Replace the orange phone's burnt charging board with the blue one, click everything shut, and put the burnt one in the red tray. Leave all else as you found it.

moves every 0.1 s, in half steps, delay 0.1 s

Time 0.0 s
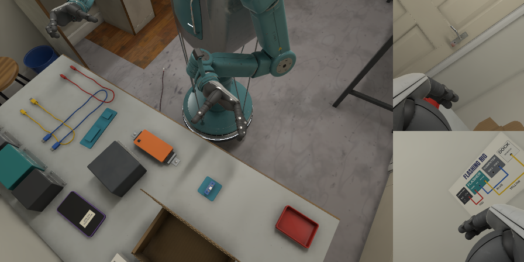C563 R402604393569492428428476435096t515488623i521606624m504606625e401615513 L503622314472492404406482529096t515512623i521394624m504394625e556645387

hold
B500502505
B500507517
B500513534
B500519548
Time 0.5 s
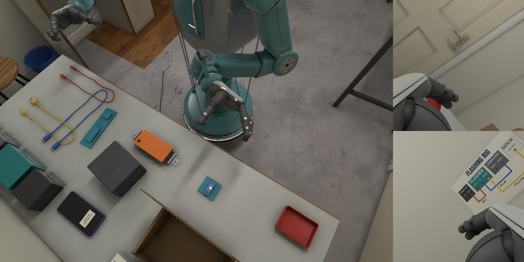C563 R405604388571492430431476432096t515488623i521606624m504606625e400615510 L509622312475492404405482526096t515512623i521394624m504394625e558645388

B500523559
B500525565
B500526566
B499525562
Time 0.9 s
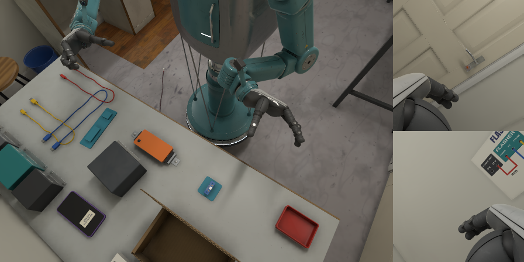C563 R425604361583492445445476420096t515488623i521606624m504606625e397615482 L541622306493492401402482508096t515512623i521394624m504394625e574645389

B499521554
B500516542
B500510527
B500504511
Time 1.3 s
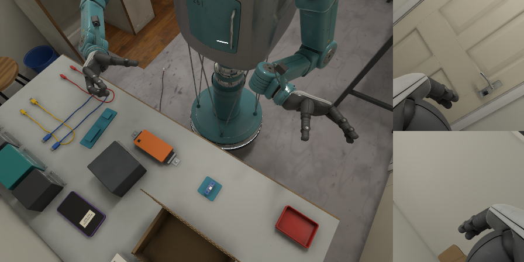C563 R445604342590492458457476413096t515488623i521606624m504606625e399615455 L568622305508492401402482493096t515512623i521394624m504394625e589645393

hold
hold
hold
hold
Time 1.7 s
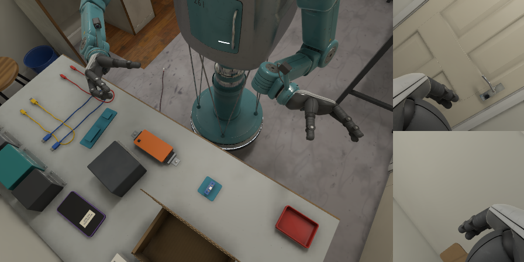C563 R445604341591492459458476413096t515488623i521606624m504606625e400615452 L570622305509492401402482492096t515512623i521394624m504394625e591645394

hold
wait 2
Li499500500m500507500
Li497500500m500533494
Li495500500m501555473
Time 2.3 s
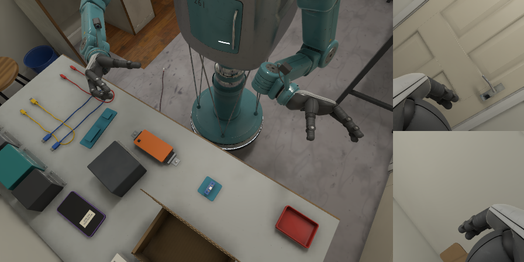C563 R446604341591492459458476413096t515488623i521606624m504606625e400615452 L570622305510492401402482492096t515512623i521394624m504398625e591645394

Li495500500m502551457
Lm501528461
Lm501509478
Lm501503491
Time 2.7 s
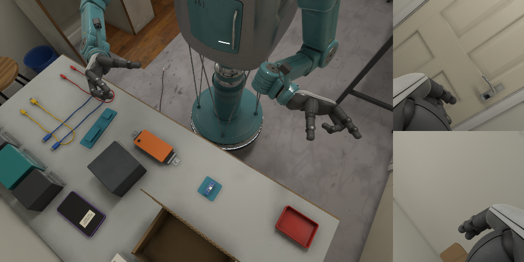C563 R446604341591492459458476413096t515488623i521606624m504606625e400615452 L570622305510492401402482492072t515512623i515395624m506455582e591645394

Lm501501494
Lm500500496
hold
hold
hold
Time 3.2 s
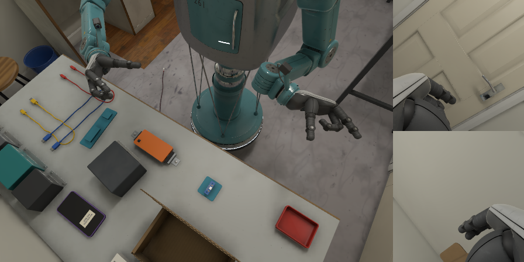C563 R446604341591492459458476413096t515488623i521606624m504606625e400615452 L570622305510492401402482492072t515512623i515395624m506457575e591645394

Rm500498500
Ri498500500m500481499
Ri496500500m500456485
Ri495500500m501445462
Rm502458456
Ri498500500m502482469
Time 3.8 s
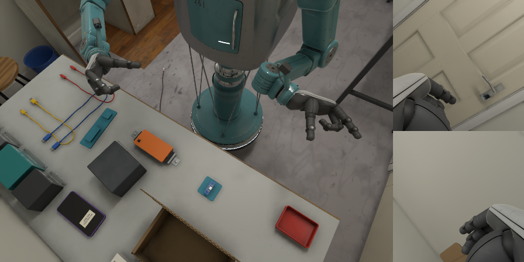C563 R446604341591492459458476413081t515488623i518606624m504562610e400615452 L570622305510492401402482492072t515512623i515395624m506457575e591645394

Rm501496487
Rm500499494
Rm500500495
hold
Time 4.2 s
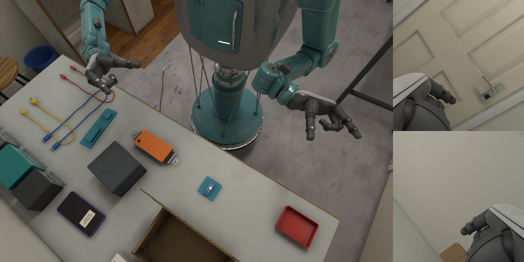C563 R446604341591492459458476413072t515488623i516605624m506544578e400615452 L570622305510492401402482492072t515512623i515395624m506457575e591645394

hold
hold
hold
L494496497498502500500
L484490489494508499500
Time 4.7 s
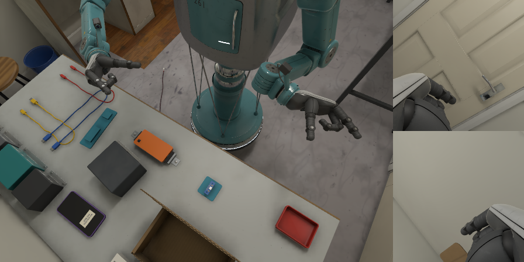C563 R446604341591492459458476413072t515488623i516605624m506544574e400615452 L570622305509492401402482492072t515512623i515395624m506457575e591645394

L467482480488516496500e498502486
L452472474483524495500e497502481
L434462469479532492500e496504475
L416454466475538492500e497502467
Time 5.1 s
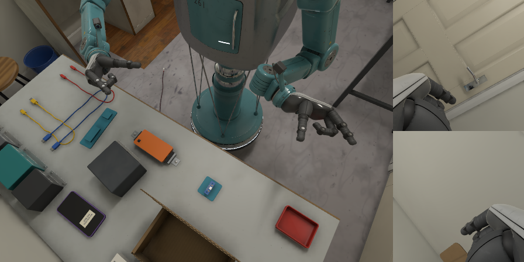C563 R446604341591492459458476413072t515488623i516605624m506544574e400615452 L559615300492480402402486511072t515512623i515395624m506457575e590645389

L400448469471546489500e497502459
L382442476468552487500e497500455
L366442488464560482500e498500451
L354444502463566480500e499496447
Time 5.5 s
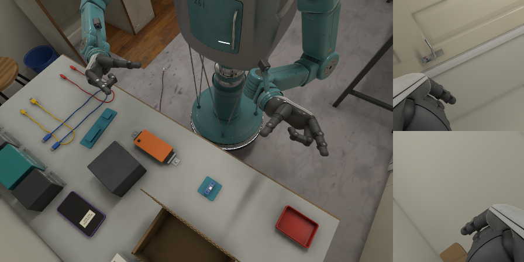C563 R446604341591492459458476413072t515488623i516605624m506544574e400615452 L537604295461463415409498542072t515512623i515395624m506457575e589646382

L345452521463570476500e497492443
L340460538464572470500e498488439
L343476553465574466500e499484435
L352494561468576462500e501482431
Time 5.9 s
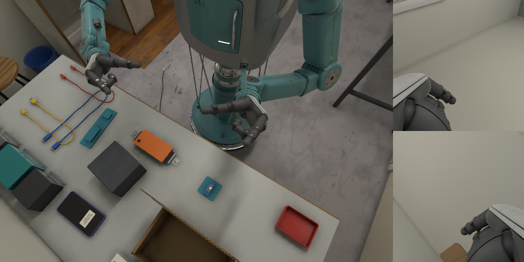C563 R446604341591492459458476413072t515488623i516605624m506544574e400615452 L498594304416459463449533579072t515512623i515395624m506457575e586644367

L368514563473574457500e502476429
L387536560478570452500e504472430
L409554550483564446500e504466430
L430572533487554441500e503462432
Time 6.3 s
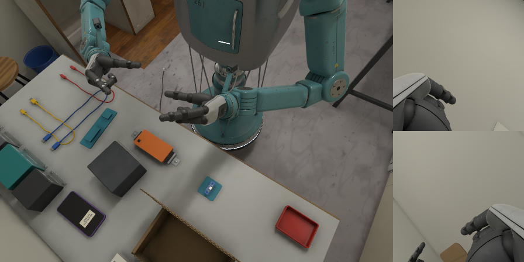C563 R446604341591492459458476413072t515488623i516605624m506544574e400615452 L474600317402483510500554584072t515512623i515395624m506457575e586641356

L451586514492544436500
L474594498499532433500e506458442
L495594481501522431500e504464454
L510592465503512434500e503464458
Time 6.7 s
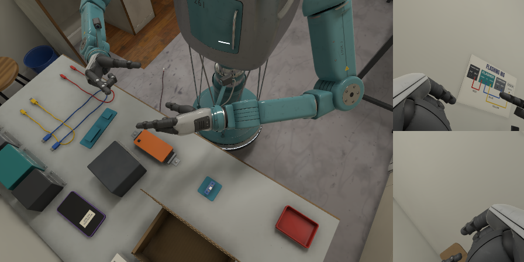C563 R446604341591492459458476413072t515488623i516605624m506544574e400615452 L465620320412528538547545576072t515512623i515395624m506457575e586632342

L524582453504504438500e503462460
L533570447505496444500e504464466
L539558446504490450500e505468470
L541546450503488456500
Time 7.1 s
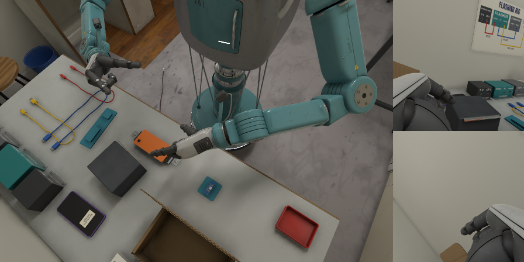C563 R446604341591492459458476413072t515488623i516605624m506544574e400615452 L473639309434563540562515577072t515512623i515395624m506457575e587623333

L538536456502488464500
L533524463500490474500
L525516474501492482500
L514508486500496490500
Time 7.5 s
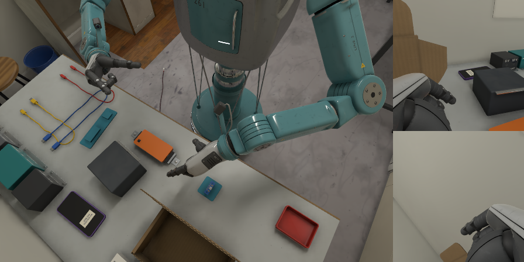C563 R446604341591492459458476413072t515488623i516605624m506544574e400615452 L480645301445575537558502581072t515512623i515395624m506457575e588620330

hold
L500500500500500498500
hold
L500500500
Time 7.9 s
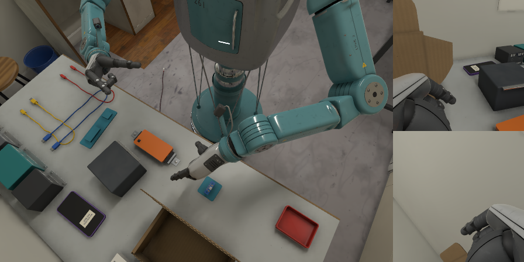C563 R446604341591492459458476413072t515488623i516605624m506544574e400615452 L481646300447577537557500582072t515512623i515395624m506457575e588619330

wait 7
R500504500503502505500t500503501i500497501
R500508498507502509500t500509501i499492501
R501516496512504516500t500511501i500489501
R501522494516506523500t500511500i500493500
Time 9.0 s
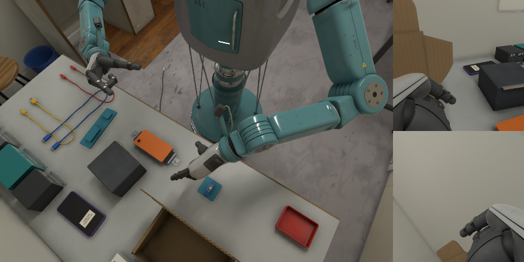C563 R446606341591498458458477412063t515494624i515599625m506544574e399614452 L481646300447577537557500582072t515512623i515395624m506457575e588619330

R503526494520506528500t500504500i500494500
R503528492522506528500i500497500
R503528492522508528500t500508501i500490501m500500499
R501526492521508530500t500503500i500498500m500499500
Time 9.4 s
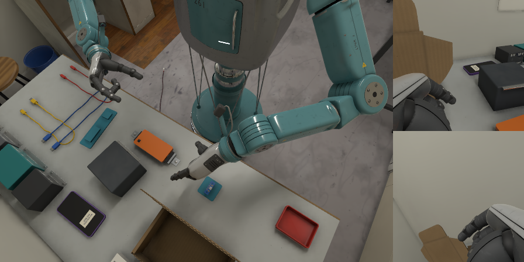C563 R446613339586524454458482411051t515501625i515590625m506544574e393600450 L481646300447577537557500582072t515512623i515395624m506457575e588619330

R503526492521506530500t500505500i500494500m500500499
R503528492523506530500t500499500i500503500m500500501
R505528493523508530500
R504528490522508528500t500498500
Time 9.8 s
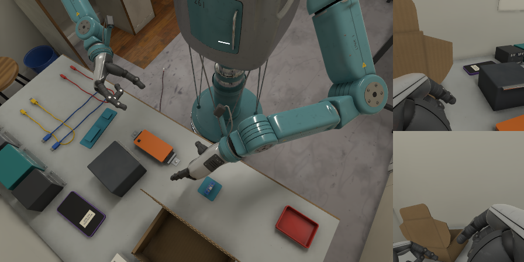C563 R447619337577546456457486411046t515505625i515588626m506544574e390588445 L481646300447577537557500582072t515512623i515395624m506457575e588619330

R506530491522506528500
R504530490521506530500e513424443
R506528491523506530500e520424440
R506528491523508530500e526434439
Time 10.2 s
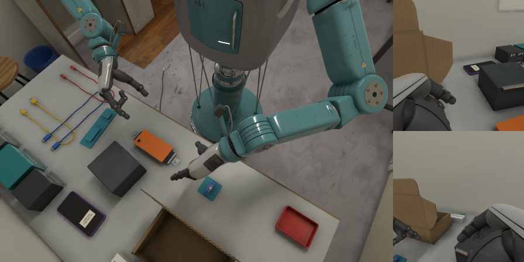C563 R447626336563568461454491411049t515503625i515590626m506544575e391573435 L481646300447577537557500582072t515512623i515395624m506457575e588619330

R506530491521508530500e533442436
R506530489521506530500
R506530489521506530500
R506528489521508530500e547464437
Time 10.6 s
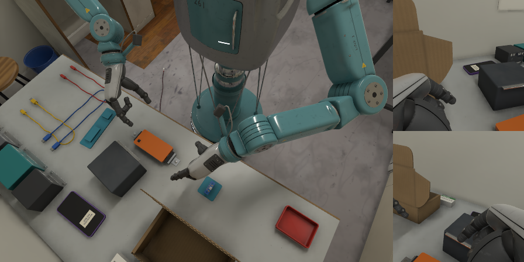C563 R447633334544585470451495413049t515503625i515590626m506544575e398561422 L481646300447577537557500582072t515512623i515395624m506457575e588619330

R506530491522508528500e544480442
R506532489522506528500e544492444
R508532489521506530500e544506444
R508530489521508530500e545510447
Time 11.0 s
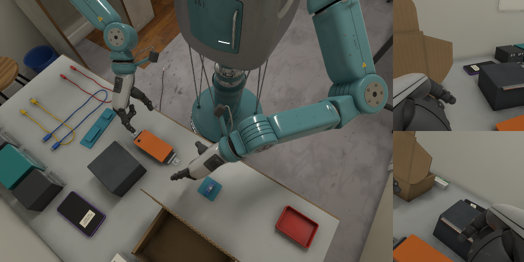C563 R447641332521597485447498415049t515503625i515590626m506544575e409556406 L481646300447577537557500582072t515512623i515395624m506457575e588619330

R508530491522508528500e545520449
R506528489520506526500e540526456
R505524493515504519500e528528468
R503512494508502511500e517520481
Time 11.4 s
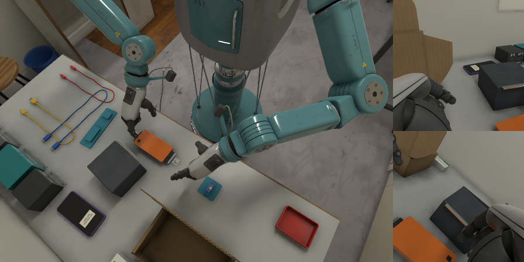C563 R448647331504600497444500417049t515503625i515590626m506544575e416560399 L481646300447577537557500582072t515512623i515395624m506457575e588619330

R502506500503502507500
R502502500
R500500500500500500500
hold
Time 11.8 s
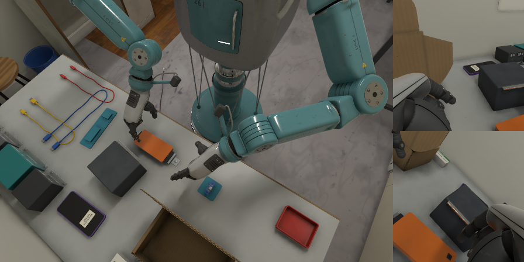C563 R448648331500600500443500418049t515503625i515590626m506544575e418562396 L481646300447577537557500582072t515512623i515395624m506457575e588619330

hold
hold
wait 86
R504510487e501520496
R509522473e504548488
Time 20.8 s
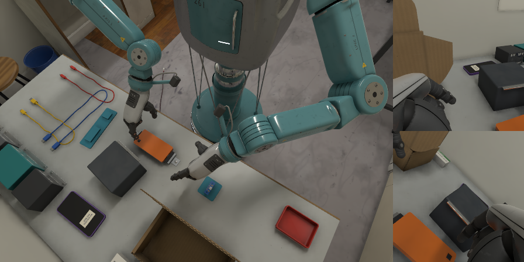C563 R448649330500600500443500418049t515503625i515590626m506544575e418564396 L481646300447577537557500582072t515512623i515395624m506457575e588619330

R513536460e511568484
R514546454e522568479
R512548465e521562485
R507542483e511554496
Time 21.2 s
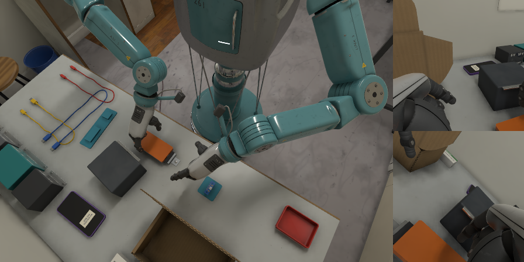C563 R451656322500600500443500418049t515503625i515590626m506544575e421574393 L481646300447577537557500582072t515512623i515395624m506457575e588619330

R501532494e504538501
R498522498
R500512500
hold
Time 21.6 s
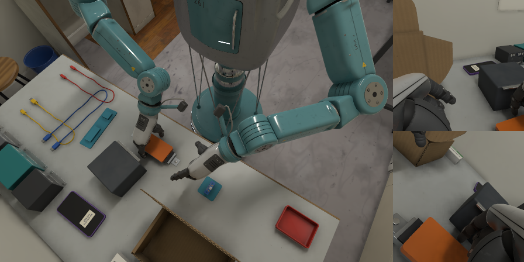C563 R451663320500600500443500418049t515503625i515590626m506544575e423583392 L481646300447577537557500582072t515512623i515395624m506457575e588619330

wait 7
Rt500501500i500499500
Rt500506500i500494500
Rt500510500i500489500
Rt500510500i500490500
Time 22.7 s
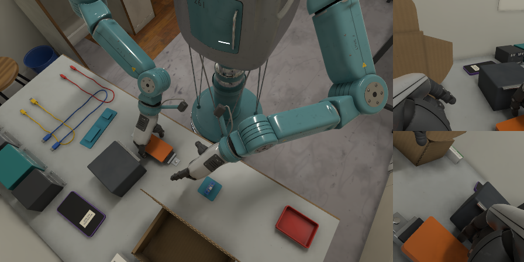C563 R451663321500600500443500418046t515505625i515588626m506544575e423583392 L481646300447577537557500582072t515512623i515395624m506457575e588619330

Rt500510500i500489500
Rt500502500i500496500m500500499
Rt501517498i502481497m500500497
Rt502532493i503468492
Rt503538490i504462489m500500497
Rt503540488i505460487m500500497
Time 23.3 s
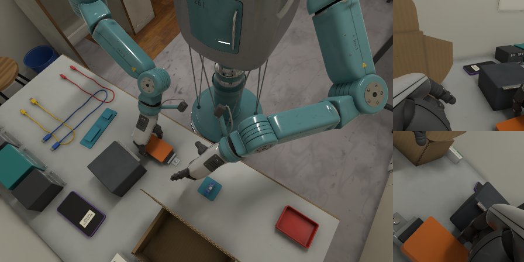C563 R451663321500600500443500418035t516512625i515580626m506544572e423583392 L481646300447577537557500582072t515512623i515395624m506457575e588619330

Ri505460487m500500497
Rm500500497
Rm500500497
hold
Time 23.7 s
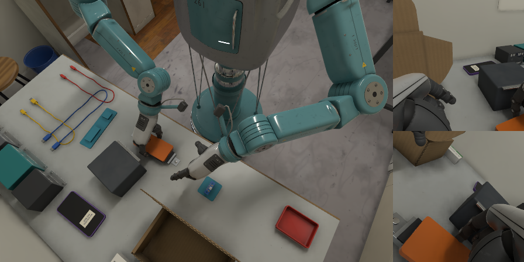C563 R451662321500600500443500418034t514513624i516580626m506544569e423583392 L481646300447577537557500582072t515512623i515395624m506457575e588619330

Rt505540489m500500497
hold
Rt503540489m500500497
hold
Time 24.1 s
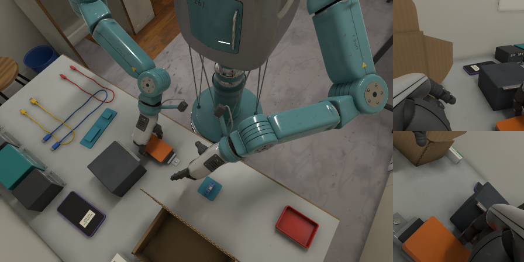C563 R451662321500600500443500418034t516513624i514580625m506544565e423583392 L481646300447577537557500582072t515512623i515395624m506457575e588619330

hold
Rm500501499
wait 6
Rt501540488
hold
hold
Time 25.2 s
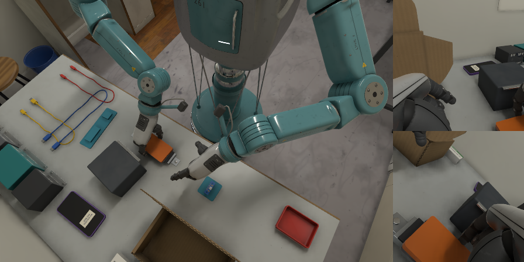C563 R451662321500600500443500418034t516513624i514580625m506545563e423583392 L481646300447577537557500582072t515512623i515395624m506457575e588619330

hold
R500498500
R500496500
R500492500
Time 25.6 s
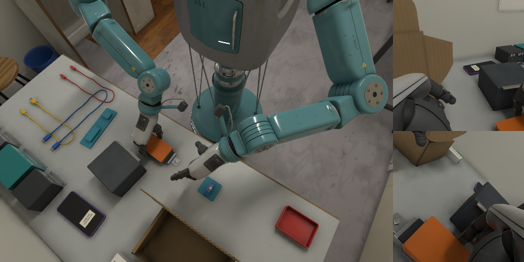C563 R451662321500600500443500418034t515513624i514580625m506545563e423583392 L481646300447577537557500582072t515512623i515395624m506457575e588619330

R498488500
R500484500
R500484502
R499486506
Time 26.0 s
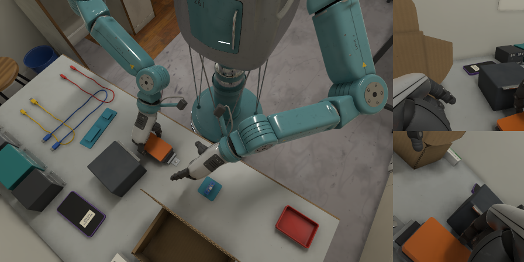C563 R451660321500600500443500418034t515513624i514580625m506545563e422581392 L481646300447577537557500582072t515512623i515395624m506457575e588619330

R498486514
R496486536
R490490559
R477494579e451478541
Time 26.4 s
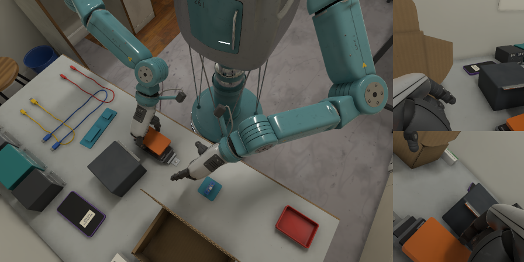C563 R451657326500600500443500418034t515513624i514580625m506545563e419579394 L481646300447576537557500582072t515512623i515395624m506457575e588619330

R465496591t501540489e443478551
R454502592e442484559
R448512583
R449522563
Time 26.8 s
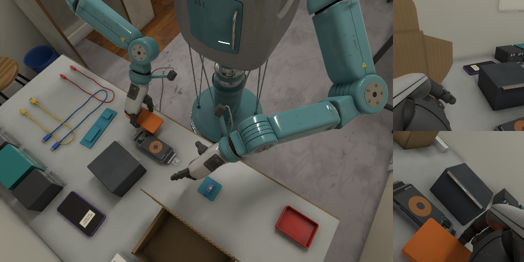C563 R442656345500600499443499418034t513513624i514580625m506545563e407575405 L481646300447577537557500582072t515512623i515395624m506457575e588619330

R454530543
R467532525
R482530511t505540489
R491524503e502510498
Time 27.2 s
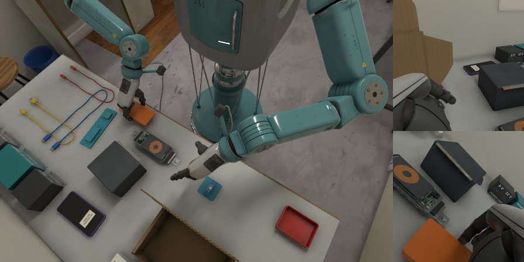C563 R434662353500600500443500418034t512513624i514580625m506545563e400578415 L481646300447577537557500582072t515512623i515395624m506457575e588619330

R496516501
R500506500
hold
hold
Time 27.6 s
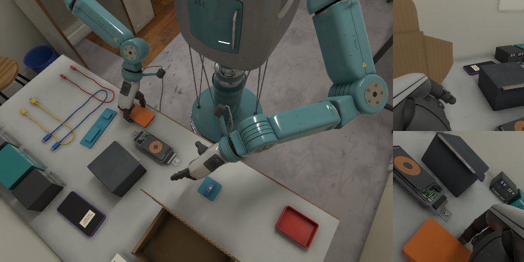C563 R434665353500600500443500418034t513513624i514580625m506545563e400580415 L481646300447577537557500582072t515512623i515395624m506457575e588619330

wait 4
Rt506540489
hold
hold
hold
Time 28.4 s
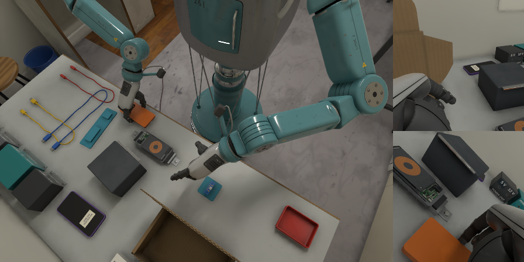C563 R434665353500600500443500418034t515513624i514580625m506545563e400580415 L481646300447577537557500582072t515512623i515395624m506457575e588619330

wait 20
Rt503540488
hold
hold
hold
hold
hold
hold
hold
hold
hold
hold
hold
Rt502540489
hold
hold
hold
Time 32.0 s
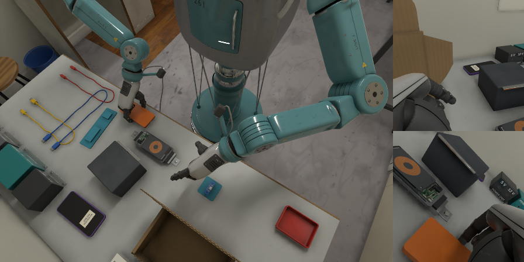C563 R434665353500600500443500418034t514513624i514580625m506545563e400580415 L481646300447577537557500582072t515512623i515395624m506457575e588619330

hold
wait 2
Rt502525496i504475495
Rt500504500i500496500
Rt500499500i499501500
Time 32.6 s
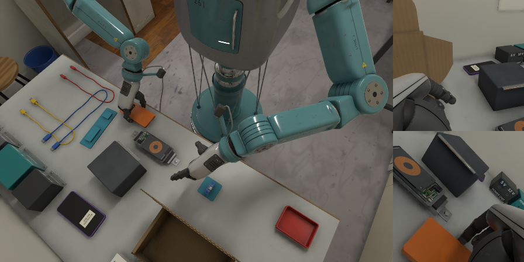C563 R434665353500600500443500418035t514512624i515580626m506545563e400580415 L481646300447577537557500582072t515512623i515395624m506457575e588619330

Rt500499500i499502500
Rt500499500i500502500
Rt500499500i500502500
Rt501493500i500507500m500499503
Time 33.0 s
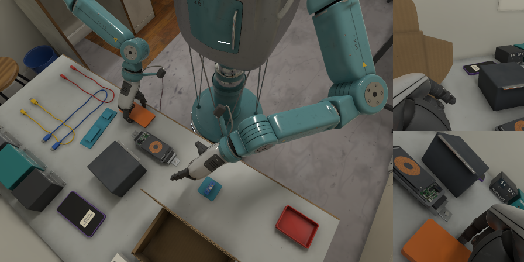C563 R434665353500600500443500418039t513510624i514583626m506545563e400580415 L481646300447577537557500582072t515512623i515395624m506457575e588619330

Ri501507500m500499507
Rt501497500i501504500m500498507
Ri501499500m500500506
Rt501502500m500500505
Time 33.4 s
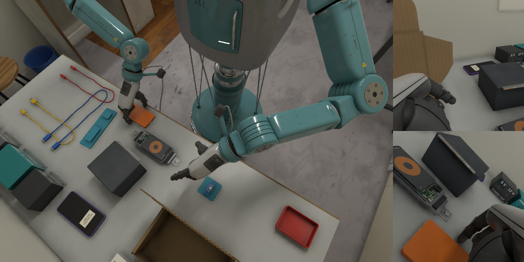C563 R434665353500600500443500418047t514504624i515589626m506543570e400580415 L481646300447577537557500582072t515512623i515395624m506457575e588619330

hold
hold
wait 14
R500494500
R502486498
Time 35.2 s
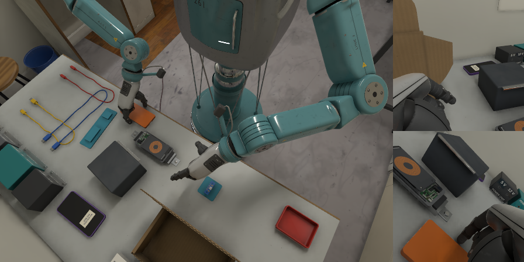C563 R434665353500600500443500418045t515506624i515587626m506543574e400580415 L481646300447577537557500582072t515512623i515395624m506457575e588619330

R511474494
R523466486
R538468468
R549476447e539488446
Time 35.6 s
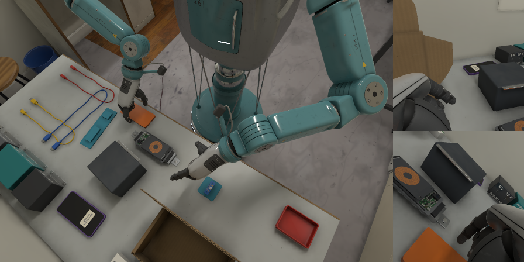C563 R437660351500600500443500418045t515506624i515587626m506543574e402577412 L481646300447577537557500582072t515512623i515395624m506457575e588619330

R548484433e549494439
R537490425e547500447
R524494427
R515494434
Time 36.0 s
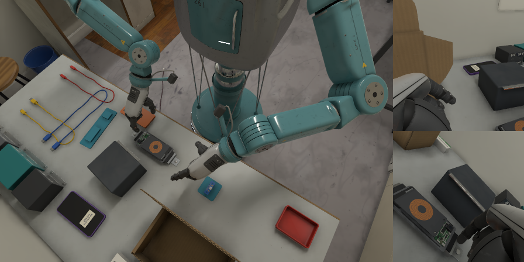C563 R446656336500600500443500418045t515506624i515587626m506543574e412576400 L481646300447577537557500582072t515512623i515395624m506457575e588619330

R508494451
R503496468
R500498486
hold
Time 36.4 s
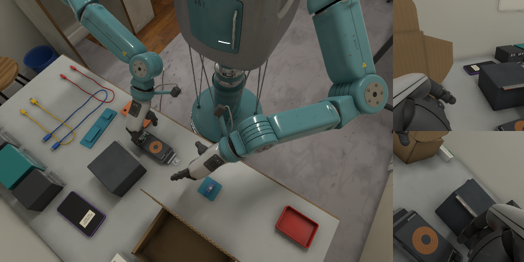C563 R447655327500600500443500418045t515506624i515587626m506543574e416577397 L481646300447577537557500582072t515512623i515395624m506457575e588619330

hold
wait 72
Ri500501500
R503502496t500505500i500495500
R505504493t500511500i500489500
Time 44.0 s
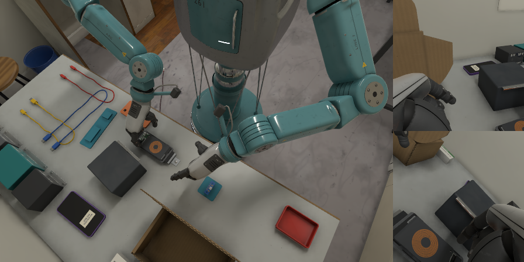C563 R447656327500600500443500418043t515507624i515587626m506543574e416577397 L481646300447577537557500582072t515512623i515395624m506457575e588619330

R508504489t500511500i500489500
R511504486t500504500i500497500
R511506482t501516497i502485497m500500498
R513506482t500501500i500498500m500500501
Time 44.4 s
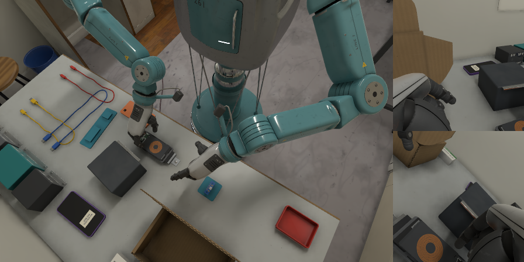C563 R449656324500600500443500418030t515516625i515577626m506543574e418578395 L481646300447577537557500582072t515512623i515395624m506457575e588619330

R513506482t500504499i500494499m500500501
R513508482t500495501i499506501
R509510485500498500500e516504488
R506512489
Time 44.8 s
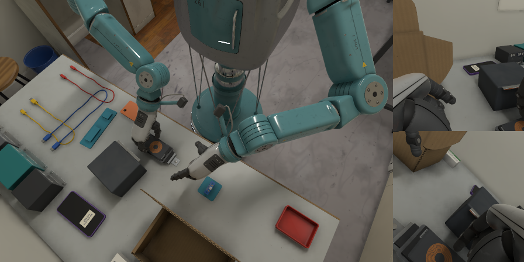C563 R452658320500600500443500418025t515519624i515574625m506543574e422580392 L481646300447577537557500582072t515512623i515395624m506457575e588619330

R503512494
R502512498
hold
hold
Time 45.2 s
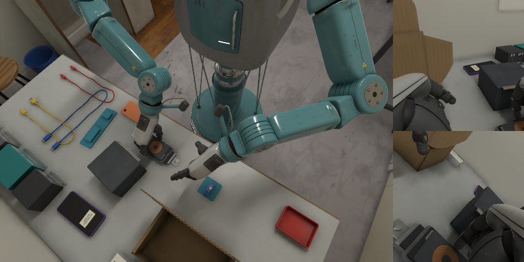C563 R453660319500600500444500417026t515518624i515576625m506543574e424582391 L481646300447577537557500582072t515512623i515395624m506457575e588619330

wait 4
Rt500503500i500498500
Rt500506500i500495500
hold
Rt500505500i500501500
Rt500502500i500499500
Rt500503499i500495499m500500499
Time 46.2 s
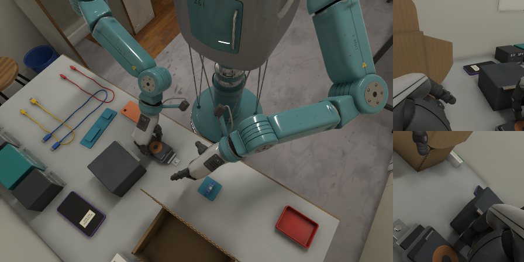C563 R453660319500600500444500417021t515523624i515574625m506543574e424582391 L481646300447577537557500582072t515512623i515395624m506457575e588619330

Rt501507498i501490498m500500497
Rt501510498i501488498
Rm500500497
Rm500500497
Rm500500497
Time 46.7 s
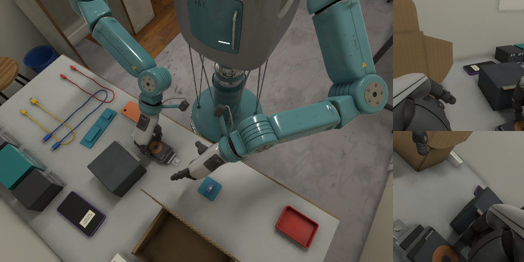C563 R453660319500600500444500417019t515523624i515570625m506543571e424582391 L481646300447577537557500582072t515512623i515395624m506457575e588619330

Rm500500497
hold
Rm500500497
hold
Rm500500497
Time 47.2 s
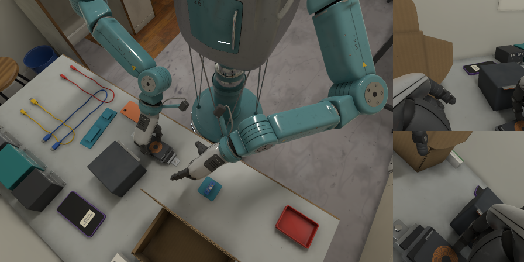C563 R453660319500600500444500417019t515523624i515570625m506543567e424582391 L481646300447577537557500582072t515512623i515395624m506457575e588619330

hold
hold
Rm500501498
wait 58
R500500500 Lt500497501i500509502
R500496500 Lt500492502i500514502
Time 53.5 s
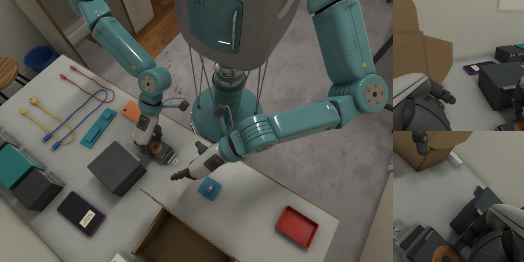C563 R453660319500600500444500417020t515523624i515570625m506544563e424582391 L481646300447577537557500582072t515512623i515395624m506457575e588619330

R500488500 Lt500489501i500516497
R497480504498500502500 L498500502t500488501i500512493
R494476513491500503500 L490506509t500491498i500511486
R490476527485500504500 L481516519t500491493i500504492
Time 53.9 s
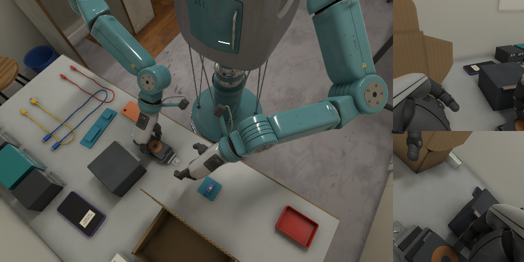C563 R453658320500600499444499417019t515523624i515570625m506544563e423580392 L481646300447577537557500582051t515501625i515413622m506457575e588619330

R479480543478500509500 L462530536t500489486i500503493
R471480554470502511500e448510544 L447542550t501488492i500502500m500500499
R463482553465502513500e445520550 L445544554t501485500i502514494m500500497
R458486548464500512500e451522551 L449540550t499501500i500501497m501500500
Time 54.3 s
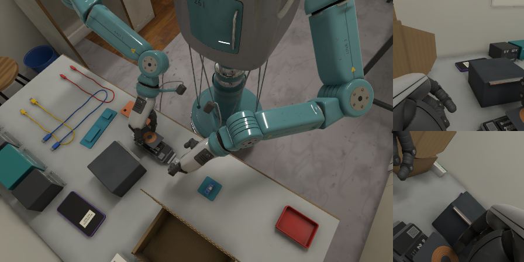C563 R447652329493598480444480420019t515523624i515570625m506544563e411580401 L472653309447577537557500582032t516486614i515420612m506457574e580627333

R454490543465500513500e460518546 L462530536t499501496i500498500m500500501
R453490541465502513500e464518545 L476520522t499504492i499493500
R451492539465502513500e468520545 L488510510t500502494
R450492532465500513500e469532554
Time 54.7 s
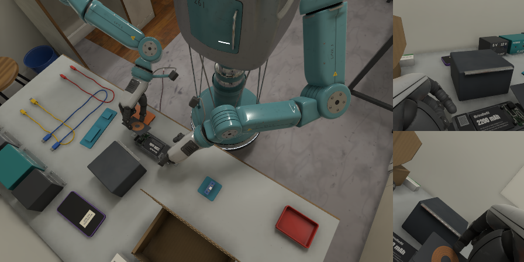C563 R438649336485590458446457427019t515523624i515570625m506544563e405583409 L465658315447577537557500582030t515484612i516422611m506457574e575631336

R447492526465500513500e470540560 Lt500501499
R446494519468500511500e474542561
R454494511474500508500e482532548
R469496505483502507500e489522533
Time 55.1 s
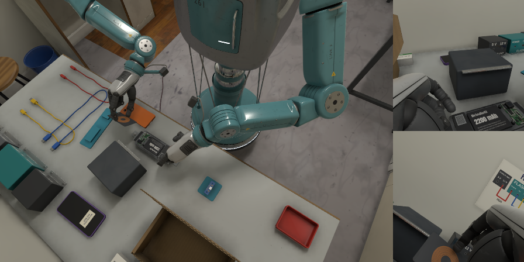C563 R426647341478574436451435442019t515523624i515570625m506544563e397591423 L465659316447577537557500582032t515486609i516421609m506457574e575631336

R486498502
R494498501498500502500
hold
hold
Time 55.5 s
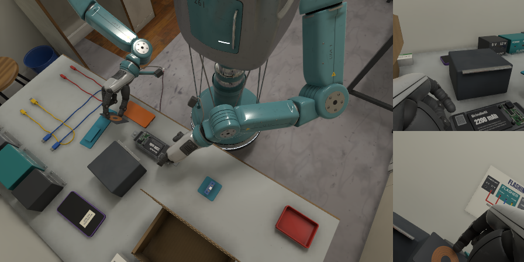C563 R423646341476569432452430446019t515523624i515570625m506544563e397593425 L465659316447577537557500582032t515486609i516421609m506457574e575631336

L492506499498502500500
L485514495
L479522492500504500500
L479528490
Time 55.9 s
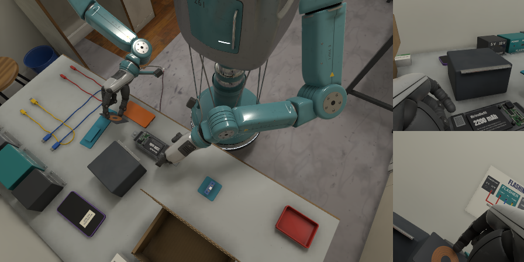C563 R423646341476569432453430446019t515523624i515570625m506544563e397593425 L463660315448577537558500582032t515486609i516421609m506457574e573632336

L485522493
L494514499
L500506500
hold
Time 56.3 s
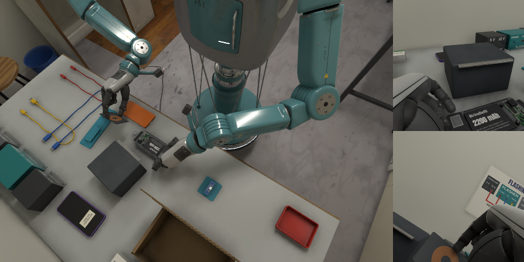C563 R423646341476569432453431446019t515523624i515570625m506544563e397593425 L460664314448577538559500581032t515486609i515421609m506457574e569632336

hold
L500502500
Lt500497498i500503498
Lt501492498i501508499
Lt500493499i500501500
Li501507499m500500498
Lt500486498i502515496m500500497
Lt501481496i503520493m500500497
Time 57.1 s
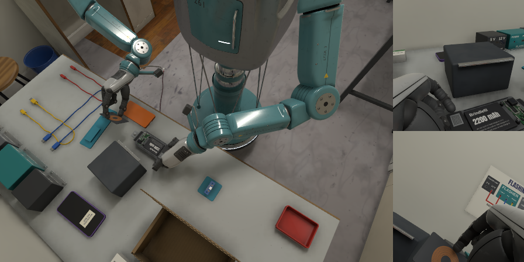C563 R423646341476569432453430446019t515523624i515570625m506544563e397593425 L460665314448577537559500581031t516484608i516420609m506457574e570632337

Lm500500497
Lt501480493i503518492m500500497
Lm500500497
Lm500500497
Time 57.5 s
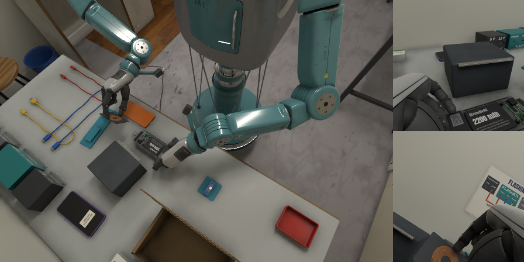C563 R423646341476569432453431446019t515523624i515570625m506544563e397593425 L460665314448577538559500581029t516484608i516423608m506456569e570632336

Lm500500497
R500502498
Lm500500497
hold
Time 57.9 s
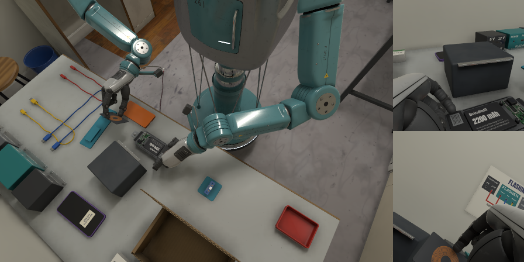C563 R423646341476569432453430446019t515523624i515570625m506544563e397593425 L460665314448577538559500581029t516483608i516423608m506456566e570632336

R500500500
Lm500499498
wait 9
L498498498
L498496498
L498492498
L500486498
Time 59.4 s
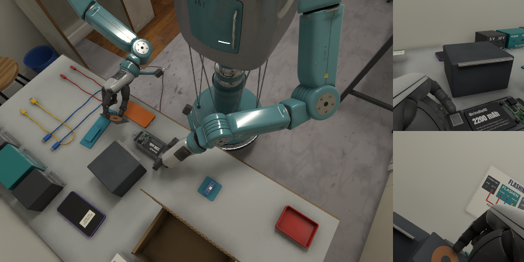C563 R423646341476569432453431446019t515523624i515570625m506544563e397593425 L460665314449577538559500581029t516483608i516423608m506455563e570632336

L505480497
L519472493
L540476488
L560486482
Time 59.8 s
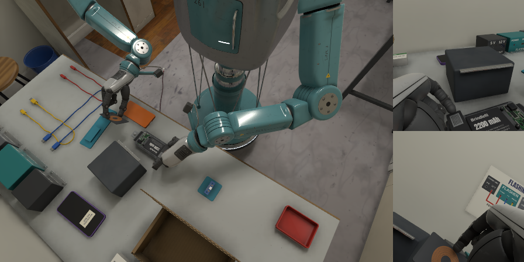C563 R423646341476569432453430446019t515523624i515570625m506544563e397593425 L462661313448577537559500581028t517482609i516423608m506455563e571631336

L575496478
L575516478e570470495
L564532478
L547542485
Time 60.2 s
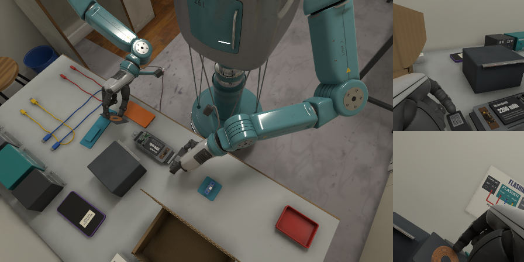C563 R423646341476569432453430446019t515523624i515570625m506544563e397593425 L476660309448577537559500581029t517482609i516423608m506455563e585626334

L528538490
L513528496
L504516499
hold
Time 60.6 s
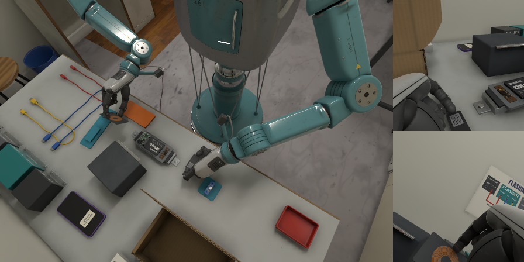C563 R423646341476569432453431446019t515523624i515570625m506544563e397593425 L483668307448577538559500581029t517482609i516423608m506455563e590625335

hold
Lt499486495i502515495
Lt500495499i501505499
Lt500501500i500500501
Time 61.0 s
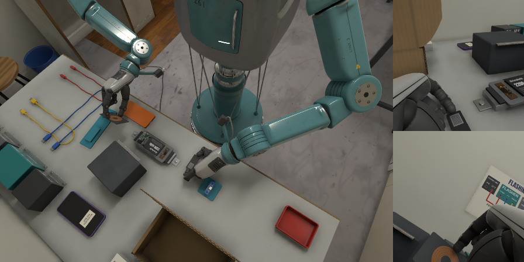C563 R423646341476569432453430446019t515523624i515570625m506544563e397593425 L483669307448577538559500581029t518483609i516423608m506455563e590625335

Lt500501501i500499503
Lt499502501i499498504
hold
Lt500501500
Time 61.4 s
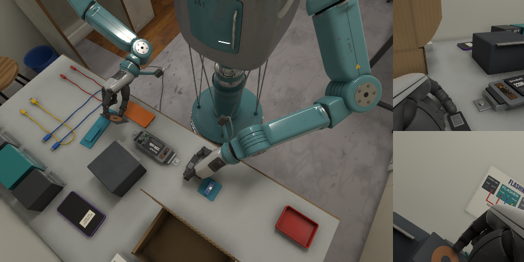C563 R423646341476569432453430446019t515523624i515570625m506544563e397593425 L483668307448577537559500581031t517484609i516422611m506455563e590625335

Li499498501
Li499497501
L500500500
L498494502i500496502
L493480503500500500500
L485466508t499502501i500499500m500500501
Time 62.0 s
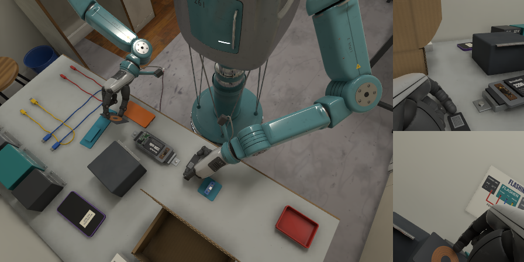C563 R423646341476569432453431446019t515523624i515570625m506544563e397593425 L483668307448577537559500581032t517485609i515420612m506455563e590625335

L467458517i500502497m500501505
L451458526t498501500m500502507
L440470531500498500500i500501498m500501507
L440482531m500500506
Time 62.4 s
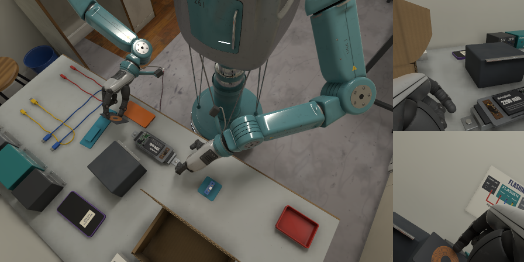C563 R423646341476569432453430446019t515523624i515570625m506544563e397593425 L477660311448577537559500581033t516486610i515420611m506457567e586626335

L453490525m500499504
L471496517m500499503
L487500508
Lm500500501
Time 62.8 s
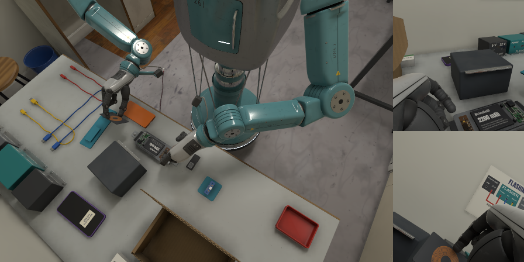C563 R423646341476569432453431446019t515523624i515570625m506544563e397593425 L467657316448577537558500581033t515486609i515420610m506456573e577630336

hold
hold
L496502499
L492508499t500495500i500505499m500500499
L487512496t501499498i501502497m500501500
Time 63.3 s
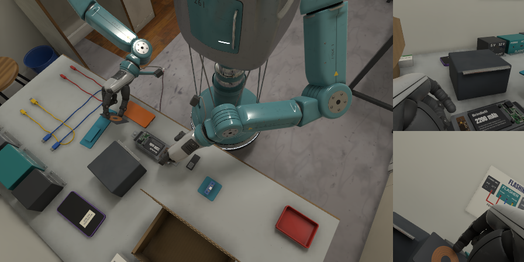C563 R423646341476569432453431446019t515523624i515570625m506544563e397593425 L466658316448577537558500581033t515486609i515420610m506456574e576631336

L483516493500498500500t500497500i500503499m500500499
L481518493t501490498i501509497m500500498
L481520493t500499500i500502499m500500501
L485520493t501502498i500498499m500500501
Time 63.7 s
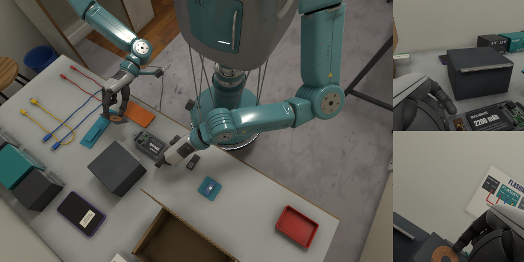C563 R423646341476569432453431446019t515523624i515570625m506544563e397593425 L462661315447577537558500582022t516479608i517428608m506456573e572632336

L488520496t500505499
L494516497
L498510500
hold
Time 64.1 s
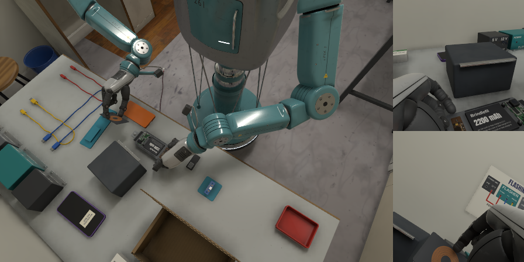C563 R423646341476569432453431446019t515523624i515570625m506544563e397593425 L460665314447577537557501582028t516483607i516424607m506457574e570633337

hold
L502500502
L502498502
hold
L500500502
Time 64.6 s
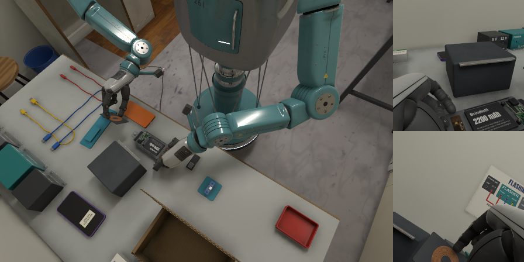C563 R423646341476569432453431446019t515523624i515570625m506544563e397593425 L460665314447577537557500582028t516483607i516424607m506457574e570633337

L500502502
L500504500
hold
hold
Lt500494499i500505500
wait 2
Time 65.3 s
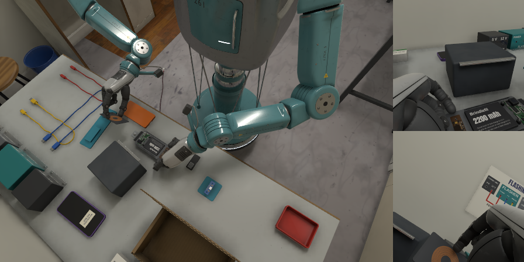C563 R423646341476569432453430446019t515523624i515570625m506544563e397593425 L460665314447577537557500582027t517482607i516425607m506457574e570633337

Lt499499500i500501500
Lt499498500m500500497
hold
Lt500497499i501503499m500500497
Lm500500497
hold
Lm500500497
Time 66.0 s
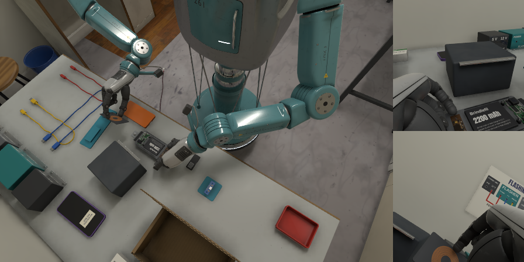C563 R423646341476569432453431446019t515523624i515570625m506544563e397593425 L460665314447577537557500582023t517479606i517427607m506456570e570633337

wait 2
L500500500
L500498500
L500494500i500503500m500499499
L500488500t499498500
L500484500m501500500
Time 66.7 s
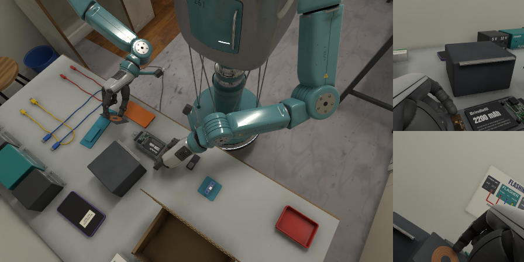C563 R423646341476569432453431446019t515523624i515570625m506544563e397593425 L460665314447577537557500582023t517479606i517427607m506456567e570633337

L505482497m500500501
L522476487
L540470476500498500500
L563472464
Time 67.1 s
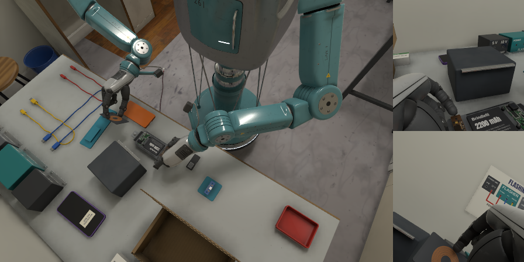C563 R423646341476569432452431446019t515523624i515570625m506544563e397593425 L462661313447577536557501582023t517479607i517427608m506456567e572631336

L580478455502496500500
L592488448e579454487
L594498445500496500500e579450491
L596500445500496500500
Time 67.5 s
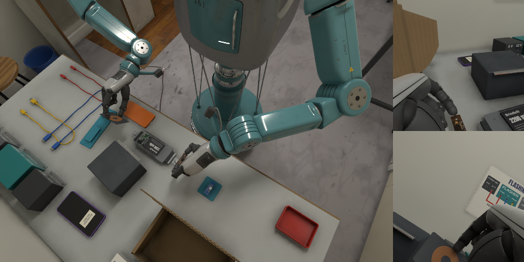C563 R423646341476569432453430446019t515523624i515570625m506544563e397593425 L478656304446576535555500583023t517479607i517427608m506456568e586624333

L596500445500496500500
L596500445500496500500
L594502445
L594500445500496500500
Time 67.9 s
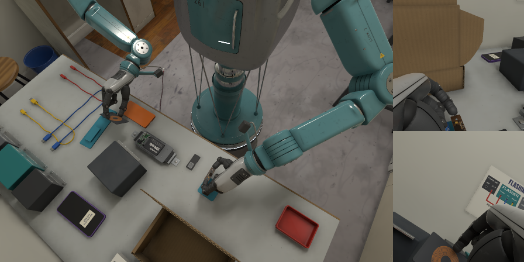C563 R423646341476569432453431446019t515523624i515570625m506544563e397593425 L501656291445577533552500585023t517479607i517427608m506456568e603611333

L596500445
L596500447500496500500
L594500447502496500500
L594502447502496500500
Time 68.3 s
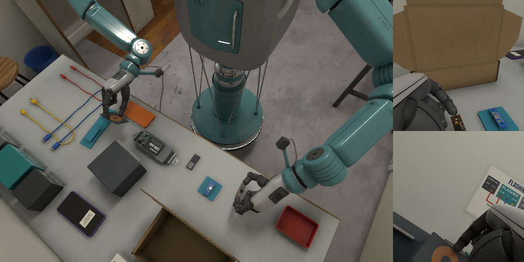C563 R423646341476569432453431446019t515523624i515570625m506544563e397593425 L519656280444577532550501586023t517479607i517427608m506456568e609605335

L596502445500496500500
L594500445
L592500446500496498500
L585500451500496498500
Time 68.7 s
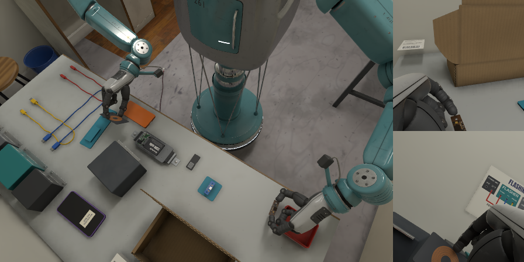C563 R423646341476569432453431446019t515523624i515570625m506544563e397593425 L540656269443576531548501588023t517479607i517427608m506456568e612605337

L574500457t501497499
L554500470500498500500t501496499i500503499
L532500481m500500499
L514500490
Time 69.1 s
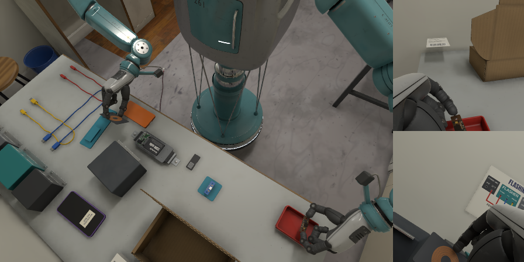C563 R423646341476569432453431446019t515523624i515570625m506544563e397593425 L556656260442576530546500589023t517479607i517427608m506456568e609606335

L505502497t500497499
Lm500501501
hold
hold
L492506501
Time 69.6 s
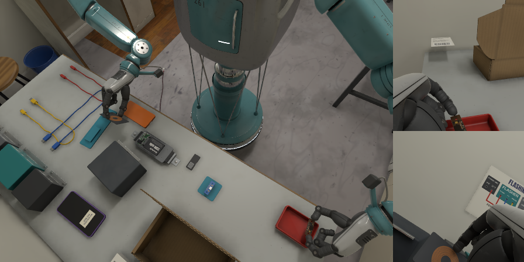C563 R423646341476569432453431446019t515523624i515570625m506544563e397593425 L557656258442576529546500589023t517479607i517427608m506456568e608606334

L483516503
L477528504500500498500
L477534502
L484530501
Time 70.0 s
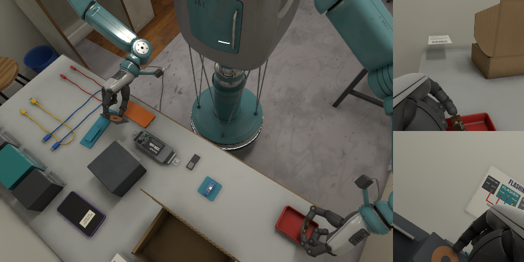C563 R423646341476569432453431446019t515523624i515570625m506544563e397593425 L554660259443577530546500589023t517479607i517427608m506457568e605609334

L492520501498498500500
hold
L500502500
hold
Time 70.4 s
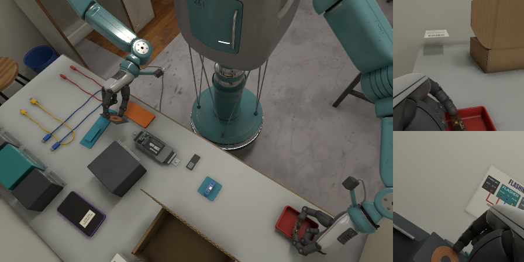C563 R423646341476569432453431446019t515523624i515570625m506544563e397593425 L552664259443577529545500589023t517479607i517427608m506457568e605611334

hold
Lt500498500i500501500
Lt500499500i500501500
Lt500501500i500499500
Lt500502500i500498500
Lt500503500i500497500
Lt499504500i499496500m500500501
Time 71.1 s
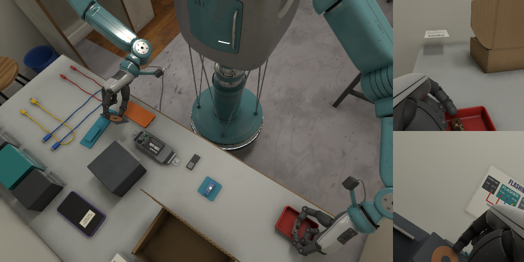C563 R423646341476569432453431446019t515523624i515570625m506544563e397593425 L552664259443577528545500589024t517480607i516427608m506457568e605611334

hold
Li500498500m500500502
L500498500i500498500
L498492502
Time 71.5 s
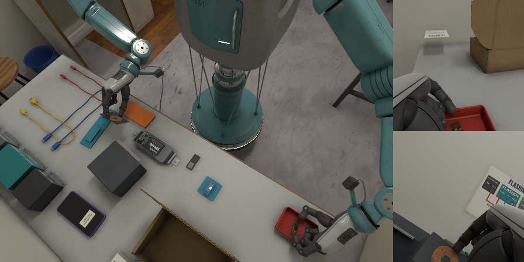C563 R423646341476569432453431446019t515523624i515570625m506544563e397593425 L552664259443577528545500589027t516483607i516424608m506457569e605611334

L491482507500502500500
L478472513m500500502e520478501
L457470525500504500500t500499500m500500503
L437474538500506500500m500500503
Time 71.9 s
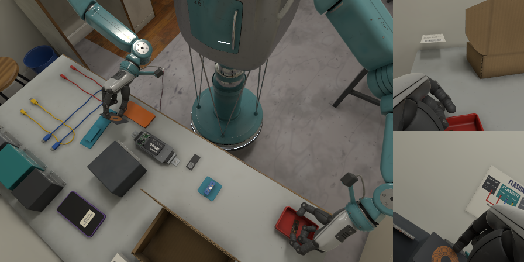C563 R423646341476569432453431446019t515523624i515570625m506544563e397593425 L549659261444577529546500589029t516484607i516423608m506457571e607608334

L423482546500506500500m500500502
L417490549502506500500
L415498551502506502500m500500501
L412500552500508502500
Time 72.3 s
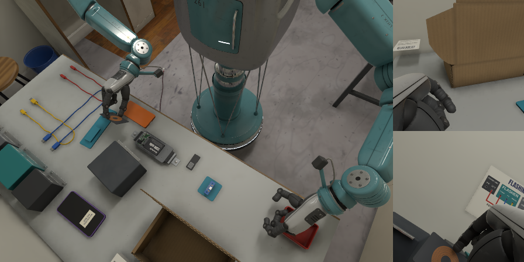C563 R423646341476569432453430446019t515523624i515570625m506544563e397593425 L532656271445577532550499587028t516483607i516423608m506457573e610605335

L412500554500508500500
L412500552500508500500
L419502549500506502500
L428504543500506502500e475514490
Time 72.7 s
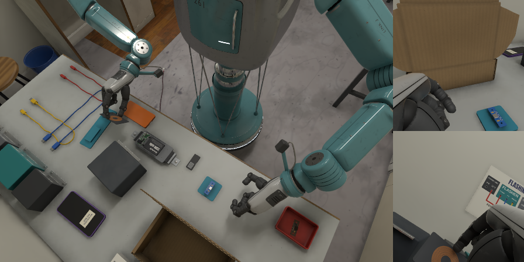C563 R423646341476569432453431446019t515523624i515570625m506544563e397593425 L512657284447577535555500584028t516483607i516423608m506457574e605609333

L444506533500504500500
L462504522500502500500
L480504513500502500500
L493502505
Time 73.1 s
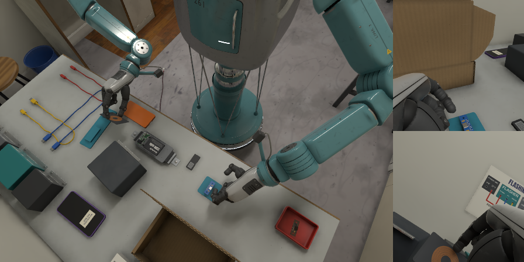C563 R423646341476569432452431446019t515523624i515570625m506544563e397593425 L503658289447577536557500582028t516483607i516423608m506457574e602611332

hold
L500500500
hold
L496502497
L490508496
L481520493
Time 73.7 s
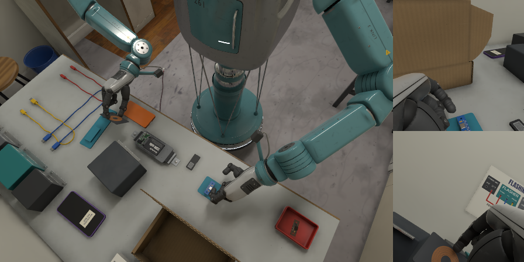C563 R423646341476569432453431446019t515523624i515570625m506544563e397593425 L502658289448577536557500582028t516483607i516423608m506457574e601612332

L472528487
L470532487
L477530490500500502500
L487524494
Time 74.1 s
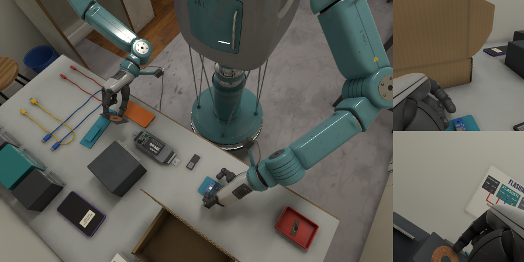C563 R423646341476569432452431446019t515523624i515570625m506544563e397593425 L497663287448577537557500582028t516483607i516423608m506457574e594616331

L494516497500500500500
L498508498
L500504500
hold
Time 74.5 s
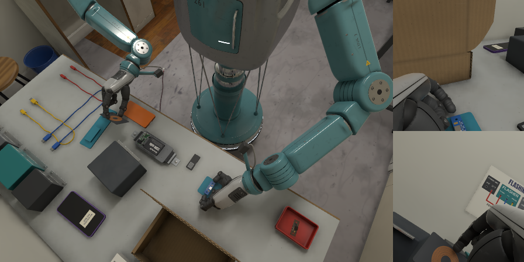C563 R423646341476569432453431446019t515523624i515570625m506544563e397593425 L495667286447577537557500582028t516483607i516423608m506457574e591619331

hold
hold
Lt501494500i501505500
L500498500
Li500505500
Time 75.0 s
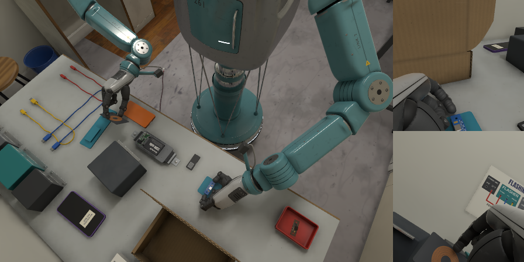C563 R423646341476569432453431446019t515523624i515570625m506544563e397593425 L495667286447577537557500582023t517479607i517426608m506457574e591619331

Lt500501499i500501499
Lt499500499i500502499m500500497
hold
Lt500498500m500500497
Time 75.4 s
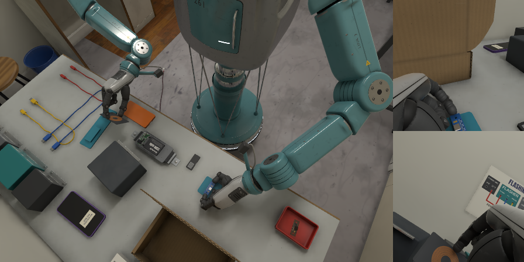C563 R423646341476569432453431446019t515523624i515570625m506544563e397593425 L495667286447577537557500582023t516479606i517427607m506457572e592619331

Li500502500m500500497
Lm500500497
hold
Lt500497499
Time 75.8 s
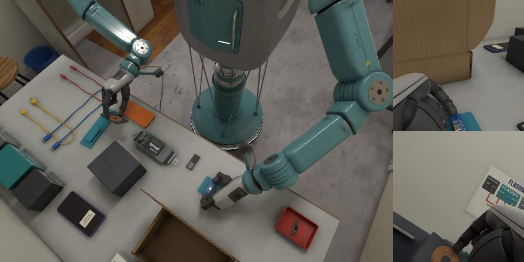C563 R423646341476569432453431446019t515523624i515570625m506544563e397593425 L495667286447577537557500582022t516479607i517427608m506457568e592619331

hold
hold
L500496500
L498492500
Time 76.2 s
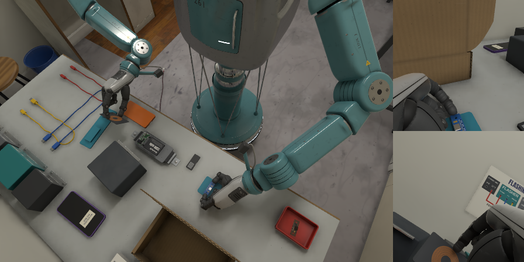C563 R423646341476569432453431446019t515523624i515570625m506544563e397593425 L495667286447577537557500582022t516479606i516427608m506457568e592619331

L493480507
L485470516
L471462530
L456458545
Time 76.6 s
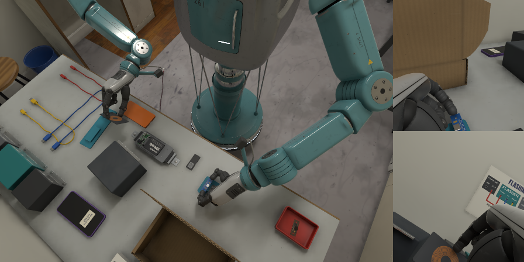C563 R423646341476569432453430446019t515523624i515570625m506544563e397593425 L493662288447577537557500582022t516479606i516427608m506457568e592618331

L444466558
L437482565
L432494570
L432498570
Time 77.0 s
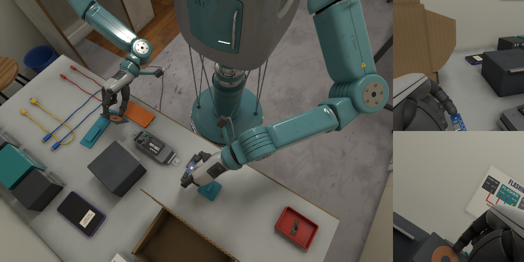C563 R423646341476569432453431446019t515523624i515570625m506544563e397593425 L479656303447577537557500582022t516479606i516427608m506457568e586622331

L437502565
L446504556
L461506540
L476504524
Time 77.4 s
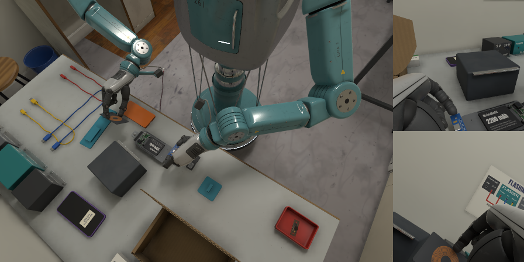C563 R423646341476569432453431446019t515523624i515570625m506544563e397593425 L468657314447577537557500582022t516479606i516427608m506457568e579628334

L490502511
hold
hold
L492506499497500495500
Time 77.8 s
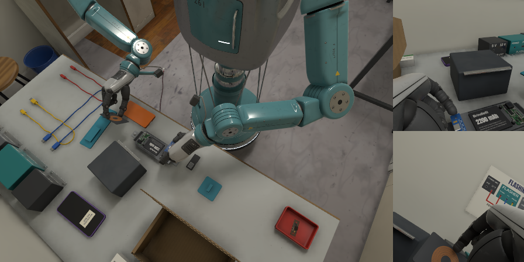C563 R423646341476569432453431446019t515523624i515570625m506544563e397593425 L466657316447577537557500582022t516479606i516427608m506457568e576630335

L484514497493498491500
L474522496490498486500
L473528493488498484500
L479522494492500489500
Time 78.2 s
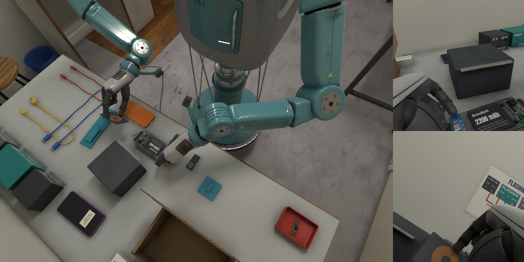C563 R423646341476569432453431446019t515523624i515570625m506544563e397593425 L462661315453582532557500582022t516479606i516427608m506457568e572631335

L488516496495500493500
L496508499
hold
L500500500
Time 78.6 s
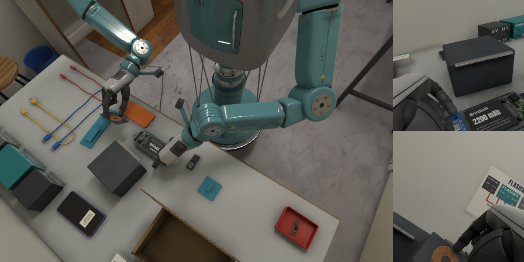C563 R423646341476569432453431446019t515523624i515570625m506544563e397593425 L460664314457585529556500583022t516479606i516427608m506457568e567631335

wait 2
L500502500
L500504498
L500506498500500502500
L500506500
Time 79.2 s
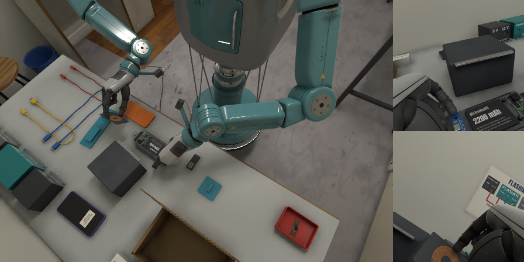C563 R423646341476569432453431446019t515523624i515570625m506544563e397593425 L460664314457585529556500583022t516479606i516427608m506457568e567631335

L500506500
L500508500
hold
hold
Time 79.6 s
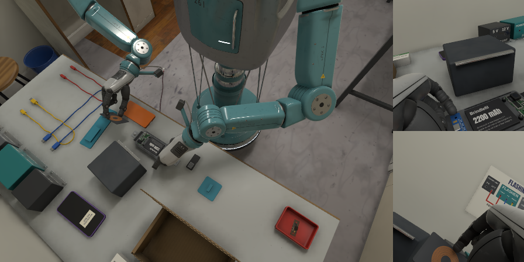C563 R423646341476569432453430446019t515523624i515570625m506544563e397593425 L460665314456585529556501583022t517479606i517427607m506457568e567632336

L500504500
L500500500i501503500
L500500500500500498500i501503499m500499499
L500500500499500496500
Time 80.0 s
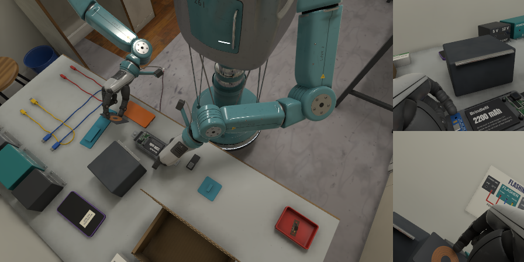C563 R423646341476569432453431446019t515523624i515570625m506544563e397593425 L460665314456585529556501583022t517479606i517427608m506457568e567632336

Lm500499499
L500502502m500500499
L500504502t500498500
L500506500
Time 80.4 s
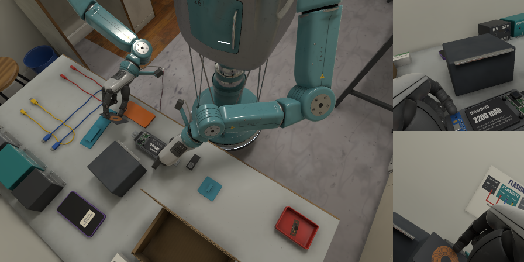C563 R423646341476569432453431446019t515523624i515570625m506544563e397593425 L460665314457586528556501583023t517479606i517427607m506456567e566632335

Li500503500m500500501
hold
hold
L500502500
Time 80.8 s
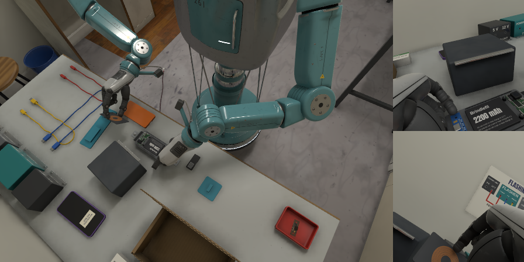C563 R423646341476569432453430446019t515523624i515570625m506544563e397593425 L460665314457586528556501583023t517479607i517428607m506456568e566632335

L500500500t500497499
L500500502497500495500i500503499m500500499
L500500502495500491500
L500502500495500493500
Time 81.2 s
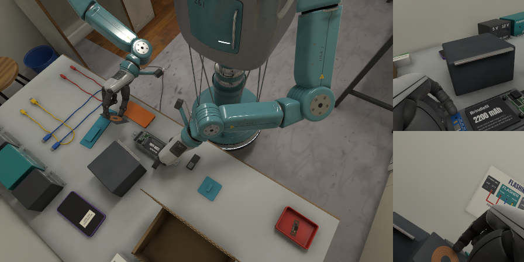C563 R423646341476569432453431446019t515523624i515570625m506544563e397593425 L460665314459587527556501583023t517479607i517428607m506456567e566632335

L498502500
L500504500i500502500
L500506500m500500501
hold
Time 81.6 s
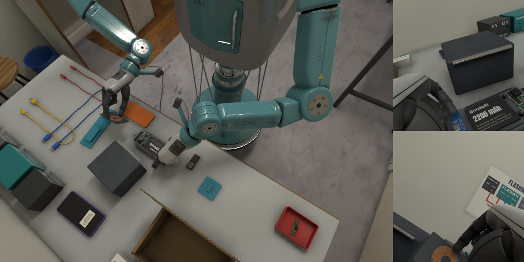C563 R423646341476569432453430446019t515523624i515570625m506544563e397593425 L460665314461588526556501583023t517479606i517428607m506456567e565631335

hold
L500500500
hold
hold
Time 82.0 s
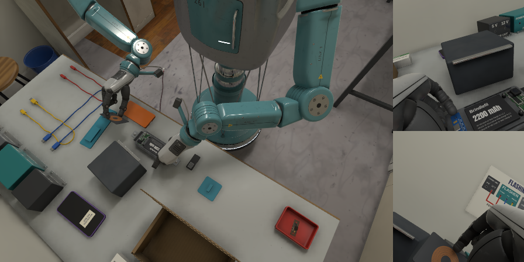C563 R423646341476569432453431446019t515523624i515570625m506544563e397593425 L460665314461588526556501583023t517479606i517427608m506456568e565631335

hold
Lt500499500
Lt500499500i500501500
Lt500501500i500499500
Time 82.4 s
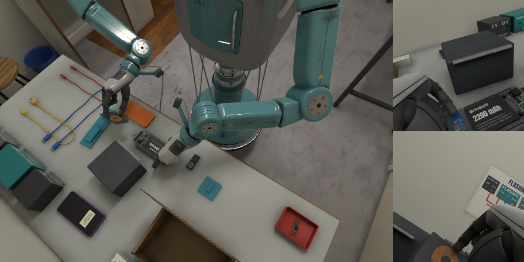C563 R423646341476569432453431446019t515523624i515570625m506544563e397593425 L460665314461588526556501583023t517479606i517427608m506456568e565631335

Lt500502500i500498500
Lt499503500i500497500
Lt499503500i500496500
Lt498507503i498493503m500500502
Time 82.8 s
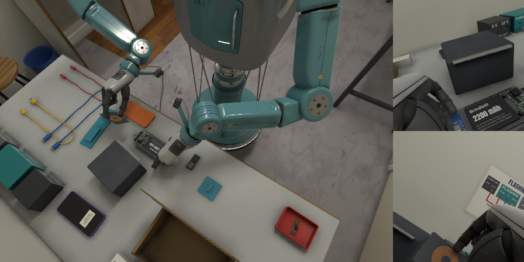C563 R423646341476569432453431446019t515523624i515570625m506544563e397593425 L460665314461588526556501583026t517481606i517425608m506456568e565631335

Lt498507504i498493503m500501504
Lt498507504i498493503m500501505
Li499495502m500500504
Li500501500
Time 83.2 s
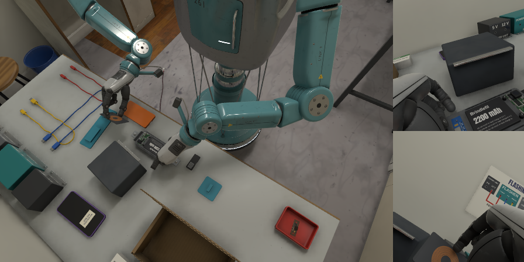C563 R423646341476569432453430446019t515523624i515570625m506544563e397593425 L460664314461588526556501583034t516486609i515417611m506457572e565631335

L500506502t498504502
L502502502m500500501
L510494502502500500500
L523484496503500505500
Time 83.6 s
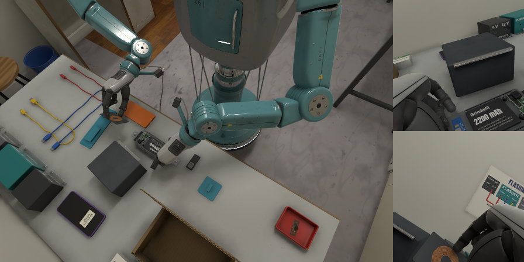C563 R423646341476569432453431446019t515523624i515570625m506544563e397593425 L461664314461588526556500583036t515489611i515419611m506456574e565631335

L544472491505502509500t500499499
L563474484508502511500t501497498
L578486482510502514500
L582500481512502514500
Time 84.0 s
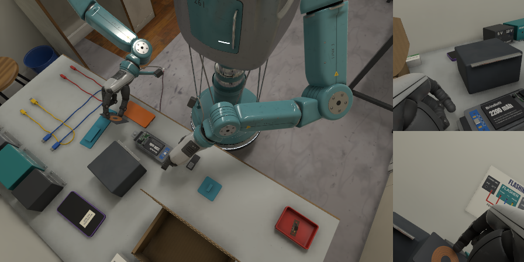C563 R423646341476569432453430446019t515523624i515570625m506544563e397593425 L471659311456584530557500582035t515488610i515419611m506456574e575629334

L578514482510502514500
L563520484508500511500
L542520489507500507500
L521514493503500505500
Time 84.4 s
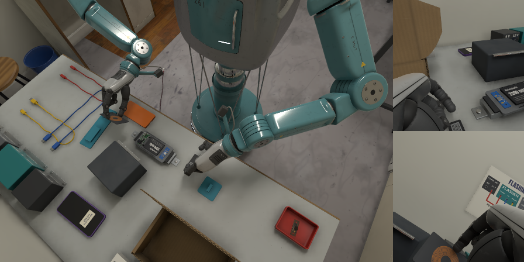C563 R423646341476569432453430446019t515523624i515570625m506544563e397593425 L486662308449578536558500582034t515487609i515419611m506456574e592623335

L509508497
hold
hold
L492504499
L482510497
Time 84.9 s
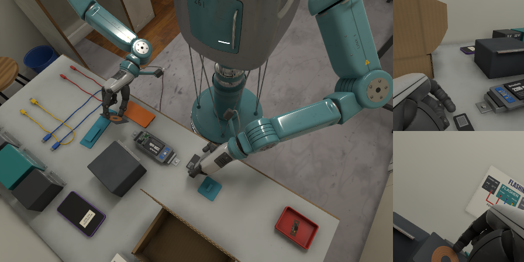C563 R423646341476569432453431446019t515523624i515570625m506544563e397593425 L487663308448577537558500582034t515487609i515419611m506456574e595622336

L477518494502498500500
L479522494
L486520498500498500500
L494512499
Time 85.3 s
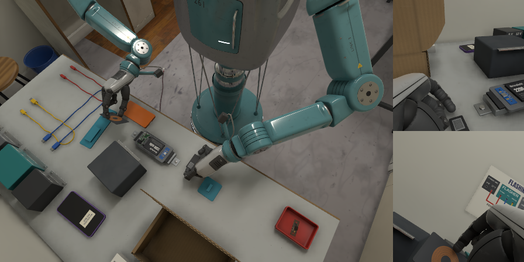C563 R423646341476569432453431446019t515523624i515570625m506544563e397593425 L483666307447576537557499582034t515487609i515419611m506456574e590625336

hold
L500502500
hold
hold
Lt501497498i501503497
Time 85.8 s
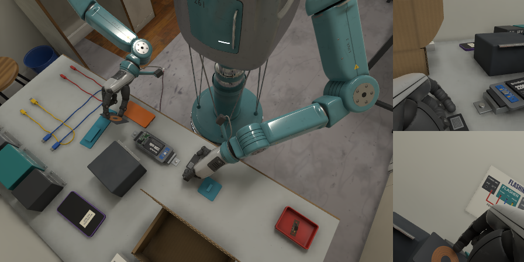C563 R423646341476569432453431446019t515523624i515570625m506544563e397593425 L483668307447577537557500582034t515487609i515419611m506456574e589626336

Lt502492497i502509497
Lt502488497i502512497
Lt501490498i501510499
Lt499498500i500501499
Lt499495499i500505498m500500497
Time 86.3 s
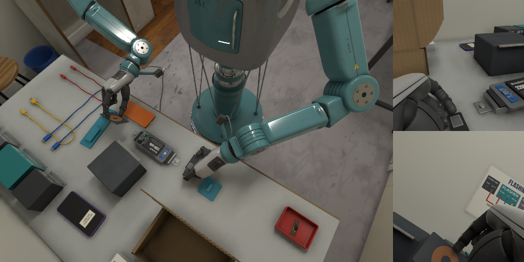C563 R423646341476569432453431446019t515523624i515570625m506544563e397593425 L483668307447577536557500582029t517483608i516423609m506456574e589626336

Lt500492498i501508496
Li501508497m500500497
Lm500500497
Lt500491498m500500497
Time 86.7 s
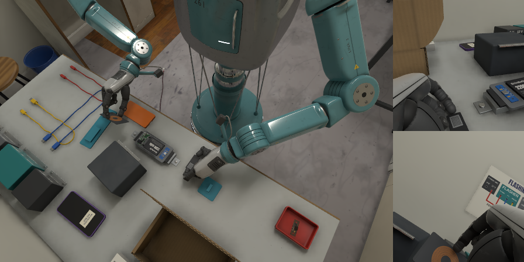C563 R423646341476569432453431446019t515523624i515570625m506544563e397593425 L483668307447577537557500582029t516484608i516423608m506456571e589626336

Lm500500497
Lm500500497
hold
Lm500500497
hold
Lm500500497
L500496500
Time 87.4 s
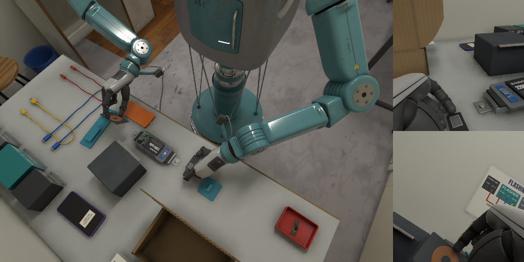C563 R423646341476569432453431446019t515523624i515570625m506544563e397593425 L483668307447577537557500582029t516484608i516423608m506456565e589626336

L498490500
L492480501m500499499
L481470505
L463462514
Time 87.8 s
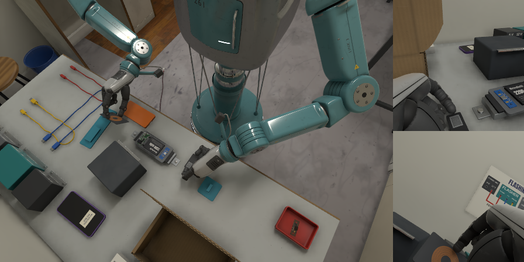C563 R423646341476569432453431446019t515523624i515570625m506544563e397593425 L481665307447577536556500583030t516484608i516423608m506456563e589626336

L448462520
L433474523500502500500
L429490525e436516495
L436504522500502500500
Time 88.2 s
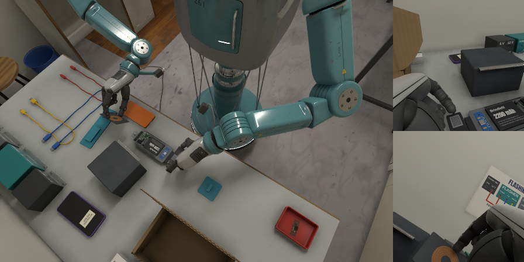C563 R423646341476569432453431446019t515523624i515570625m506544563e397593425 L469659311447576537557500582030t516484608i516423608m506455562e581628335

L450510518
L472510512
L487508506
hold
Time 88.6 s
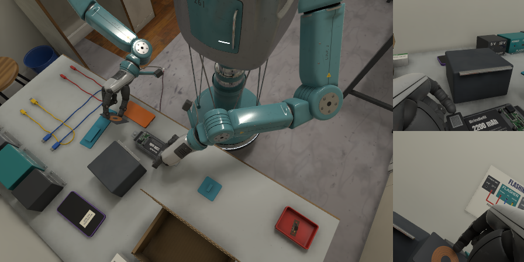C563 R423646341476569432452431446019t515523624i515570625m506544563e397593425 L461660314448576537558500582030t516484608i516423608m506455562e571631335

hold
hold
L500504498500502500500
L501510496
L501512496500502500500
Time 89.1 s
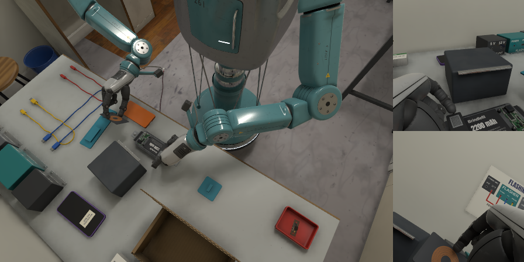C563 R423646341476569432453431446019t515523624i515570625m506544563e397593425 L460661315448576538558500581030t516484608i516423608m506455562e570631336

L500514498500502500500
L500514498
L500512500
L502514500
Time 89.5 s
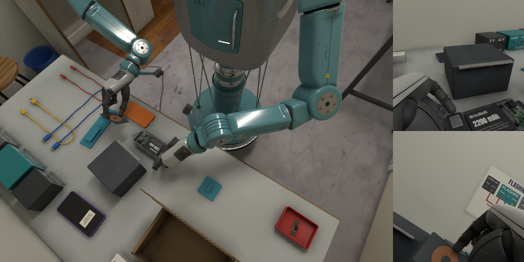C563 R423646341476569432453431446019t515523624i515570625m506544563e397593425 L460664314448576538559500581030t516484608i516423608m506455562e570631336

L502520500
L502522500
L502524500
L502526502
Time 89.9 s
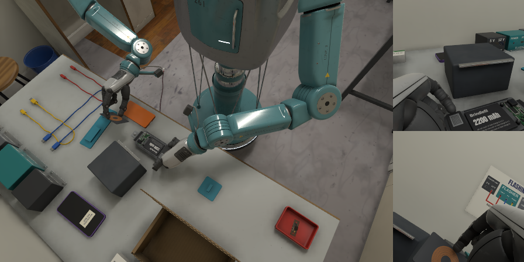C563 R423646341476569432453430446019t515523624i515570625m506544563e397593425 L460664314447576538559501581030t518484608i516423607m506455562e570632336

L502524502
hold
hold
R507502497505500497500 L502518500t499495500i500504500
R519504495511500494500 L502512500t499500500i500501500
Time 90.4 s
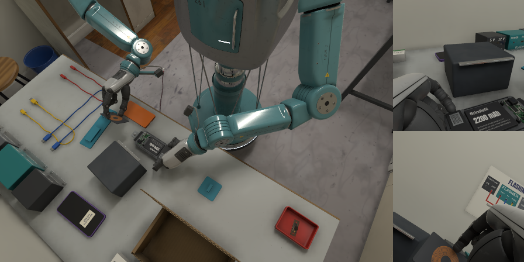C563 R423646341476569432453430446019t515523624i515570625m506544563e397593425 L460665314447576538559501581030t519484607i517424607m506455562e570632336

R536506492520500491500 L500504502t500501501i500499500
R547506487528498488500 L500494502t499502503i499498501
R550508478533498485500e517478458 L500486502t499503505i499497503
R549508472535498484500e522474451 L502480498i499497504
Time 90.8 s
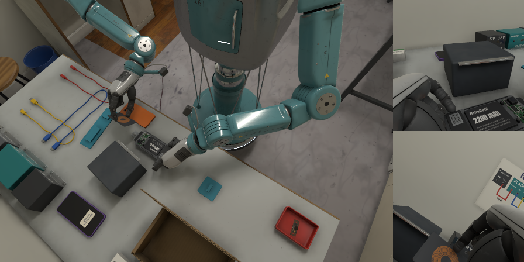C563 R430648340481579442449442437019t515523624i515570625m506544563e398592421 L460665314448577538559500581032t519485608i517423607m506455562e570632336

R548506467535498484500e524474451 L514472490t499502502i500497505m500501504
R545506463535498484500e528476452 L528466480t498501501m500501506
R541508458535498484500e532478453 L548456467i500499502m500500506
R538510456533498483500e536482453 L564450456500498500500m500500506
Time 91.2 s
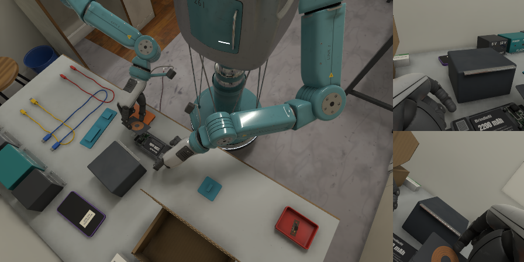C563 R441650334492593464444466424019t515523624i515570625m506544563e404587411 L463659312448576538559500581036t517488612i516418612m506456566e573630334

R534514451533498485500 L567448452t499500500m500500506
R527516448531498485500 L560454457500498500500
R517512458524498488500 L544466469
R510508473515500492500 L529480483m500500501
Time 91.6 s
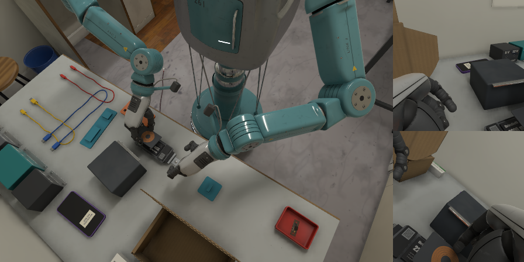C563 R448653325503599488443492418019t515523624i515570625m506544563e412584401 L477649303447577537558500582036t516488613i516418613m506456573e584621330

R506504487 L513490492
R503502496
hold
hold
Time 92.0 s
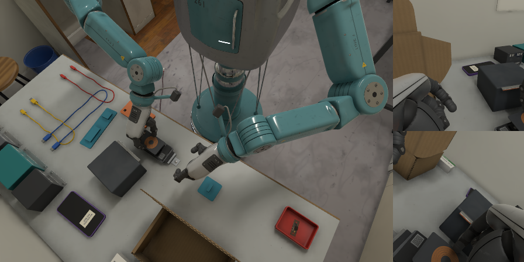C563 R450654321506600495443499418019t515523624i515570625m506544563e416584398 L480646300447577537558500582036t515488613i516418613m506456574e587619329

R504504499
R509510495498498498500
R511516492
R510520491
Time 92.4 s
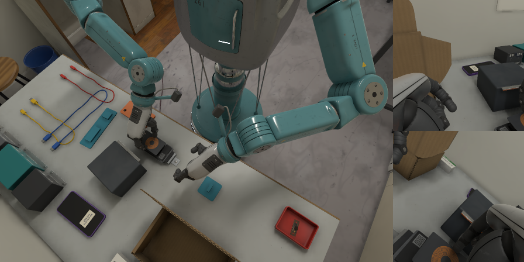C563 R451655321507600494443499418019t515523624i515570625m506544563e416585397 L480646300448577537558500582036t515488613i516418613m506456574e587619329

R507520495500500498500
R502516498
R500512500
R500510500
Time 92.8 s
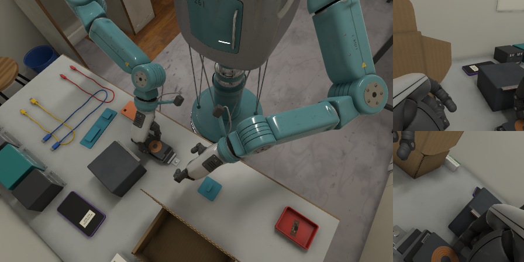C563 R452659320508600494443500418019t515523624i515570625m506544563e418588397 L480646300448577537558500582036t515488613i516418613m506456574e587619329

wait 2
Ri501491498m500501500
Rt500505499i501495499m500500503
Rt500497500i500503500m500499506
Rt500491500i500509500m500499510
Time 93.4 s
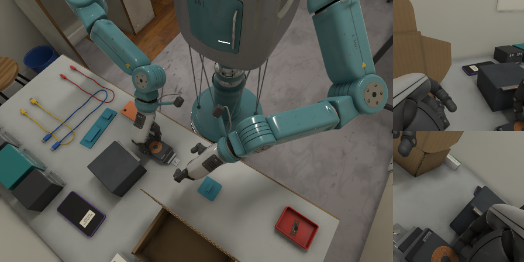C563 R452660320508599494443500418020t515523624i515570625m506545564e418589397 L480646300448577537558500582036t515488613i516418613m506456574e587619329

Rt500490500i500510500m500499508
Rt500492500i500508500m500500506
Rt500497500i500503500
hold
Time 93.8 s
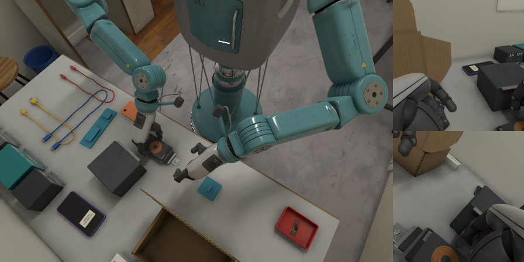C563 R452660320508599494443500418032t515514624i515580625m506543573e418589397 L480646300448577537558500582036t515488613i516418613m506456574e587619329

hold
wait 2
R500496500e500490498
R500492502
R498484512
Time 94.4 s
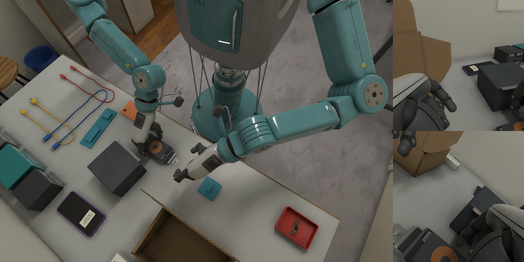C563 R452660320508599494443500418034t515513624i515580625m506544574e418588397 L480646300448577537558500582036t515488613i516418613m506456574e587619329

R493478527
R485474552502500502500 L500500500
R475476575503500505500
R461484589505502505500e445476554
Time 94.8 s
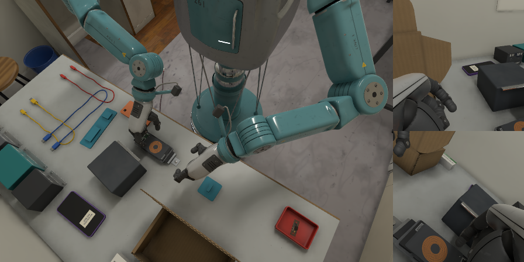C563 R450655328507600495443499418034t515513624i515580625m506544574e413585400 L480646300447577537558500582036t515488613i516418613m506456574e587619329

R448494595505502505500e443478564
R440500593505502505500e444482572
R437502587505502505500e449486575
R437506575505502505500e458490572
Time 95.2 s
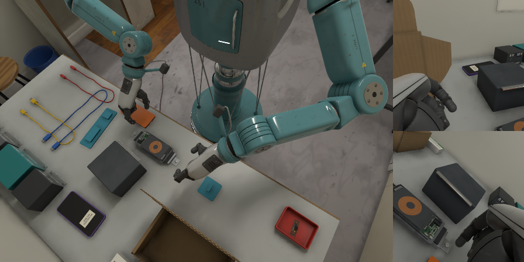C563 R439653347503600497442499418034t515513624i515580625m506544574e401581413 L480646300447577537558500582036t515488613i516418613m506456574e587619329

R438508559505502505500e467492565
R451508537e478494547
R466506519504500503500
R483504507
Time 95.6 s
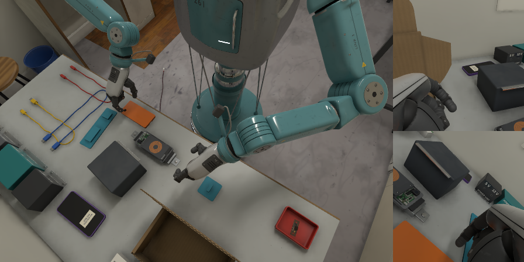C563 R427655358501600499442500419034t515513624i515580625m506544574e394579427 L480646300448577537558500582036t515488613i516418613m506456574e587619329

hold
hold
hold
R507506495
R514512490
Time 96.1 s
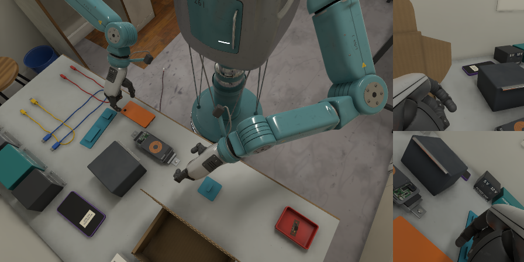C563 R426655359500600500442500419034t515513624i515580625m506544574e393579428 L480646300448577537558500582036t515488613i516418613m506456574e587619329

R523522482500498500500
R530528477
R530530479498498500500
R523530484
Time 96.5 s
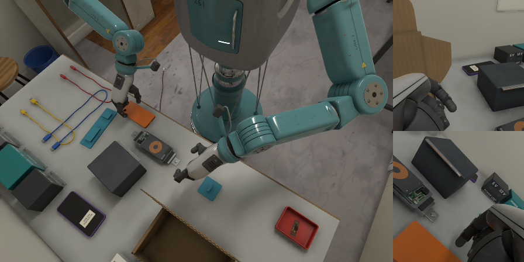C563 R432661354500600500442500418034t515513624i515580625m506544574e397584421 L480646300448577537558500582036t515488613i516418613m506456574e587619329

R511522492
R503512496
hold
R500502500
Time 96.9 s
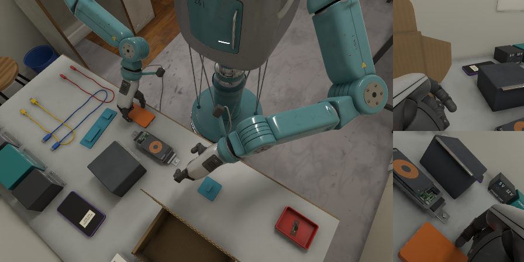C563 R433664353500600500443500418034t515513624i515580625m506544574e398586419 L480646300448577537558500582036t515488613i516418613m506456574e587619329

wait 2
Rt500506500i500495500
hold
Ri500495500
Rt500505500i500501500
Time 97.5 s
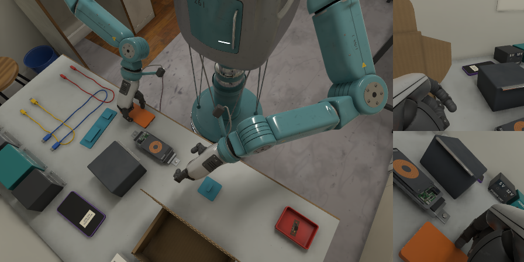C563 R433664353500600500443500418029t515517624i515577625m506544574e398586419 L480646300448577537558500582036t515488613i516418613m506456574e587619329

hold
Ri500496500
Rt501508499i501488499m500500497
Rt501514497i502482497
Rt501515497i502483497m500500497
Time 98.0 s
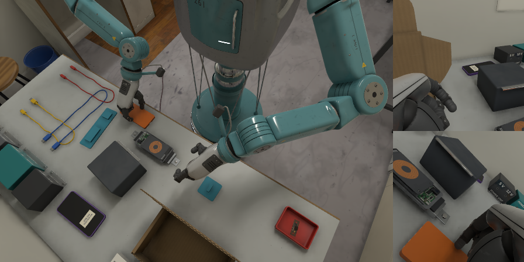C563 R433664353500600499443500418025t515520624i515575626m506544574e398586419 L480646300448577537558500582036t515488613i516418613m506456574e587619329

Rm500500497
Rm500500497
Rm500500497
Rm500500497
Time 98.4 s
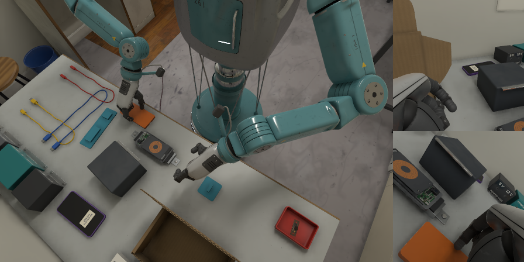C563 R433664353500600499443499418025t515519624i515575626m506544569e398586419 L480646300448577537558500582036t515488613i516418613m506456574e587619329

hold
Rt501515497i501484497m500500497
R502500502
R502494502i501485497m500500497e501488496
R505480497
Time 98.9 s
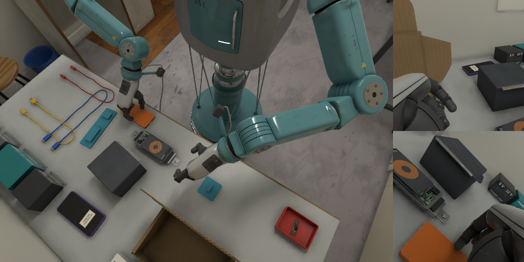C563 R433664353500600500443500418025t515519624i515575626m506544565e398586420 L480646300448577537558500582036t515488613i516418613m506456574e587619329

R516464490t501513497i502486497m500501498
R530458477i502487497
R545462459t501512498
R553472438t501514497i501486497e543490436
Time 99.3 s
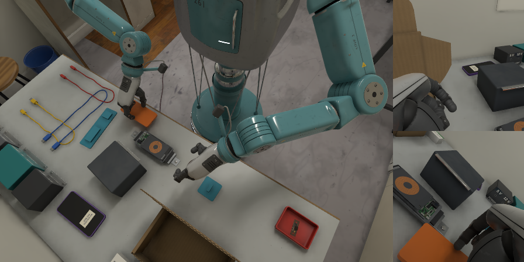C563 R438657350500600499443500418026t515519624i516574625m506545563e399582417 L480646300448577537558500582036t515488613i516418613m506456574e587619329

R556484420t501516497i501485497e554496428
R547494412e560504431
R537502413e558510443
R525504421e552512454
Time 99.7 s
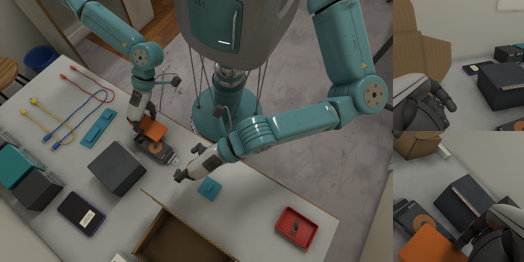C563 R449654333500600500443500418026t515519624i515574625m506545563e410582402 L480646300448577537558500582036t515488613i516418613m506456574e587619329

R515508434498500500500e544512465
R506510454
R500508474
R500506490
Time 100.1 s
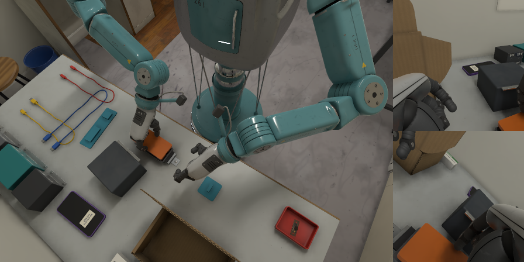C563 R451655320500600500442500418026t515519624i515574625m506545563e420584394 L480646300448577537558500582036t515488613i516418613m506456574e587619329

hold
hold
hold
R498504502496502497500
R498506502495502493500
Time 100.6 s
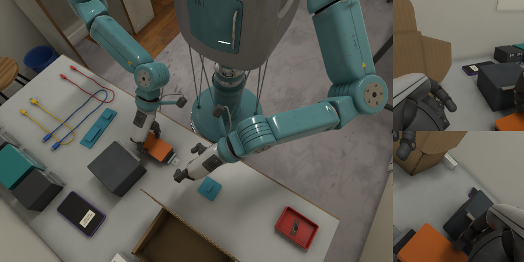C563 R452656320500600499443500418026t515519624i515574625m506545563e421585394 L480646300448577537558500582036t515488613i516418613m506456574e587619329

R497510504495500491500
R497512504497500493500
R498514502
R500514500
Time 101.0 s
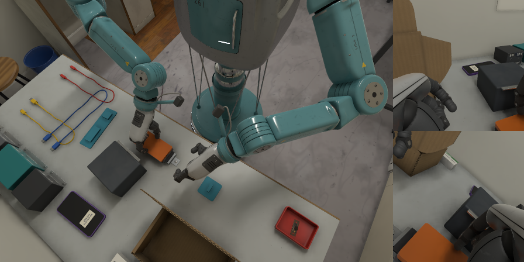C563 R451658320505600496442500419026t515519624i515574625m506545563e418586396 L480646300448577537558500582036t515488613i516418613m506456574e587619329

R500514500
R496514497t501512498i500497500
R495518495t500500501i498512503m500499511
R495526495i498514503
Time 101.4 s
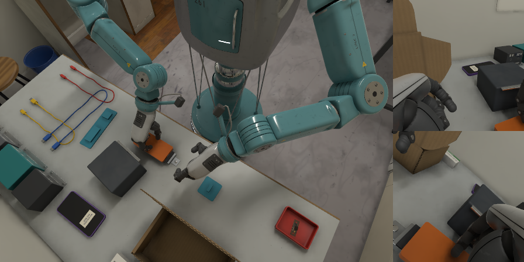C563 R452659321506600496442500419016t515522624i517560623m506545563e419588396 L481646301447577537558500582036t515488613i516418613m506456574e587619329

R494528497i498516503
R498502498500500500500t502502500i499518503m500500502
Ri498520503m500500501
Rt502502500i498517502
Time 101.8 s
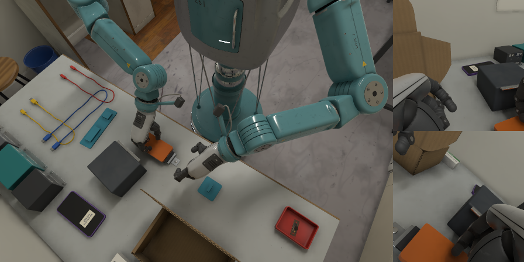C563 R452659320506600496442500418020t514520625i516566624m506544573e419588396 L481646301447577537558500582036t515488613i516418613m506456574e587619329

hold
Rt502504499i500503500
Rt502505499i501493499
Ri501491499
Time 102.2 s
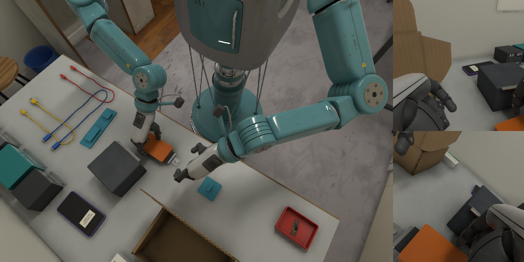C563 R452659320506600496442500418029t515519625i514582626m506543574e418588396 L480646300448577537558500582036t515488613i516418613m506456574e587619329

Rt501506499
Rt501507499i500495499
R500502498i500495500
Rt501508499i500495500
Rt501509499
hold
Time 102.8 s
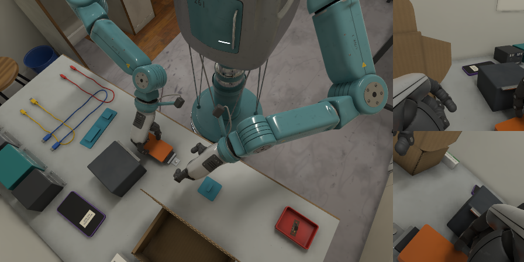C563 R452659320506600496442500419026t515518625i515574626m506543574e419588396 L480646300448577537558500582036t515488613i516418613m506456574e587619329

Rt502510499i501495500
hold
Rt502511498i501495499
Rt501512498
Ri500494499
Rt501513498
R500502500i501493499
R500500502500502500500t501514498
R500502502i501492499
hold
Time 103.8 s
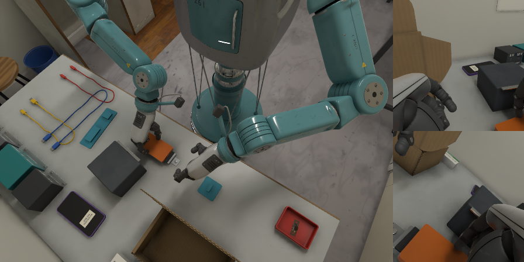C563 R452659320506600496442500419025t515519625i515575626m506543574e418588396 L480646300448577537558500582036t515488613i516418613m506456574e587619329

R500504500t502514497i501491498
Ri501490498
Ri501489498
Rt502514497
Ri501488498
R500502500t502515497i501487498
R500498500
R500496498i501486498
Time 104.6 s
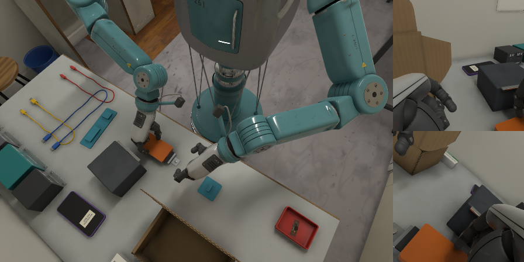C563 R452659320506600495441500419024t515520625i515575626m506543574e418588396 L480646300448577537558500582036t515488613i516418613m506456574e587619329

R500492498t501516497
Ri501485498
Ri501485497
Ri501484497
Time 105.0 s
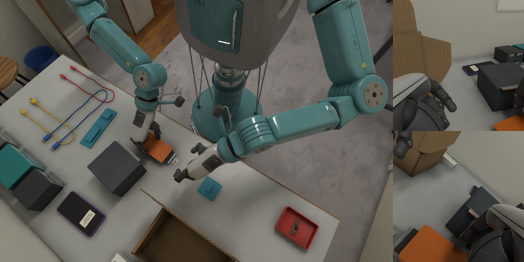C563 R452658320506600496441500419024t516520625i515576626m506543574e418588396 L480646300448577537558500582036t515488613i516418613m506456574e587619329

Ri502483496
Rt501516496i502483496
R500500502498500498500t501517496i502482496
R499500504497500495500
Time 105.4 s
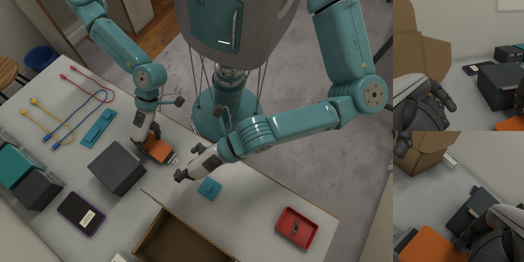C563 R452658320506600495441500419025t515520625i515575626m506543574e418588396 L480646300448577537558500582036t515488613i516418613m506456574e587619329

R499500504495500493500i502482496
R499500504495500493500i502481496
R499500504495500493500t500518496
Rt500519496i502480495
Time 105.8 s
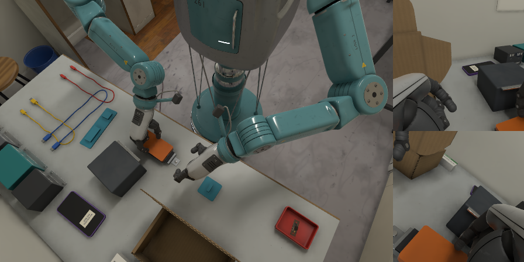C563 R452658321510599492441500419025t516520625i515575626m506543574e416589398 L480646300448577537558500582036t515488613i516418613m506456574e587619329

R500500500500500500500
hold
Rt500520495i503479495
hold
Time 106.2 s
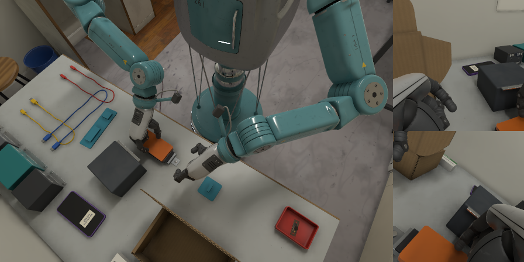C563 R452658321511599492441500419025t515519625i514575626m506543574e415589399 L480646300448577537558500582036t515488613i516418613m506456574e587619329

Ri503478494
Rt500521495i503478494
R502500498500498498500i503477494
R502502498500496498500
R500504498t500522494
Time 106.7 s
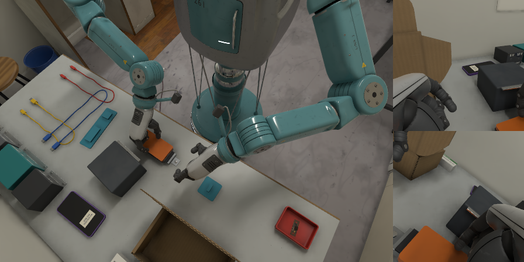C563 R452658320512599492442500419025t515519625i514575626m506543574e415589399 L480646300448577537558500582036t515488613i516418613m506456574e587619329

R500506500i503476493
R500506500
R500504500500500500500t501522494i504475493
R500502500t501523494
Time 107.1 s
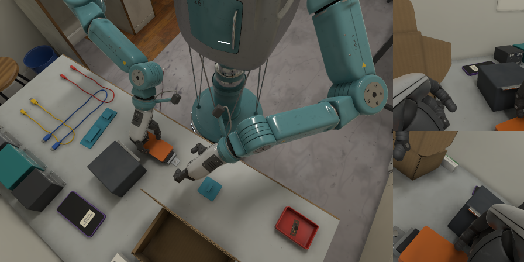C563 R452659320512599492443500418025t515520624i514575626m506543574e416589399 L480646300448577537558500582036t515488613i516418613m506456574e587619329

R500502500i504475493
Ri503474492
R500504498t501524494
R498504498
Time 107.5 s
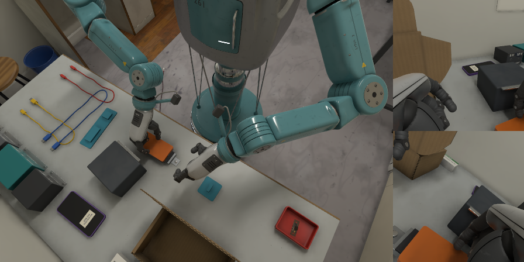C563 R452659320512599492442500418025t515519624i516574626m506543574e416590399 L480646300448577537558500582036t515488613i516418613m506456574e587619329

Ri503474492
Rt502525494i503473492
Rt502526494
hold
Rt502527494
R500502500i503473492
R500498502498502500500t502528493
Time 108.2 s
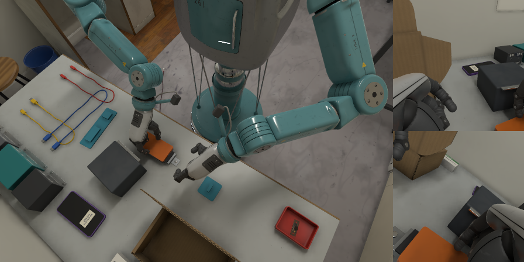C563 R452659320512599492443500418025t514518625i515574625m506543574e416590399 L480646300448577537558500582036t515488613i516418613m506456574e587619329

R500496502498502498500i504472492
R500496502e495492503
Rt503528493
R502498500t502529492i503471491
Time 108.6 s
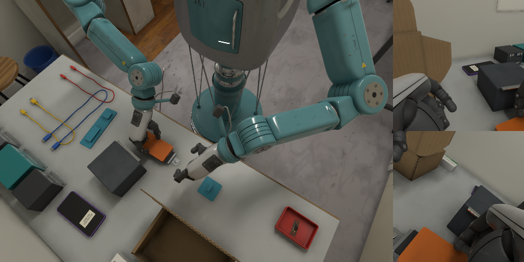C563 R451659320513599491442500419025t515519625i516574626m506543574e415589399 L480646300448577537558500582036t515488613i516418613m506456574e587619329

hold
Rt502529492
hold
R498498500498502498500i504470491
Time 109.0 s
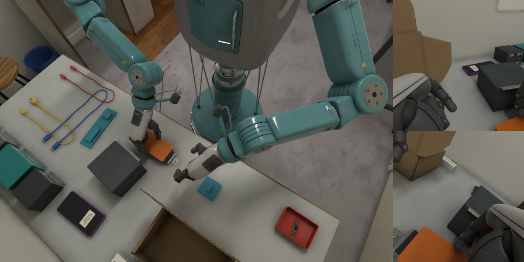C563 R452658320513599491442500419025t515519625i515574626m506543574e415589399 L480646300448577537558500582036t515488613i516418613m506456574e587619329

R496498501497504495500t502530492
R496500501497504495500i504470490
R498502500
R500504500t502531491
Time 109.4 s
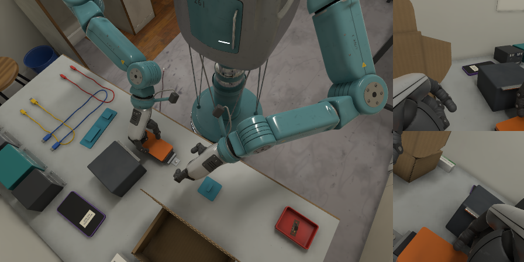C563 R451658320515598489440500420025t515518625i516573626m506543574e414589400 L480646300448577537558500582036t515488613i516418613m506456574e587619329

R500504500
R500504500
Rt502532491i503470489
hold
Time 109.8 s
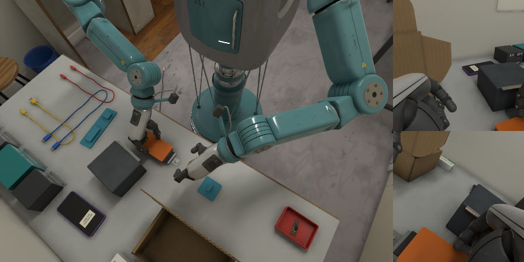C563 R451659320515598489440500420025t515519625i516573626m506543574e414590400 L480646300448577537558500582036t515488613i516418613m506456574e587619329

hold
R500500500500498500500
R500500500500496500500t502532490
hold
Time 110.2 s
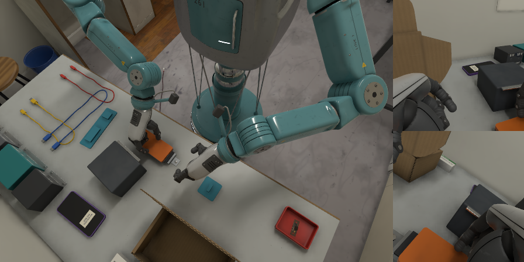C563 R452659320515598489441500419025t515518625i514573626m507543574e414590400 L480646300448577537558500582036t515488613i516418613m506456574e587619329

Rt502533490i505469489
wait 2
R498502502
R500504502
R500510500
R500514500
R500520502
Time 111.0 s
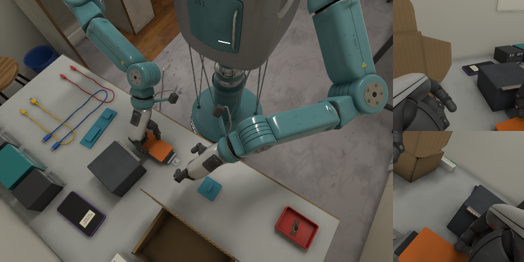C563 R451659320515598489442500419025t515518625i514573625m507543574e414590400 L480646300448577537558500582036t515488613i516418613m506456574e587619329

R500526502
R500530502
R500534502i506469489
R500536502
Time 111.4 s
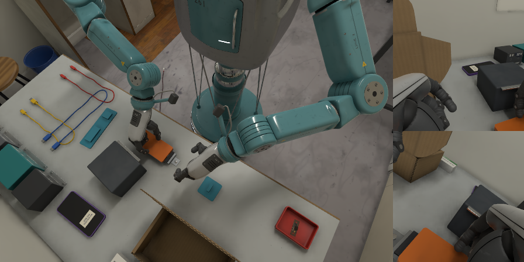C563 R451660320515598488441500419026t515517625i514572625m507543574e415591400 L481646301447577537558500582036t515488613i516418613m506456574e587619329

hold
R506536501t500535489
R506536501t499536489
Rt498536489
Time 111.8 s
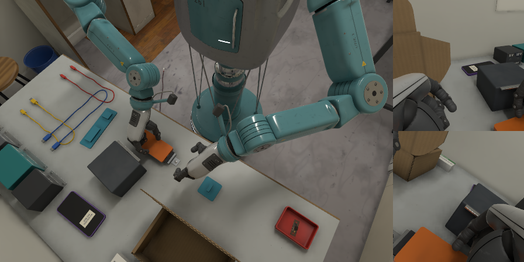C563 R450660320515598488440500420026t517516625i518571625m506543574e414591400 L480646301448577537558500582036t515488613i516418613m506456574e587619329

Ri502472490
Rt497533490i501475491
R508530501t496528492i500481494
R508524501t495521495i499488497
R504514503t496518496i500491498
R502502502t497515497i501494499e500492498
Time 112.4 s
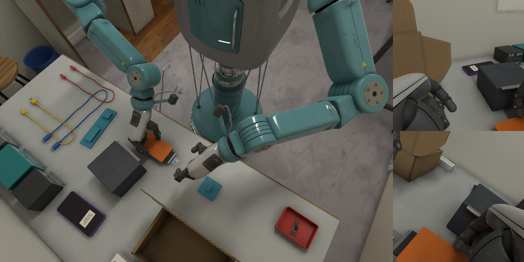C563 R451660320515598488441500419026t515517624i515572625m506543574e415591400 L481646301447577537558500582036t515488613i516418613m506456574e587619329

R500490502t497512498i501496500e498484498
R500476502t496509499i501498500
R498464512493500503500t497506499i501499500
R495464530487500508500t501490501i500510501
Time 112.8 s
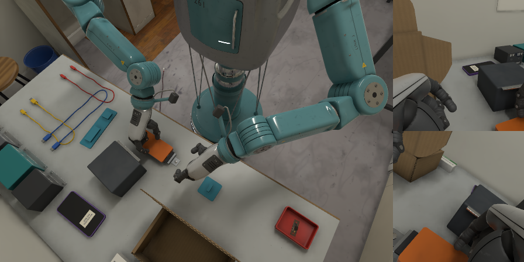C563 R451658320515598489441500419018t512524623i516572625m506543574e414589400 L480646300447577537558500582036t515488613i516418613m506456574e587619329

R492466545480500513500t503483502i499514501
R489464555473502516500t503483501i499512500
R482462558469502517500
R477464555469502517500e467498541
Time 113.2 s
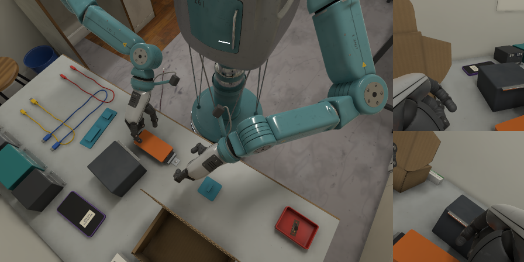C563 R449650328507596475441483421038t514511625i515584626m506543574e407587407 L480646300447577537558500582036t515488613i516418613m506456574e587619329

R470464546469502517500i500501500e471498540
R467462539467504517500e473502540
R462464532467504517500e477504539
R460468524471502517500e480502535
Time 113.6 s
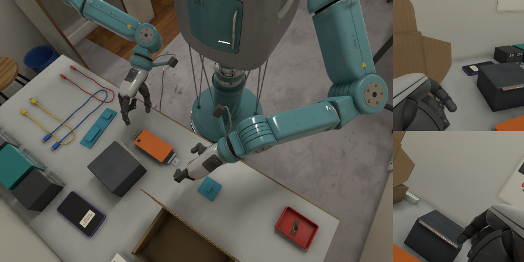C563 R443641338494588452444458429044t515507624i515587625m506543574e401587416 L480646300447577537558500582036t515488613i516418613m506456574e587619329

R467476515478502513500
R479484507485502508500
R489492502
R498498502498500502500
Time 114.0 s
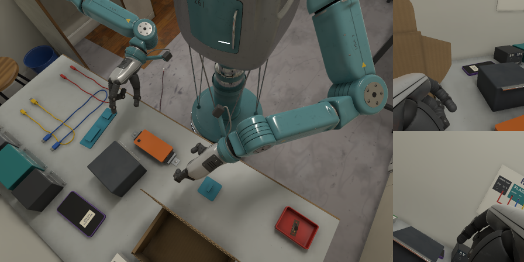C563 R436635341486577438447441439044t515506624i515587625m506543574e397587422 L480646300448577537558500582036t515488613i516418613m506456574e587619329

hold
R500502500
hold
hold
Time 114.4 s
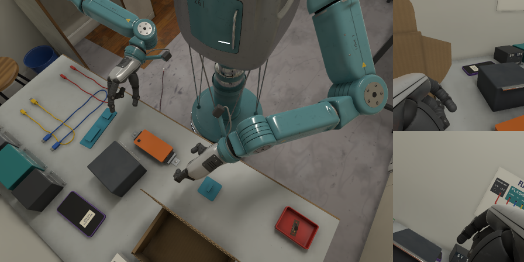C563 R435634341485576437448440439044t515506624i515587625m506543574e397588422 L480646300448577537558500582036t515488613i516418613m506456574e587619329

hold
hold
hold
hold
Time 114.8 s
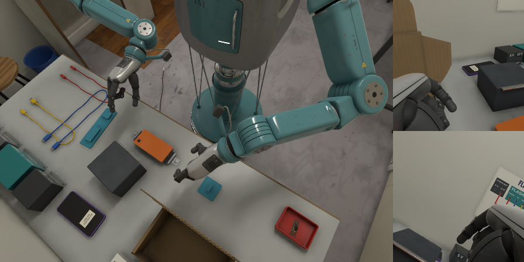C563 R435634341485576437448440439044t515506624i515587625m506543574e397588422 L480646300448577537558500582036t515488613i516418613m506456574e587619329

hold
hold
hold
hold
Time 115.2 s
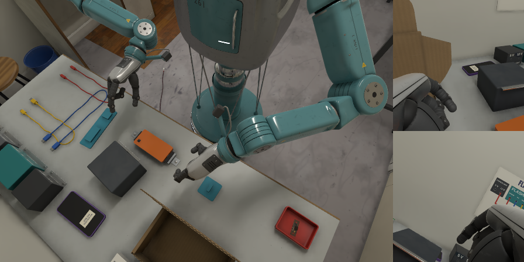C563 R435634341485576437448440439044t515506624i515587625m506543574e397588422 L480646300448577537558500582036t515488613i516418613m506456574e587619329

done
